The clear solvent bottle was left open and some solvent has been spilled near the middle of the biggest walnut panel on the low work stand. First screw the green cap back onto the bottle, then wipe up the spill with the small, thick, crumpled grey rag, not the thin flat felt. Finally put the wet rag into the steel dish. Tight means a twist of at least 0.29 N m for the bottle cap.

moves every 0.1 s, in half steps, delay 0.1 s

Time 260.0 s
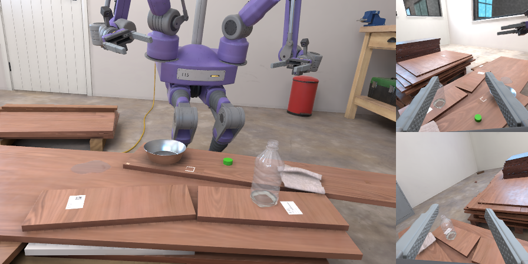C519 R457511459567508426429537440080e444424530 L578523503431507428428497569080e593435557

hold
R504504501499498502500 L499504494
R513512503498492507495 L498510484501500498500
R531526507496484516500 L496524468505498495500
R546540511491476523493 L494536450507498494500
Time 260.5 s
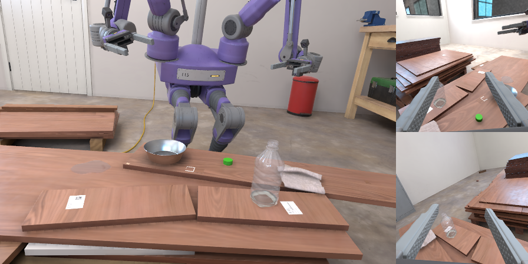C519 R459512459569510428430534437076e444424529 L577524500431508428427498569080e592435556

R562556516489466532500 L491548432508498492500
R573566519487458538500 L490558418510498489500
R578572522486456543500 L490562412512498489500
R580574523486456543495 L490564412512496489500
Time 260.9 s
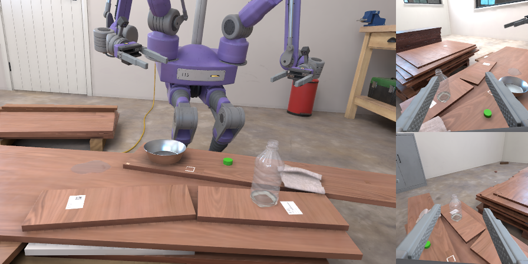C519 R473525463581523447443512419073e446428525 L575535485433517428427498568080e590440550

R578574522486454543500 L490564412512496489500
R575576521486454543500 L490564410512496489500
R573576521486456543500 L490564410512496489500
R573574521486456543495 L490564412511496487500
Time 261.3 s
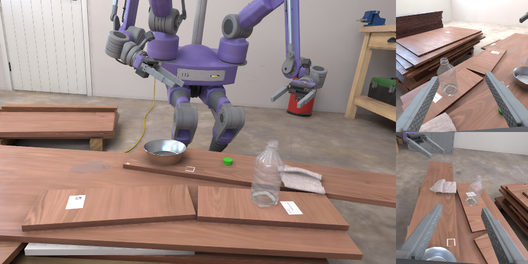C519 R489541467584545471473489404068e453430522 L573549466436528428425498566080e586447542

R571574521486456543500 L489562412511496487500
R569574520486454543500 L489562412512496489500
R568574518486456543500 L486562417510498491500
R568574518486456543496 L481560424508498492500
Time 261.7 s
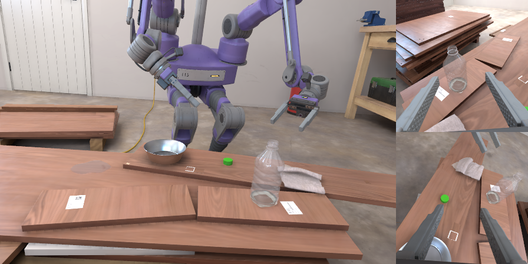C519 R505557471573568492511476404063e463431520 L570562447440539430424499565080e581456535

R568574518484456543500 L478552437
R566572517484456543500 L476544452503498495500
R564572515486456543500 L481532466501498498500
R561570514486456543500 L486520479
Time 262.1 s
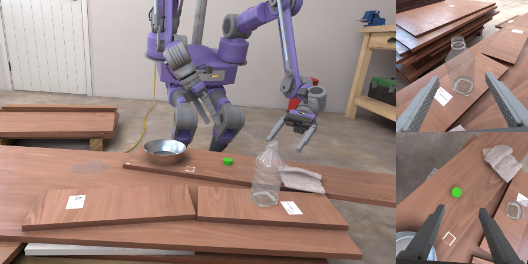C519 R519573475549587503549475417059e476435518 L565573435442544431423500564080e578466529

R554570511483456541500 L491512490
R548568509483456541500
R537562507487458538500
R526552506488464536500
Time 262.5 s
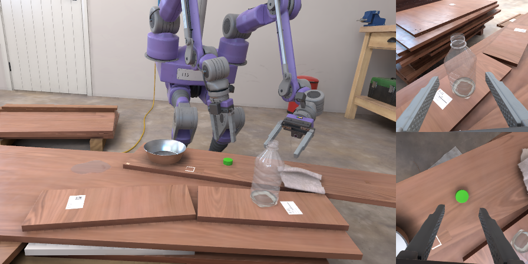C519 R531588477519598504579487440059e491444517 L564575433443544431423500564080e577469528

R517540502490474527500
R511526501494482518500
R504514501496490509500
hold
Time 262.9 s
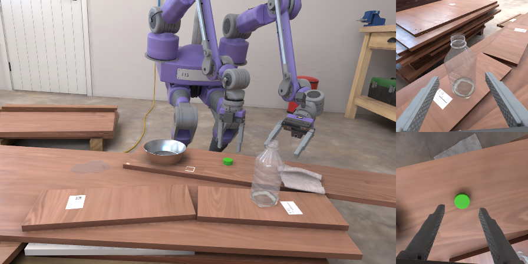C519 R534595478501600500590499456059e500452517 L564575433443544431423500564080e577469528

hold
R500500498500500500497 L500500498
R500506500 L496504493
R500514502 L490508486
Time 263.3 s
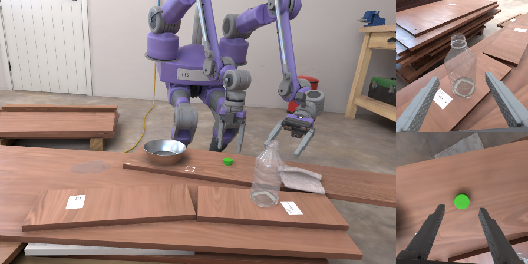C519 R534595477500600500590500457057e501453517 L564575432443544431423500564080e577469528

R500522502502500500497 L482516476
R500528502 L475522467
R500532500500500500497 L470526460
R500532500 L467526457
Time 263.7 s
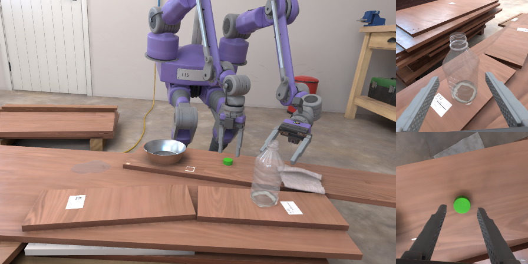C519 R534601478500600500590500457050e502457516 L559579427443544431423500564080e575474527

R500528500500500500497 L465526459
R500524500 L468526461
R500518500500500500497 L473522466
R500510500 L476518471
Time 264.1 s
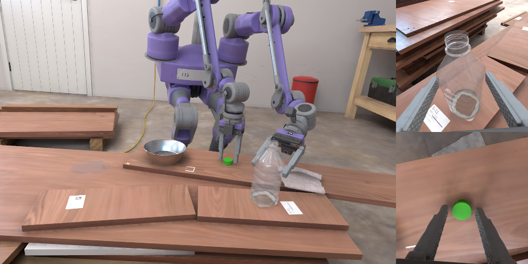C519 R534606478500600500590500457044e503462514 L552584418443544431423500564080e570482524

R500504500 L485512479
L489506488
hold
hold
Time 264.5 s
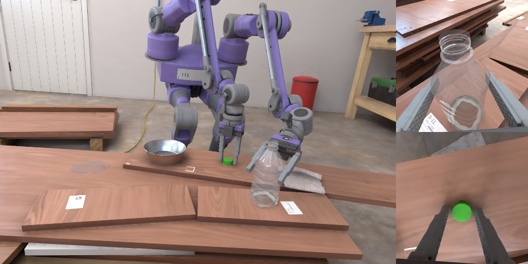C519 R534607478500600500590500457044e504463514 L549586414443544431423500564080e568487523

R500500500500500500497 L502500500500500500497
hold
hold
R500500500500500500497
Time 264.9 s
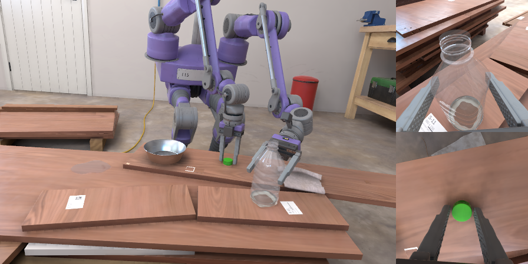C519 R534607478500600500590500457041e504463514 L549586414443544431423500564077e568487523

L500500502500500500497
R500500500500500500497
L500500500500500500497
R500500500500500500497
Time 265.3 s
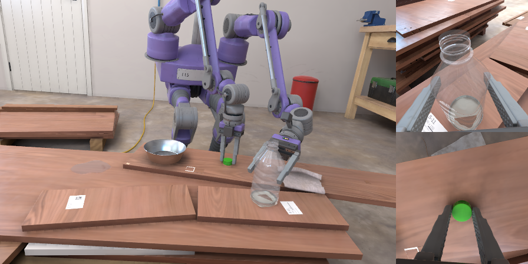C519 R534607478500600500590500457035e504463514 L549586414443544431423500564074e568487523

L500500500500500500497
R500500500500500500497 L500500500500500500497
L500500500500500500497
L500500500500500500497
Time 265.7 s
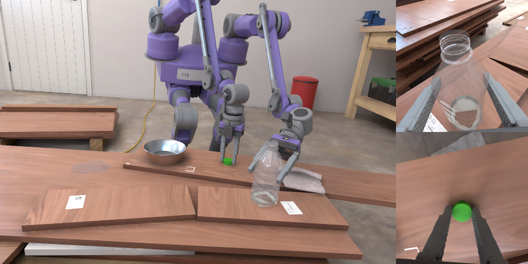C519 R534607478500600500590500457033e504463514 L549586414443544431423500564072e568487523

L500500500500500500497
R500500500500500500497 L500500500500500500497
L500500500500500500497
L500500500500500500497
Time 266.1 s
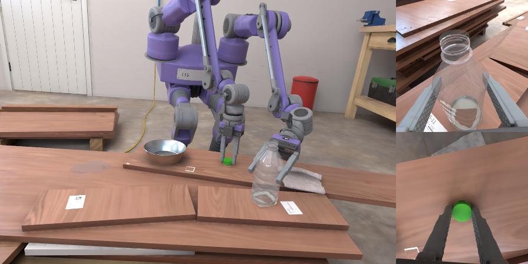C519 R534607478500600500590500457033e504463514 L549586414443544431423500564071e568487523

L500500500500500500497
L500500500500500500497
R500494500500496500500
R500486500500488500500 L500500500500500500497
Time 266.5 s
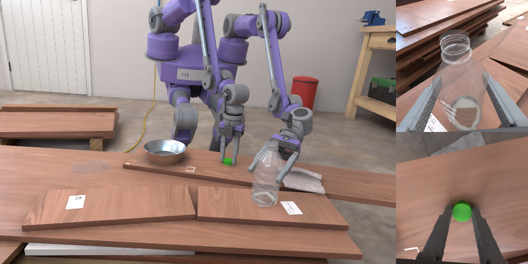C519 R534607478500600500590500457033e504463514 L549586414443544431423500564070e568487523

R501472496500472502500
R503458489500454502500 L498496500
R507446480500434500500 L497492505498500500497
R509436471500418500500 L494490508
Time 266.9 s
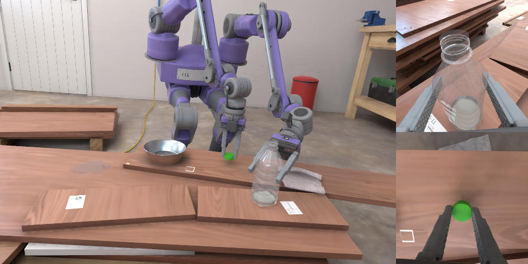C519 R535600476499600500598501482033e503459515 L549586414443544431423500564070e568487523

R511430462500406500500 L493490512
R514428455500398500500 L491490515
R515428451500394500500 L493492514
R516428449500392500500 L494496510
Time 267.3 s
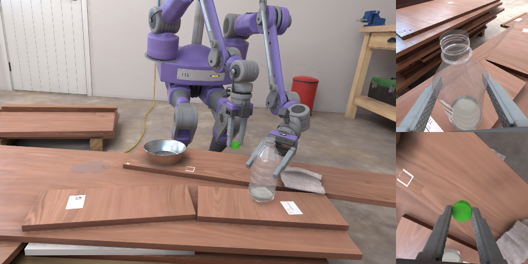C519 R537585468499600500587500549033e500449518 L547584417443543430423500564070e568483523

R519428442500392500500 L496500507
R521428437500392498500 L499500502
R523426435500392498500
R522426433498392500500
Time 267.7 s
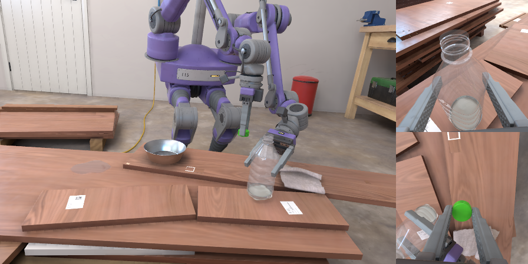C519 R542567453500600501516499599033e497444520 L547583418443543430423500564070e567482523

R522434431498392500500 L500500500500502500497
R521444429500394498500
R522460431500394498500
R522474433498394499500
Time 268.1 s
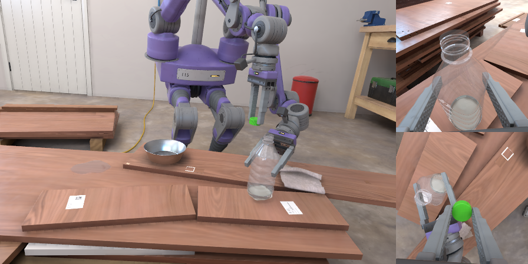C519 R546556440500600500450500587033e497446518 L547584418442543431423500564070e567482523

R521490437498396499500
R519500442500402500500
R515506453500416500500
R512508466498436499500
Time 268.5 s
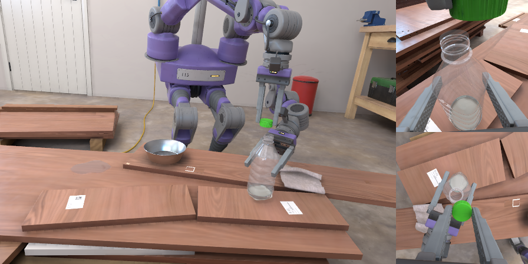C519 R550554426500600501403500524033e500463512 L547584418442543431423500564070e567482523

R507508480498460499500
R504506491500478500500
R501504496500490500500
hold
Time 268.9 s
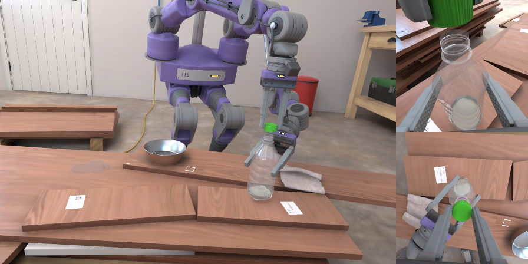C519 R551555423500600500400500504033e501468511 L547584418442543431423500564070e567482523

hold
hold
R500500502500500500494
R500504502
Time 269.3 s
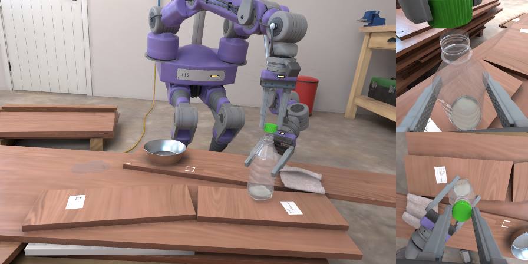C519 R551556423500600500400500504033e501468511 L547584418442543431423500564070e567482523

R500508502500500500494
R500510502
R500510502
R500510500
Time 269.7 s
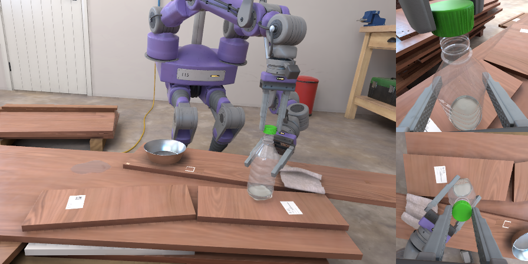C519 R551557424500600500400500504033e501468511 L547584418442543431423500564070e567482523

R500510500
R500510500
R500510500
R500512500
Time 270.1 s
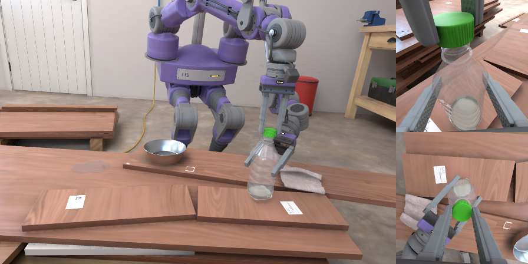C519 R551559424500600500400500504033e501469511 L547583418442543431423500564070e567482523

R500510500
R500508500
R500508500
R500500500
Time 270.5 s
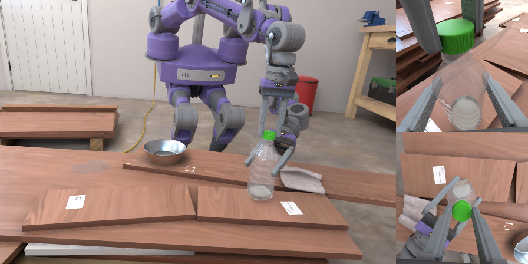C519 R551561424500600500400500504033e501471511 L547584418442543431423500564070e567482523

R500498500 L500498500
hold
hold
hold
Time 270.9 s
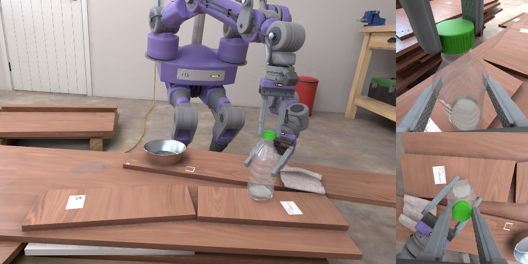C519 R551561424500600500400500504033e501470511 L547584418442543431423500564070e567482523

hold
R500500500500548498500
R500500500500598500500
R500500500500618500500
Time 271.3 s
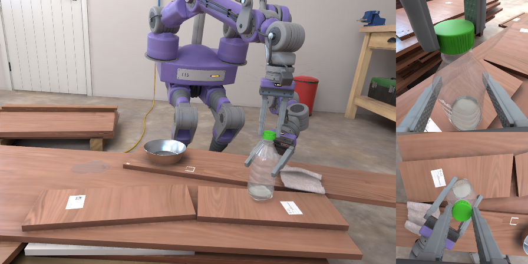C519 R551561424500600500404500527033e501470511 L547584418442543431423500564070e567482523

R500500500500618500500
R500500500500618500500
R500500500500620500500
R500500500500620500500
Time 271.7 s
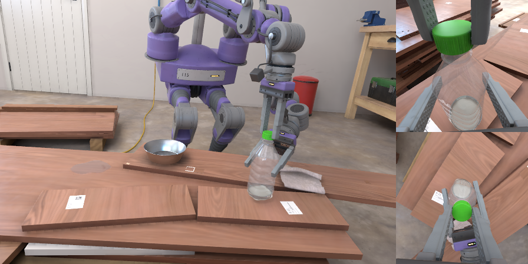C519 R551561424500600500458500591033e501470511 L547584418442543431423500564070e567482523

R500500500500618500500
R500500500500618500500
R500500500500620502500
R500500500500620502500
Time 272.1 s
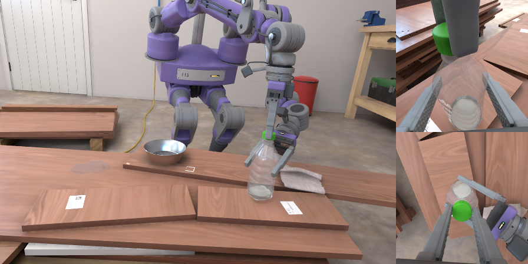C519 R551561424500600500543500590033e501470511 L547584418442543431423500564070e567482523

R500500500500620500500
R498500500500618500500
R499500502500618500500
R500500500500620500500
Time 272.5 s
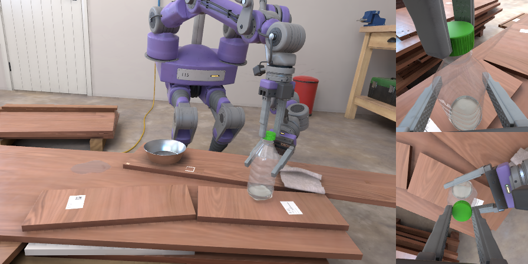C519 R551561424500600500597500525033e501471511 L547584418442543431423500564070e567482523

R500500500502620501500
R500500500502620500500
R500502502500620500500
R500500502500618500500
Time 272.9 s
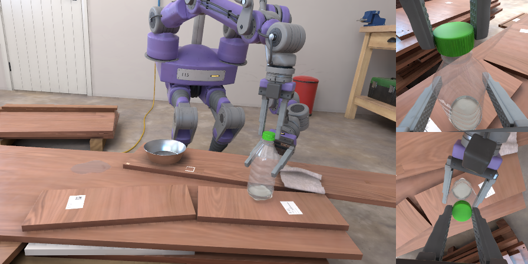C519 R551561424500600500581500442033e501471511 L547584418442543431423500564070e567482523

R500500502502618500500
R500500500502620500500
R500500500502620500500
R500500502500620500500
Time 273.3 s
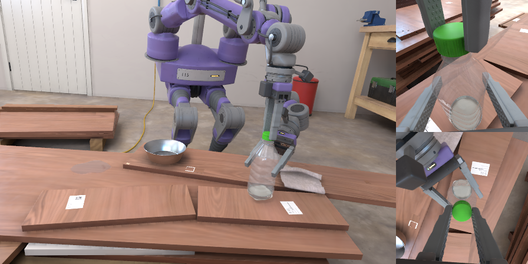C519 R551561424500600500507500400033e501471511 L547584418442543431423500564070e568482523

R500502502500614500500
R500500502502594500500
R500500500502570500510
R500500500500538500500
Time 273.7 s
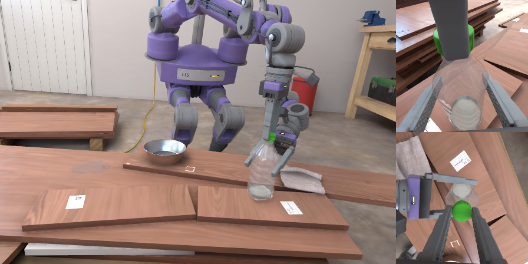C519 R551562424500600500437500422033e501471511 L547584418442543431423500564070e568482523

R500500500500514500500
hold
R500500500500492500500
R500500500500450500500
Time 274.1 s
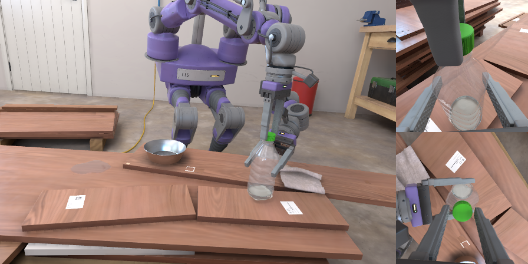C519 R551562424500600500429500430043e501471511 L547584418442543431423500564070e567482523

R500500500500404500500
R500500500502382500500
R500500500502380500500
R498500500500378500500
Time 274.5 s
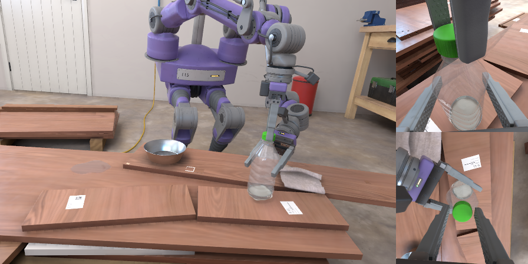C519 R552562424500600501489501401043e501472511 L547584418442543431423500564070e567482523

R498500500500378500500
R500500500500378500500
R500500500500378500500
R500500500500378500500
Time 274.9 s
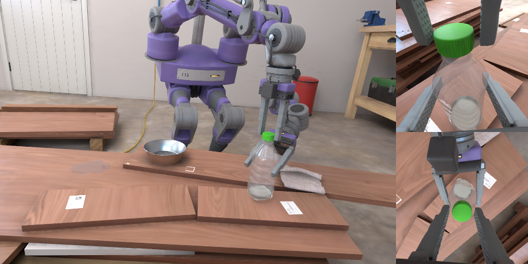C519 R551562424500600500578500438043e501471511 L547584418442543431423500564070e567482523

R500500500500378500500
R500500500500378500500
R500500500500380500500
R500500500500386500500
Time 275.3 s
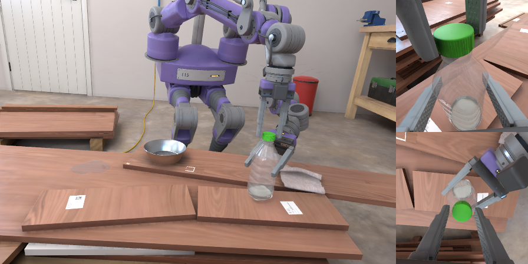C519 R551562424500600500599500511043e501471511 L547584418442543431423500564070e567482523

R500500500500400500494
R500500500500438500500
R500500500500476500494
R500500500500496500494
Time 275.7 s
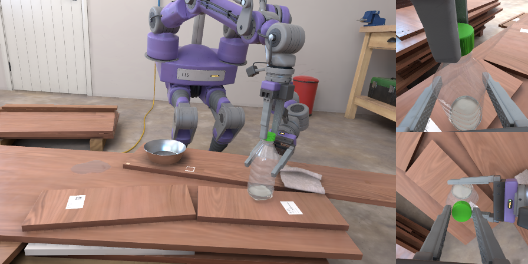C519 R551562424500600500577500564037e501471511 L547584418442543431423500564070e567482523

hold
R500500500500502500494
hold
R500500500500500500494
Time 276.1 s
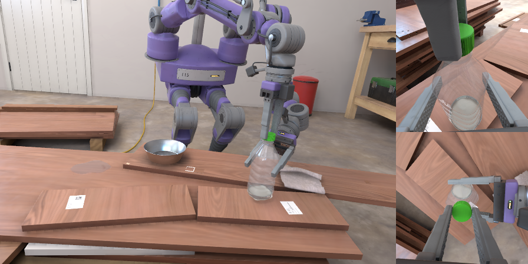C519 R551562424500600500577500564033e501471511 L547584418442543431423500564070e567482523

R500500500500508500500
R500500500500546500500
R500500500500586500500
R500500500500606500500
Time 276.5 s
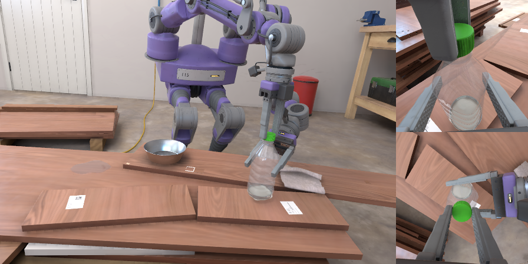C519 R551562424500600500589500545033e501471511 L547584418442543431423500564070e567482523

R500500500500612500500
R500500500500614500500
R500500500500612500500
R500500500500612500500
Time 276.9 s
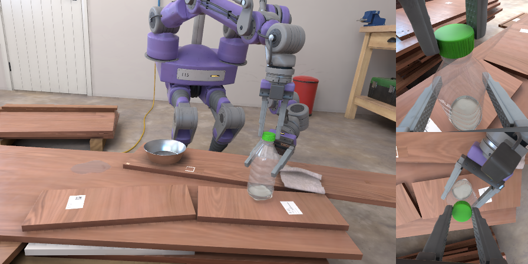C519 R551562424500600500594500466033e501471511 L547584418442543431423500564070e567482523

R500502500500612500500
R500502500502612500500
R500500500502610500500
R500500500500598500500
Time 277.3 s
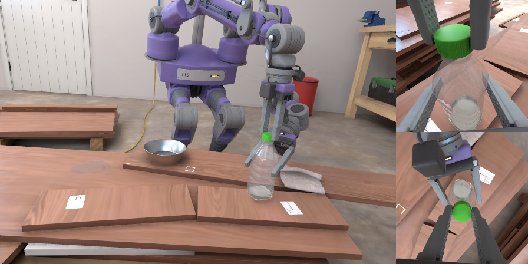C519 R551562424500600500539500408033e501472510 L547584418442543431423500564070e567482523

R500500502500580500500
R500500502500562500500
R500500500500544500500
R500500500502524500500
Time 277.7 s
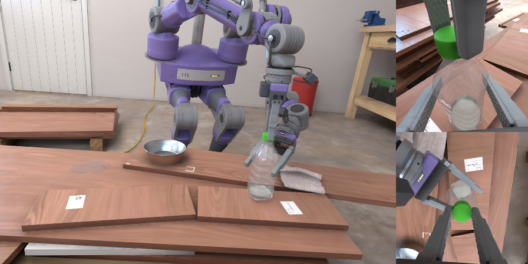C519 R551562424500600500486500401033e501471511 L547584418442543431424500564070e567482523

hold
L502500500500496500500
L502500500500494500500
hold
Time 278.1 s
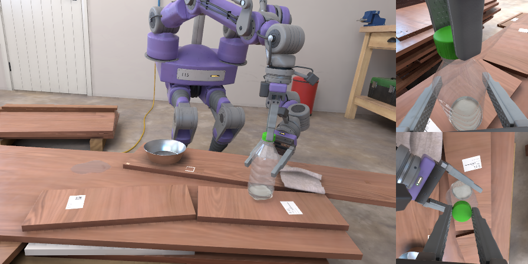C519 R552562424501600500481501402033e501472510 L547584418441543432424500565070e568482523

hold
R498500500500506502500 L500500500500496500494
hold
R500500500500506500500 L500498500500496500494
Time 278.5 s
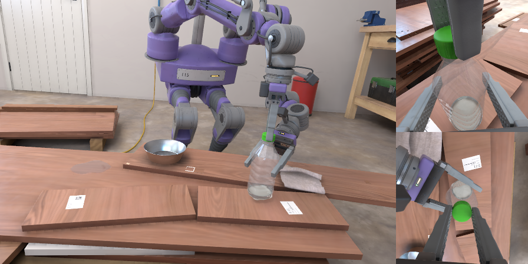C519 R551562424500600500479500402033e501472510 L547584418442543431424500565069e567482523

R500500500500508500500
R500500500500510500500 L501500498500496500504
R500502500500512500500
R500500502500514500500
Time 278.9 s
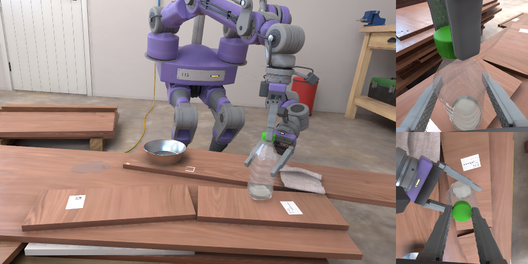C519 R551562424500600500476500403033e501472510 L547584418442543431424500565068e567482523

R500500502500512500500
R500500502502510500500
R500500502502508500500 L501500498500496500504
R500500502502508500500
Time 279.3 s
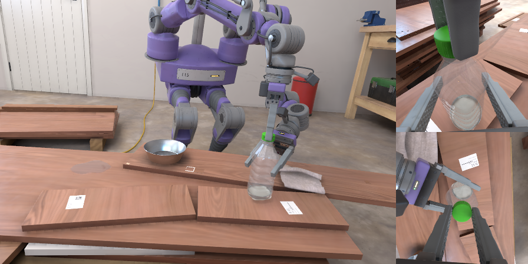C519 R551562424500600500471500404033e501471511 L547584418442543431424501565067e568482523

hold
hold
R500500502502504500514
hold
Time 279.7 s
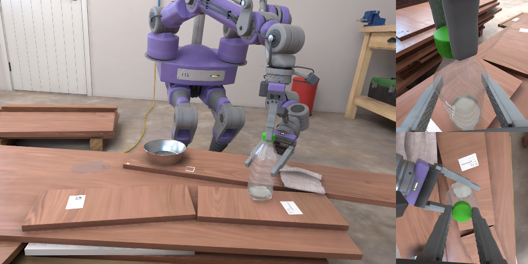C519 R551562424500600500470500405033e501471511 L547584418442543431424501565067e568482523

L500500500
hold
hold
R500494500 L500500500500502500500
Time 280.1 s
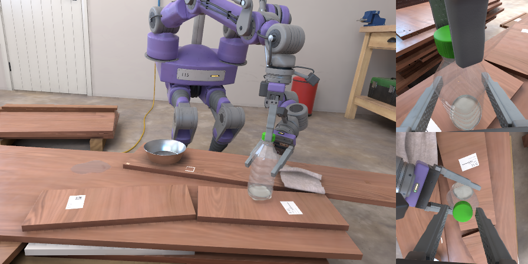C519 R551562424500600500469500405047e501471511 L547584418443543430423500563067e567482523

R498486500
R495476503
R489470507
R479468515 L501500496
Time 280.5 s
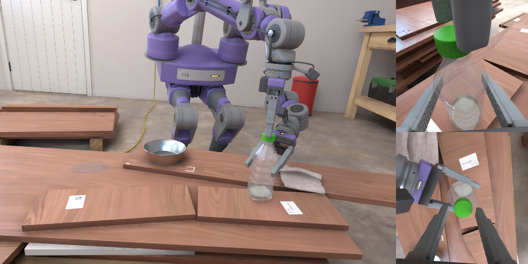C519 R550558425500600500469500405047e500467511 L547584418442543431423500564067e567482523

R469472524 L504500491
R463482532499500496500 L507504488
R462490536498502490500 L509506485
R471496532494504483500 L509508485
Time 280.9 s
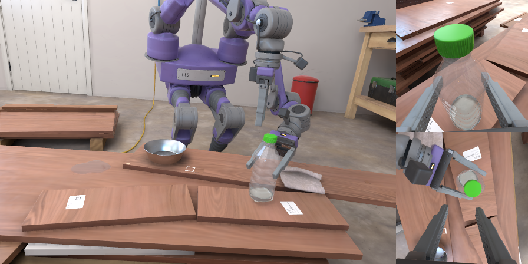C519 R543553431504600499468500405047e495450515 L548585416442543431423500564067e568484523

R484498527492506475500 L507508488
R493498522491508471500 L504508493
R499498521490510467500 L501506498
R502498516490508469500
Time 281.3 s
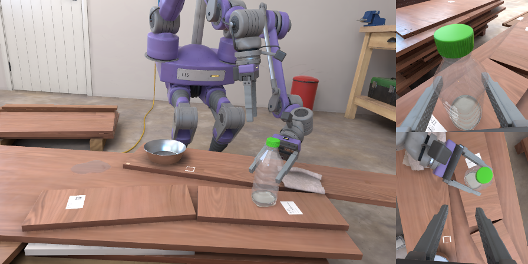C519 R541553435521598492464500407047e490441519 L549586414442543431423500564067e568487523

R501496514492506475500
R502498510493506481500
R501498506497504488500 L498500500500502500513
R500500502499500494500
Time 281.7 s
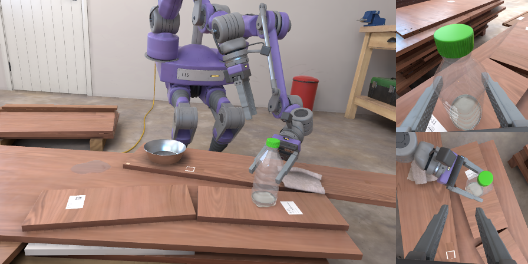C519 R541552438537592485459501409047e485434522 L549586414442543431423500564067e568487523

hold
R500500500500500500500
hold
hold
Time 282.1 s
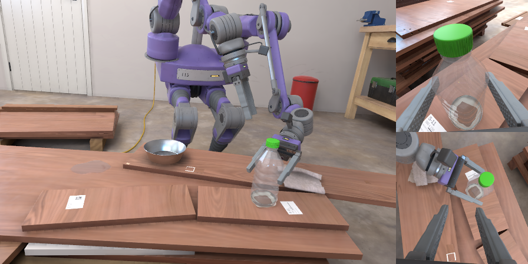C519 R541552438538591485459501409047e485434522 L549586414442543431424500565080e568487523

hold
hold
R503504503500500500504 L503498503
R510508508500498498508 L508496508
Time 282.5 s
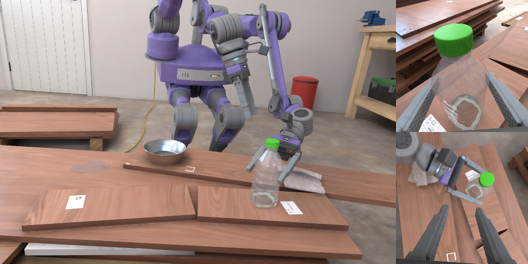C519 R541552438538591485459501409047e485434522 L549586414442543431424500565080e568487523

R520514514499498496500 L515490517
R527520518497498495504 L521484526
R532526523496496493500 L532476537
R537532526498494492504 L541470548
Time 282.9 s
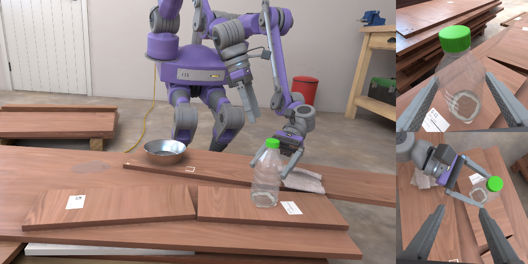C519 R547557442541590484461501408059e487436521 L554583420442543431424500564080e571482524

R540532527498494492500 L549464556502500500500
R542532529496496493504 L556460558503498497500
R540532529496496491500 L562456561505496497500
R540532529498496490503 L566456560507496496500
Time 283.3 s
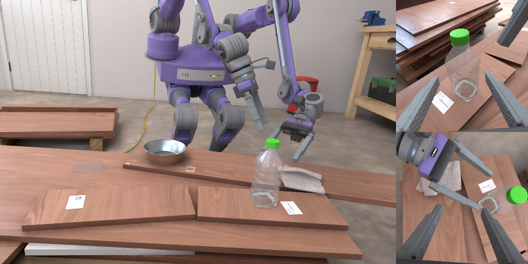C519 R556564448547586483465501406067e491440520 L566574432444546431422500563080e577468528

R540532527498494492500 L572456558509496494500
R540532527496494493504 L574454556511494493500
R540532529496496493500 L574454556511494493500
R540530529498496492504 L574454556511494493500
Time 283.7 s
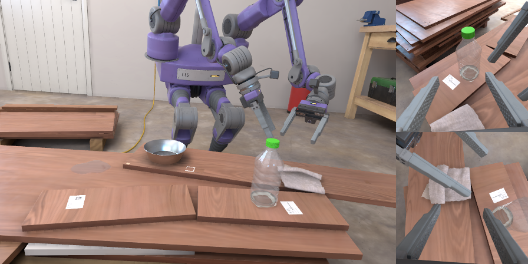C519 R563570453552583483468501405074e494444519 L579566443448552432420500560080e581458534

R540530527498496490500 L574454556511494493500
R540532527498494490500 L574454556511494493500
R540532527496494493500 L574454556511494493500
R542534527496496493500 L574454556513494493500
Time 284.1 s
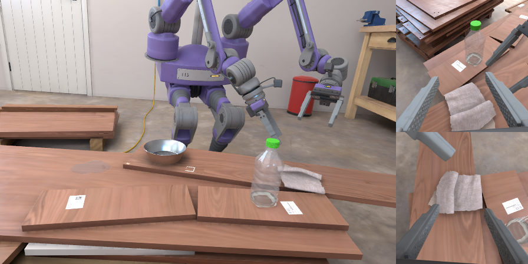C519 R572577459558580483471501404078e499450518 L595556455454560434418499557080e584445542

R543536524499496494500 L574452556512494491500
R542538520499498496500 L572454556510494491500
R539536517500498498500 L564460550509494494500
R532532513 L553468540507494496500
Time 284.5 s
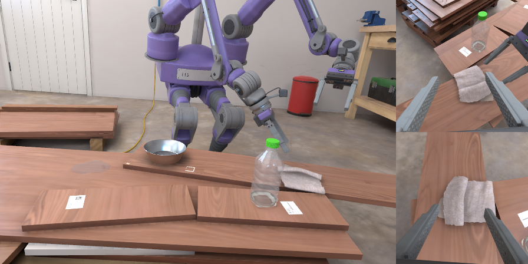C519 R581584464561577483473500404078e504457517 L611546467461568438415500553080e585434552

R525524508 L538478528505496497500
R516516504 L525484517503498497500
R506508500 L510492508
hold
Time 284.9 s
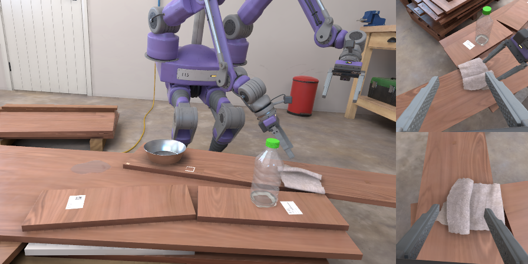C519 R586589465562577483474500403078e508463517 L618541472464571439414500551080e585429556

hold
hold
R506508499500500498500
R514518499
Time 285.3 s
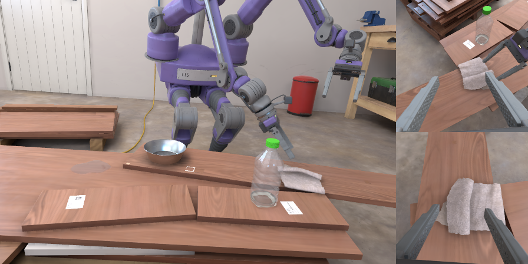C519 R586589465562577483474500403078e508463517 L618541472464571439414500551080e585429556

R524534496
R530546495
R528548495
R521546495
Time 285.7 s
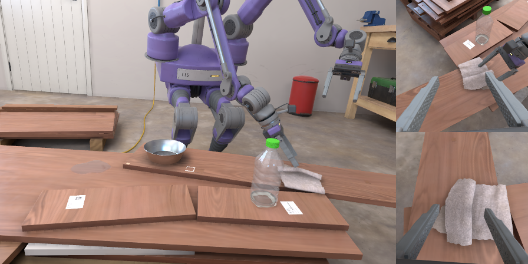C519 R591597464562577483474500403078e511471517 L618541472464571439414500551080e585429556

R516540496
R510532498500500500460
R504522499500500500460
R502514500500500500460
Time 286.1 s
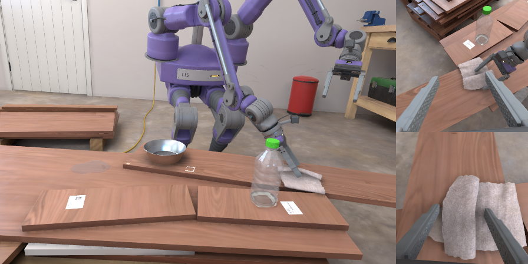C519 R594605464562577483474500403077e513480517 L618541472464571439414500551080e585429556

R500508500500500500460
R500502500500500500490
R500502500500500500490
R500502500500500500490
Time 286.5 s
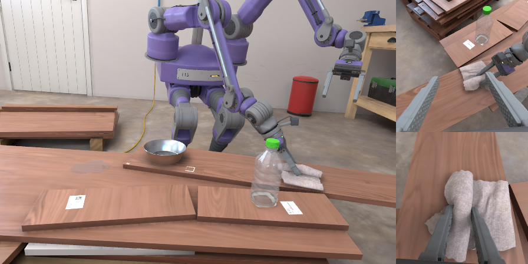C519 R594606463562576483474500403030e513482517 L618541472464571439414500551080e585429556

R500500500500500500490
R500500500500500500490
R500502500500500500490
R500502500500500500490
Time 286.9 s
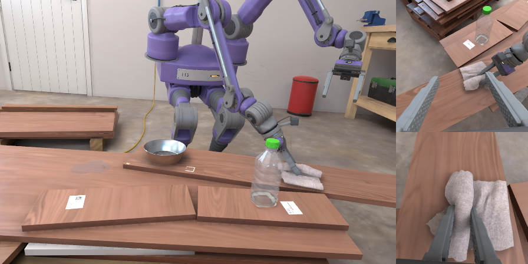C519 R594606463562576483474500403015e513482517 L618541472464571439414500551080e585429556

R500502500502500500492
R500502500502500500493
R500502500500500500492
R500502500500500500494
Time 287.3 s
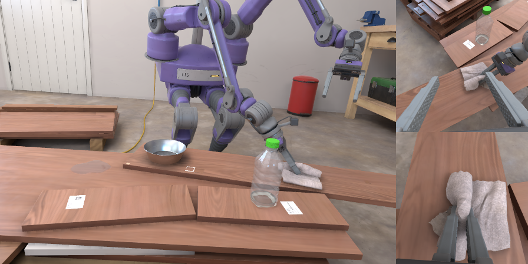C519 R594606463563576483474500403011e513482516 L618541472464571439414500551080e585429556

R500502500500500502494
R500502500500500502494
hold
hold
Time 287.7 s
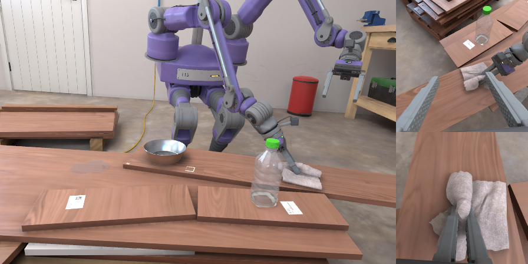C519 R594606464562576483474500403011e513482517 L618541472464571439414500551080e585429556

R498494500
R498484499
R491468498
R485454498
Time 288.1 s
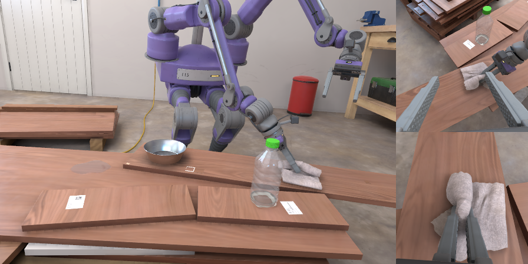C519 R593603463562576483474500403011e512479516 L618541472464571439414500551080e585429556

R469442499
R452438497
R433440496
R420442495500502502500
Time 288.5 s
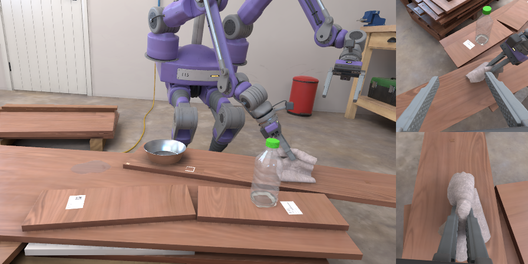C519 R586592463562576483474500403011e509468516 L618541472464571439414500551080e585429556

R413446497
R406450496
R404458497500500502500
R401468498501500504500
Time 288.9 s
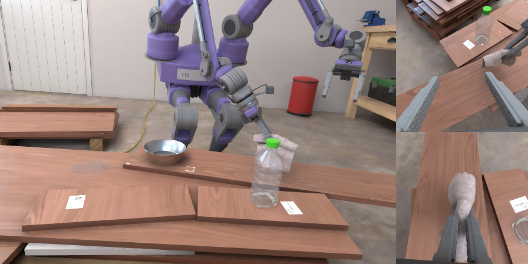C519 R566580462561577483473500404011e499454516 L618541472464571439414500551080e585429556

R397480499501500504500
R395488499501500504500
R393494502
R393496502501500504500
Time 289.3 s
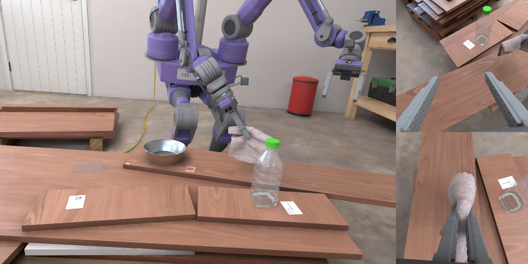C519 R544576463559579483473500404011e489446515 L618541472464571439414500551080e585429556

R393496500501500504500
R393496502501500504500
R392496504501502504500
R393498508
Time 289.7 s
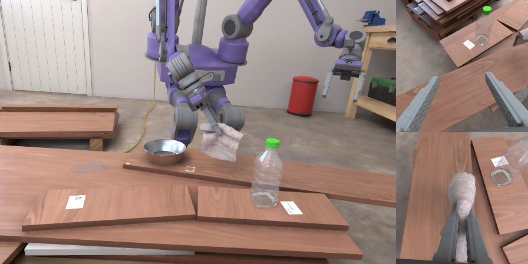C519 R521575463558580484473500404011e478442514 L618541472464571439414500551080e585429556

R393500510501500504500
R394502514
R395502516503500503500
R393502516
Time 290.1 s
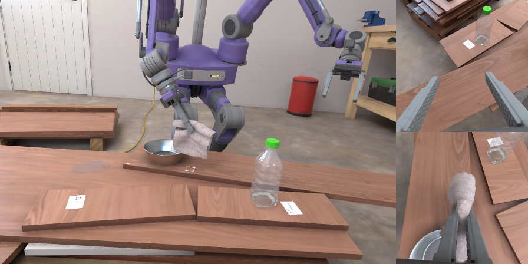C519 R499575466556581484473500404011e468441513 L618541472464571439414500551080e585429556

R393504516501500504500
R393504518
R396504522501500504500
R397506524
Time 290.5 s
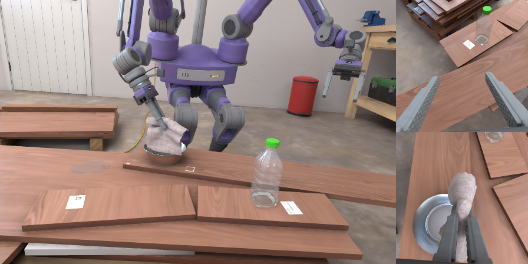C519 R476576470555582484473500404011e456441513 L618541472464571439414500551080e585429556

R397510526500502502500
R398512529500504502500
R399514531501504504500
R399516533501504504500
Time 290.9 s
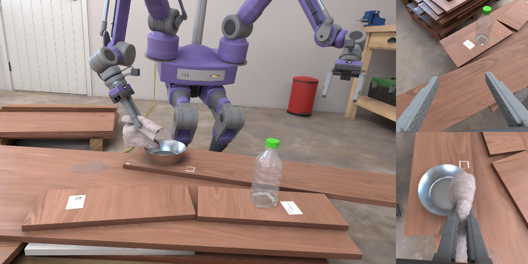C519 R454578476554583483471500404011e444443514 L618541472464571439414500551080e585429556

R402522528502506501500
R410528520502506501500
R422542503500508502500
R435556487500510502500
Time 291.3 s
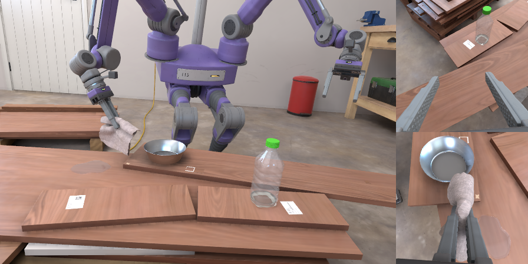C519 R432584481552584482467500406010e428450515 L618541472464571439414500551080e585429556

R448570472500512500500
R460576463500514500500
R472572464500512502500
R480564470500510502500
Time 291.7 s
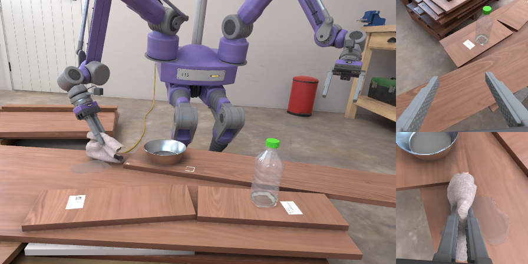C519 R423598476551583478460500408010e423462512 L618541472464571439414500551080e585429556

R487550481
R493538489
R497524495
R499514496
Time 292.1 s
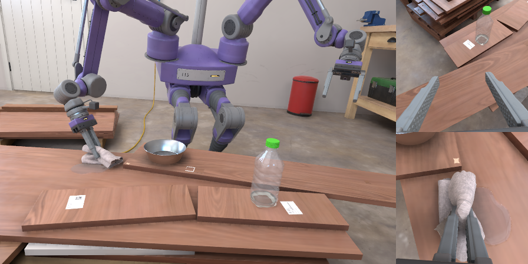C519 R421608472549584477457500410010e421473510 L618541472464571439414500551080e585429556

R500508498
hold
hold
hold
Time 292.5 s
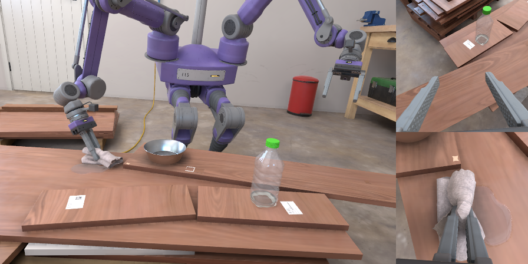C519 R421609472549584477457500410010e420475510 L618541472464571439414500551080e585429556

hold
hold
hold
hold
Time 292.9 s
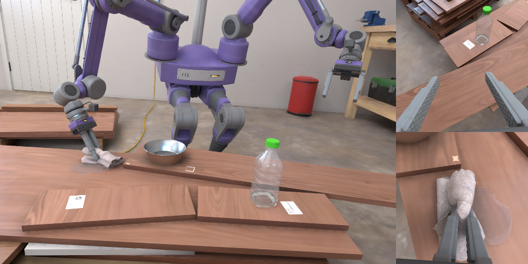C519 R421609472550584477457500410010e420475510 L618541472464571439414500551080e585429556

hold
hold
hold
hold
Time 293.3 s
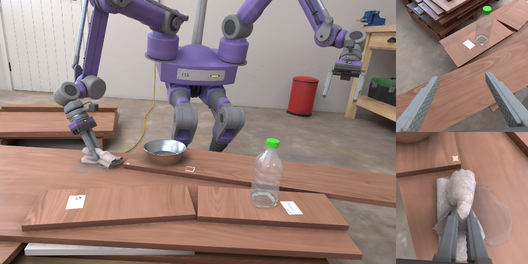C519 R421609472550584477457500410010e420475510 L618541472464571439414500551080e585429556

R499502496
R498502490
R493502481
R489504474
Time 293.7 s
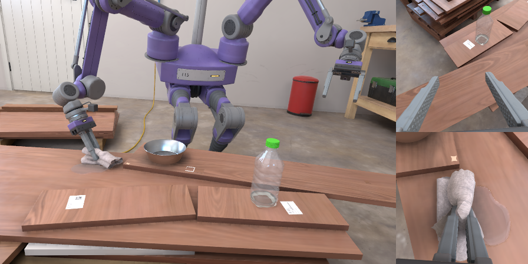C519 R420609471550584477457500410010e420475510 L618541472464571439414500551080e585429556

R486504468
R483502463
R482502459
R482504459
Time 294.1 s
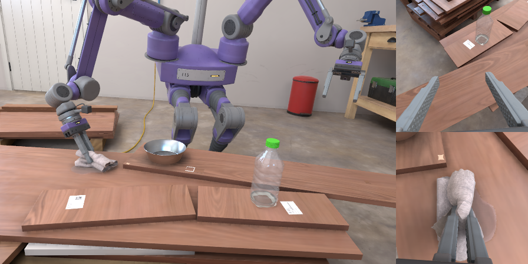C519 R417609464550584477457501410010e420476510 L618541472464571439414500551080e585429556

R482504459
R482502459
R482502459
R482504461
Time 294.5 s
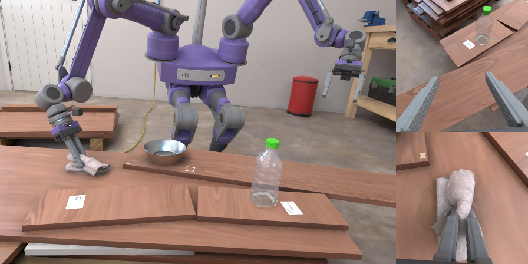C519 R413609455550584477457501410010e420480510 L618541472464571439414500551080e585429556

R482504461
R480502462499504502500
R478502468
R474504478
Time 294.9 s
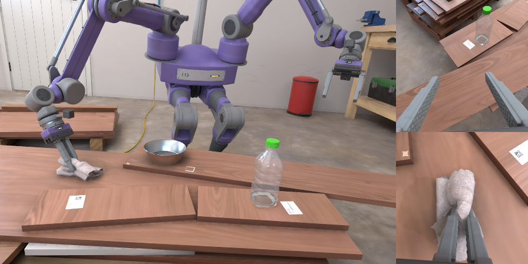C519 R409609448549584477457500410010e420482510 L618541472464571439414500551080e585429556

R469504491
R466502502
R462502512
R461504516
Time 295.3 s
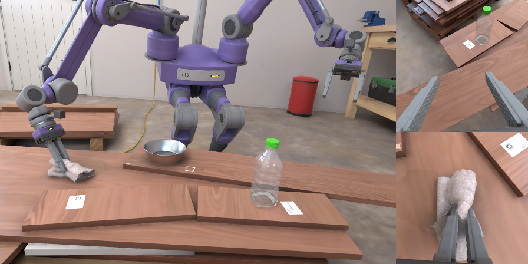C519 R402609447549584476456500410010e417485511 L618541472464571439414500551080e585429556

R464504519
R468502522
R478502526
R489504530
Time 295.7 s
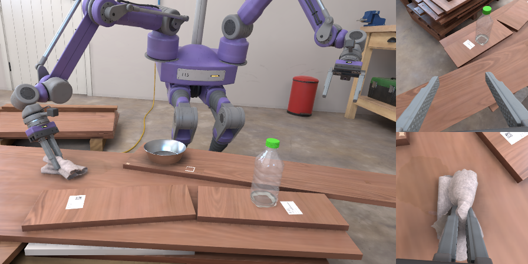C519 R396609451549584476456500410010e414486513 L618541472464571439414500551080e585429556

R502504534
R512502538
R516502541
R518502541
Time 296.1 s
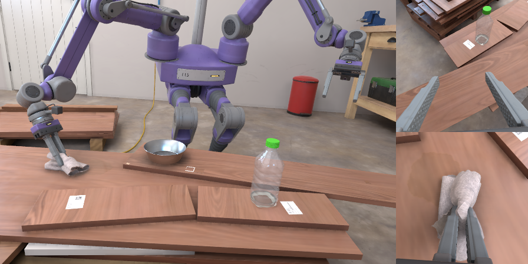C519 R398609459548584475456499410010e413482514 L618541472464571439414500551080e585429556

R518502541
R520502538
R520502538
R520502540
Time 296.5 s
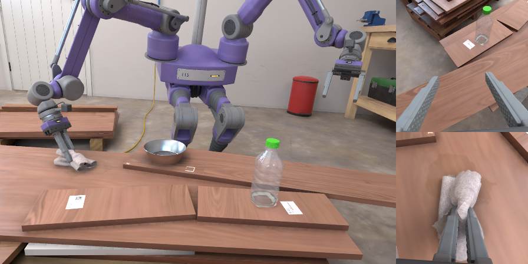C519 R401609466548584475456499410010e412480514 L618541472464571439414500551080e585429556

R518502541
R518502539
R520498538
R519492536
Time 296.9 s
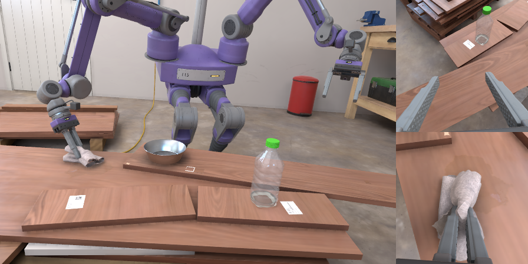C519 R405609474549584475456499410010e412477515 L618541472464571439414500551080e585429556

R520476530
R524458521500498500500
R536442512500494498500
R548434504500490498500
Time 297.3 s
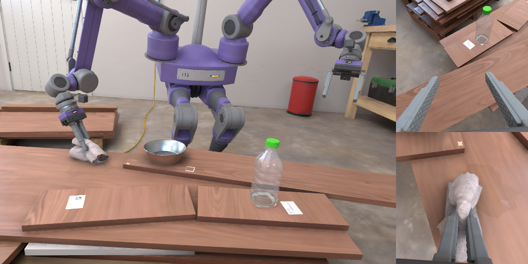C519 R411601480549584477458499409010e415468515 L618541472464571439414500551080e585429556

R567434504500484498500
R583438504499478496500
R594442504500476494500
R595446501500474494500
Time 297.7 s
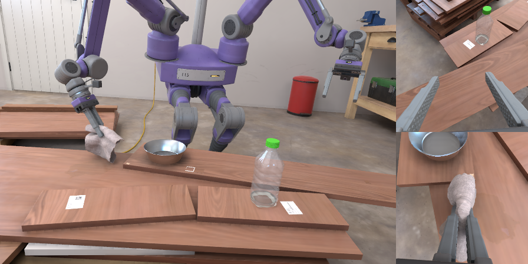C519 R425589480553583483469500405010e422457514 L618541472464571439414500551080e585429556

R587452501499474496500
R575458502499478496500
R554470503499484496500
R533482502500490498500
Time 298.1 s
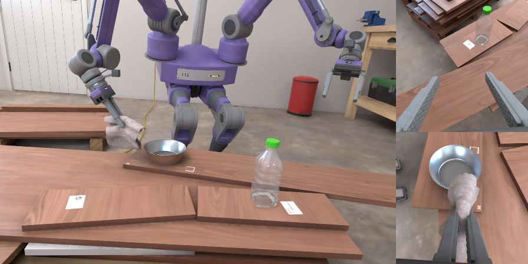C519 R442579480557581492485501401010e434447514 L618541472464571439414500551080e585429556

R515492501
hold
R500500500500498500500
hold
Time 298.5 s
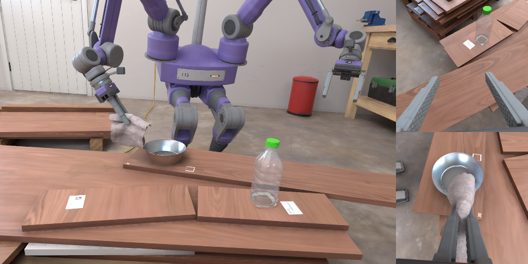C519 R445577481558581493488500401010e436445514 L618541472464571439414500551080e585429556

hold
hold
hold
hold
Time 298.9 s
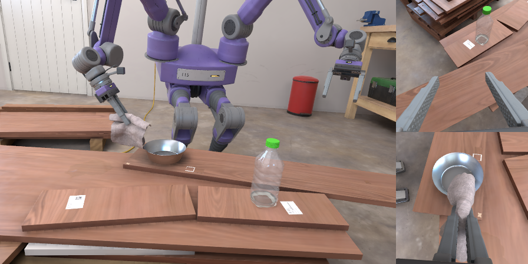C519 R445577481558581493488500401010e436445514 L618541472464571439414500551080e585429556

hold
R500500500500498500500
hold
hold
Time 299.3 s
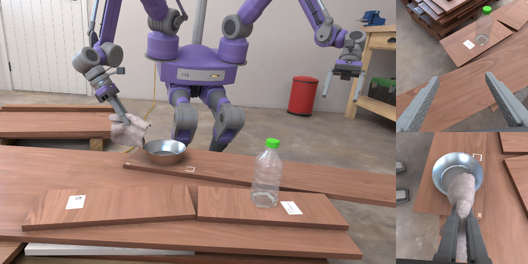C519 R445577481558581493488500401010e436445514 L618541472464571439414500551080e585429556

hold
hold
hold
hold
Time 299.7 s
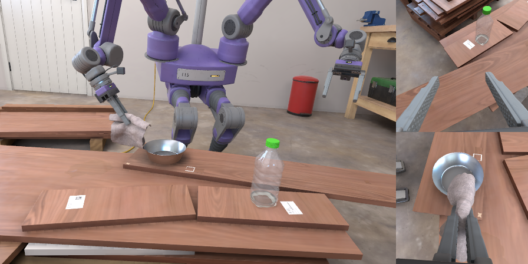C519 R445577481558581493488500401010e436445514 L618541472464571439414500551080e585429556

hold
hold
R490504494500500500500
R480506484500502500500
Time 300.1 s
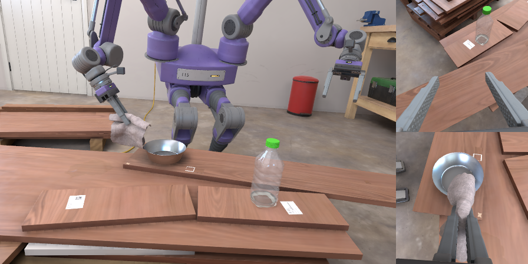C519 R445578480558581493488500401010e436445514 L618541472464571439414500551080e585429556

R461512468500506500500
R446518456500510502500
R428524444500514502500
R418528436499516502500
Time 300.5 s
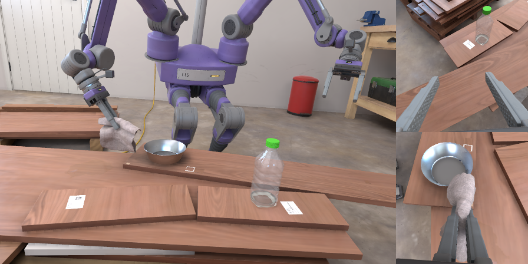C519 R436581473557582490482501402010e433449514 L618541472464571439414500551080e585429556

R415528432499518504500
R415528432501518504500
R413528433501518504500
R413530433499518502500
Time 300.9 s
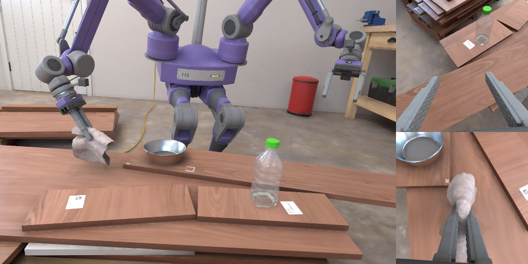C519 R417587459554583484470501404010e425458512 L618541472464571439414500551080e585429556

R421534437499518502500
R429540446499516502500
R445552460499512502500
R459560475500508502500
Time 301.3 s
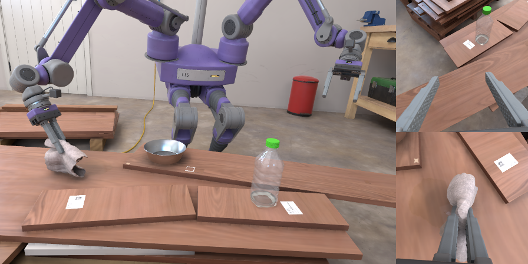C519 R401595447551583478460500408010e418472512 L618541472464571439414500551080e585429556

R477560491
R491554504
R502540516
R510524522500502500500
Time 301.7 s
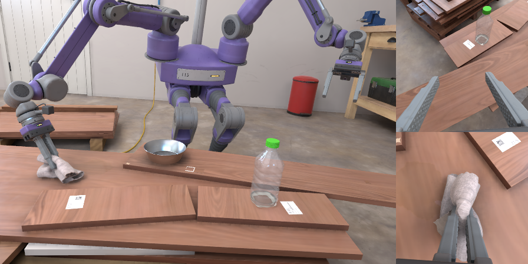C519 R397607446550584477458500409010e415486512 L618541472464571439414500551080e585429556

R514512530
R514506533
R517504535
R517502537
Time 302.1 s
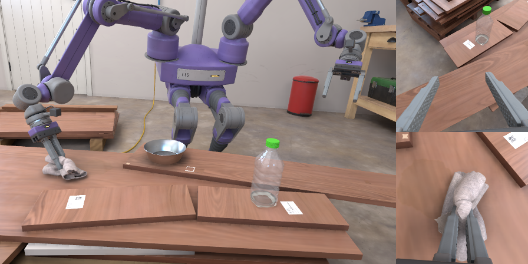C519 R400609452550583476458500409010e414485513 L618541472464571439414500551080e585429556

R517502537
R517502537
R519502536
R519502536
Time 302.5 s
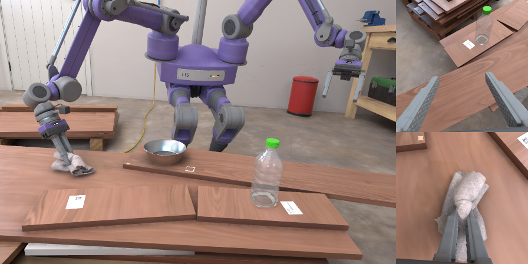C519 R403609459550584476458500409010e415481513 L618541472464571439414500551080e585429556

R519494534
R520480530
R524462523
R531446517500498500500
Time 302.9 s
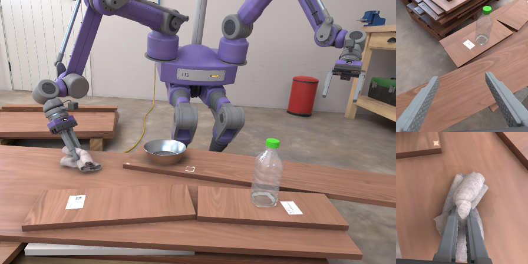C519 R407606466550584477458500409010e415477513 L618541472464571439414500551080e585429556

R543434514500492500500
R557428513500488498500
R572430515499482496500
R583434519499478496500
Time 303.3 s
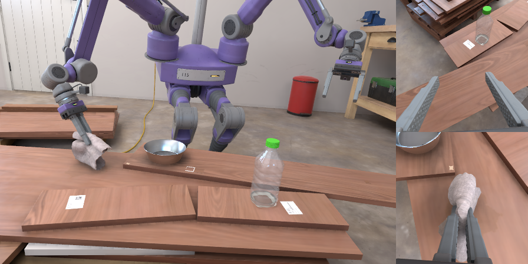C519 R417592469551583480464500407010e421462513 L618541472464571439414500551080e585429556

R591436519501476496500
R589436519501476496500
R580444517499478496500
R568454516499480496500
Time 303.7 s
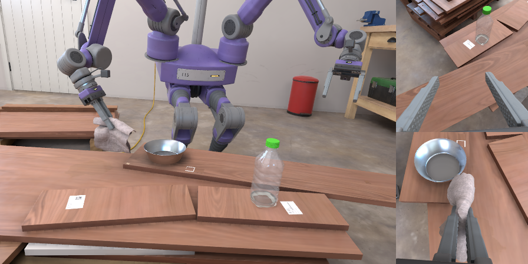C519 R438577473556582490482501402010e434446515 L618541472464571439414500551080e585429556

R548466511499484496500
R531478507500490498500
R515490502
hold
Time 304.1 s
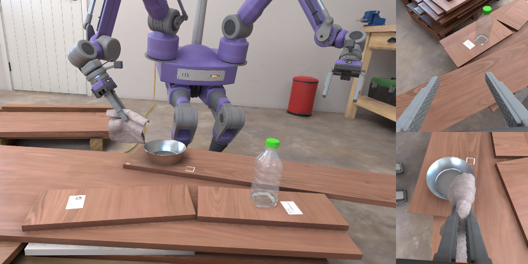C519 R446572475558581494489500401010e439441516 L618541472464571439414500551080e585429556

hold
hold
R500500500500498500500
hold
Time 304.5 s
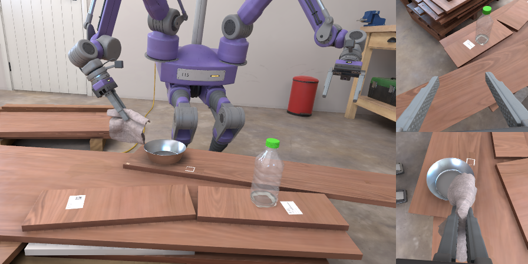C519 R446572475558581494489500401010e439441516 L618541472464571439414500551080e585429556

hold
hold
hold
hold
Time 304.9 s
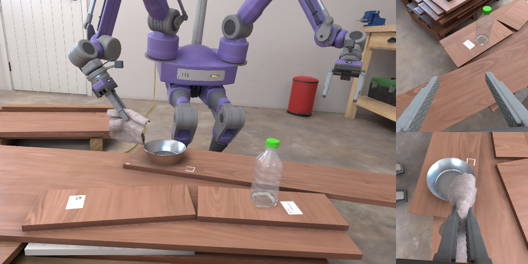C519 R446572475558581494489500401010e439441516 L618541472464571439414500551080e585429556

hold
hold
hold
hold
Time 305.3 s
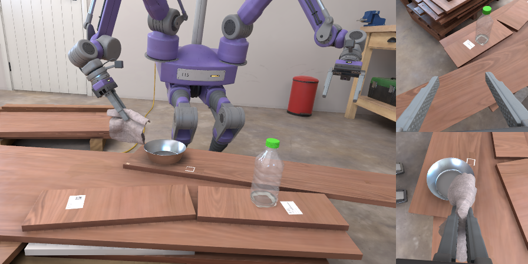C519 R446572475558581494489500401010e439441516 L618541472464571439414500551080e585429556

hold
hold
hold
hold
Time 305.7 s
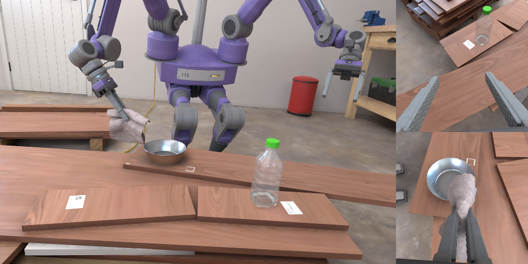C519 R446572475558581494489500401010e439441516 L618541472464571439414500551080e585429556

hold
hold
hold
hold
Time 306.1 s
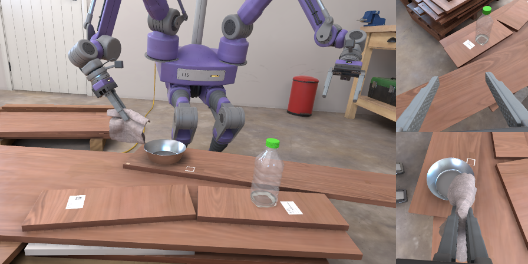C519 R446572475558581494489500401010e439441516 L618541472464571439414500551080e585429556

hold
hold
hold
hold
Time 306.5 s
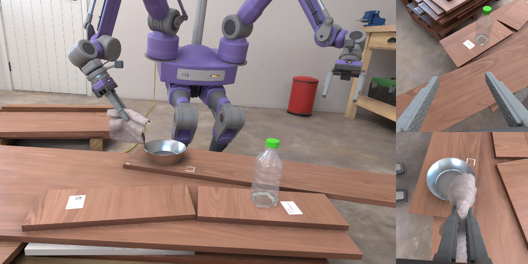C519 R446572475558581494489500401010e439441516 L618541472464571439414500551080e585429556

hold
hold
R509500504500496500500
R522502507500492498500
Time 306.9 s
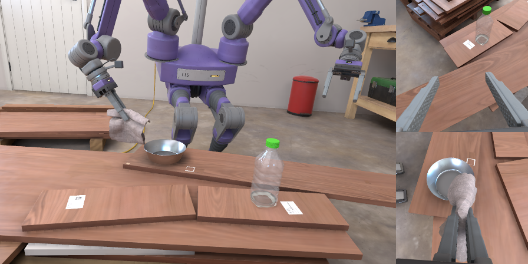C519 R446572475558581494489500401010e439441516 L618541472464571439414500551080e585429556

R544504510500486498500
R561506512501482498500
R576508516501478496500
R585512520499474496500 L502500500
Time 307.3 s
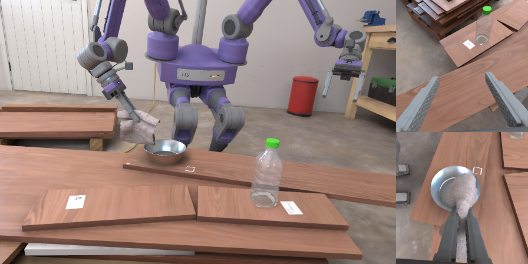C519 R456573477559580500499501400010e443441515 L618541472464571439414500551080e585429556

R583522519499476496500
R570534516499480496500
R550550510500486498500
R534564506
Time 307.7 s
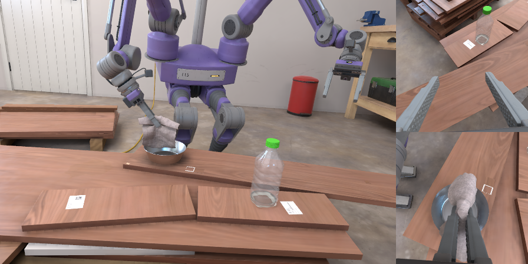C519 R472579480561579509515500401010e450445511 L618541472464571439414500551080e585429556

R521570503502496500500
R513568503
R507562502
R504556501
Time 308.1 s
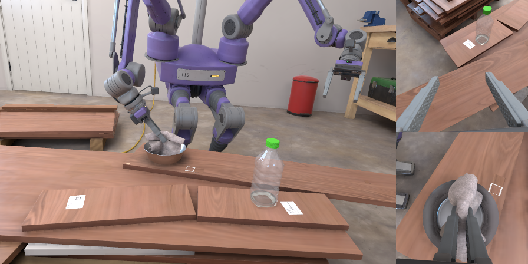C519 R477593481561579511517501401010e451458505 L618541472464571439414500551080e585429556

R502544501498500500500
R500534500
R500522500500500500500
R500514500500500500540
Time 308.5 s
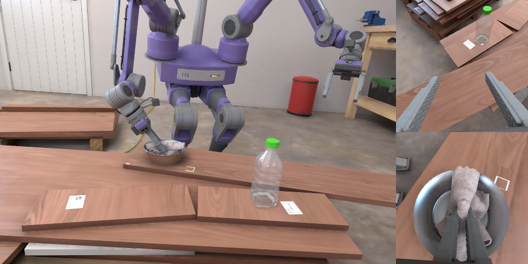C519 R477602481561579510516500401010e451468502 L618541472464571439414500551080e585429556

R500506500500498500540
R500502500500498500540
R500502500500500500534
hold
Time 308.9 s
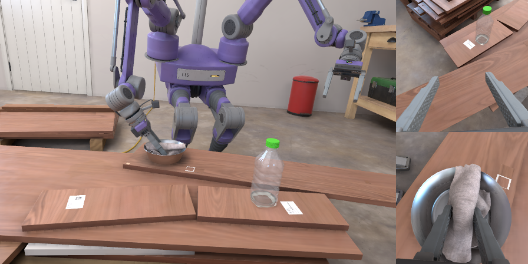C519 R477603481561579510517500401043e451470501 L618541472464571439414500551080e585429556

hold
hold
hold
hold
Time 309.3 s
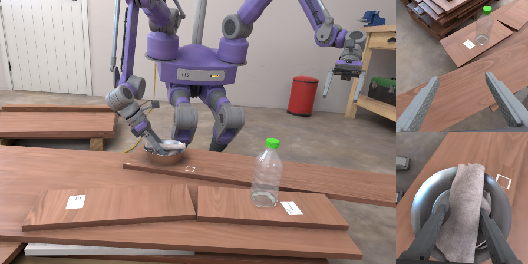C519 R477603481561579510516500401056e451470501 L618541472464571439414500551080e585429556

R498494500
R498486500
R498472499
R496460499
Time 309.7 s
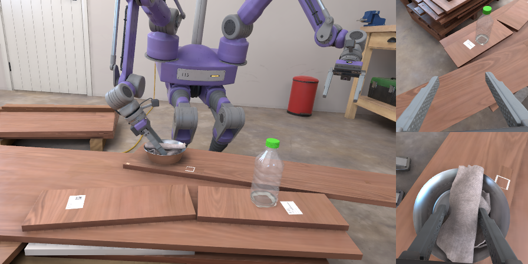C519 R477601481561579510516500401056e451468502 L618541472464571439414500551080e585429556

R491444498
R489430497
R485418498
R483414498
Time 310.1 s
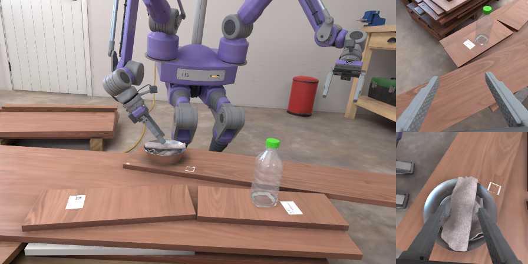C519 R475588480561579510517500401056e451457505 L618541472464571439414500551080e585429556

R483420498
R485432498
R489450499
R494468500
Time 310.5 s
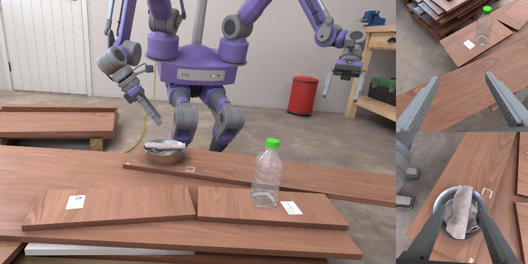C519 R471571480561579510517500401056e451440514 L618541472464571439414500551080e585429556

R498486499
hold
hold
hold
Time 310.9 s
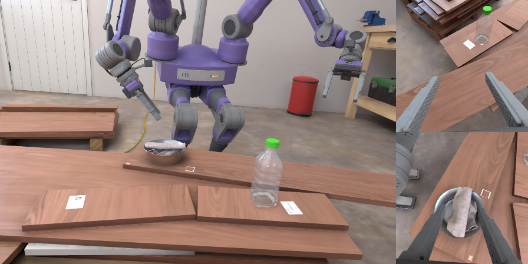C519 R471569480561579510516500401056e451439515 L618541472464571439414500551080e585429556

hold
hold
hold
hold
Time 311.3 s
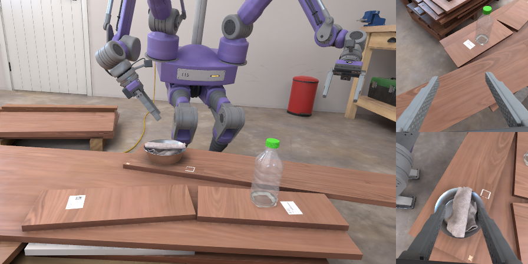C519 R471569480561579510516500401056e451439515 L618541472464571439414500551080e585429556

hold
hold
hold
hold
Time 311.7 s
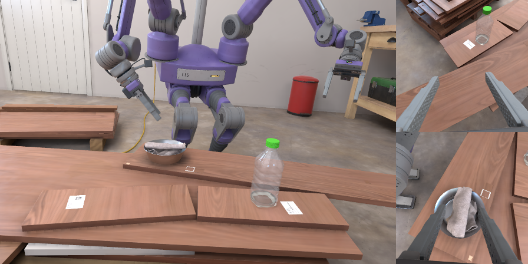C519 R471569480561579510516500401056e451439515 L618541472464571439414500551080e585429556

hold
hold
hold
hold
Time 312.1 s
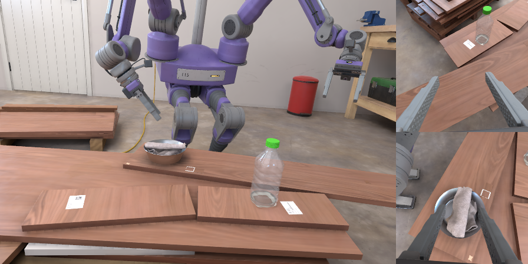C519 R471569480561579510516500401056e451439515 L618541472464571439414500551080e585429556

done
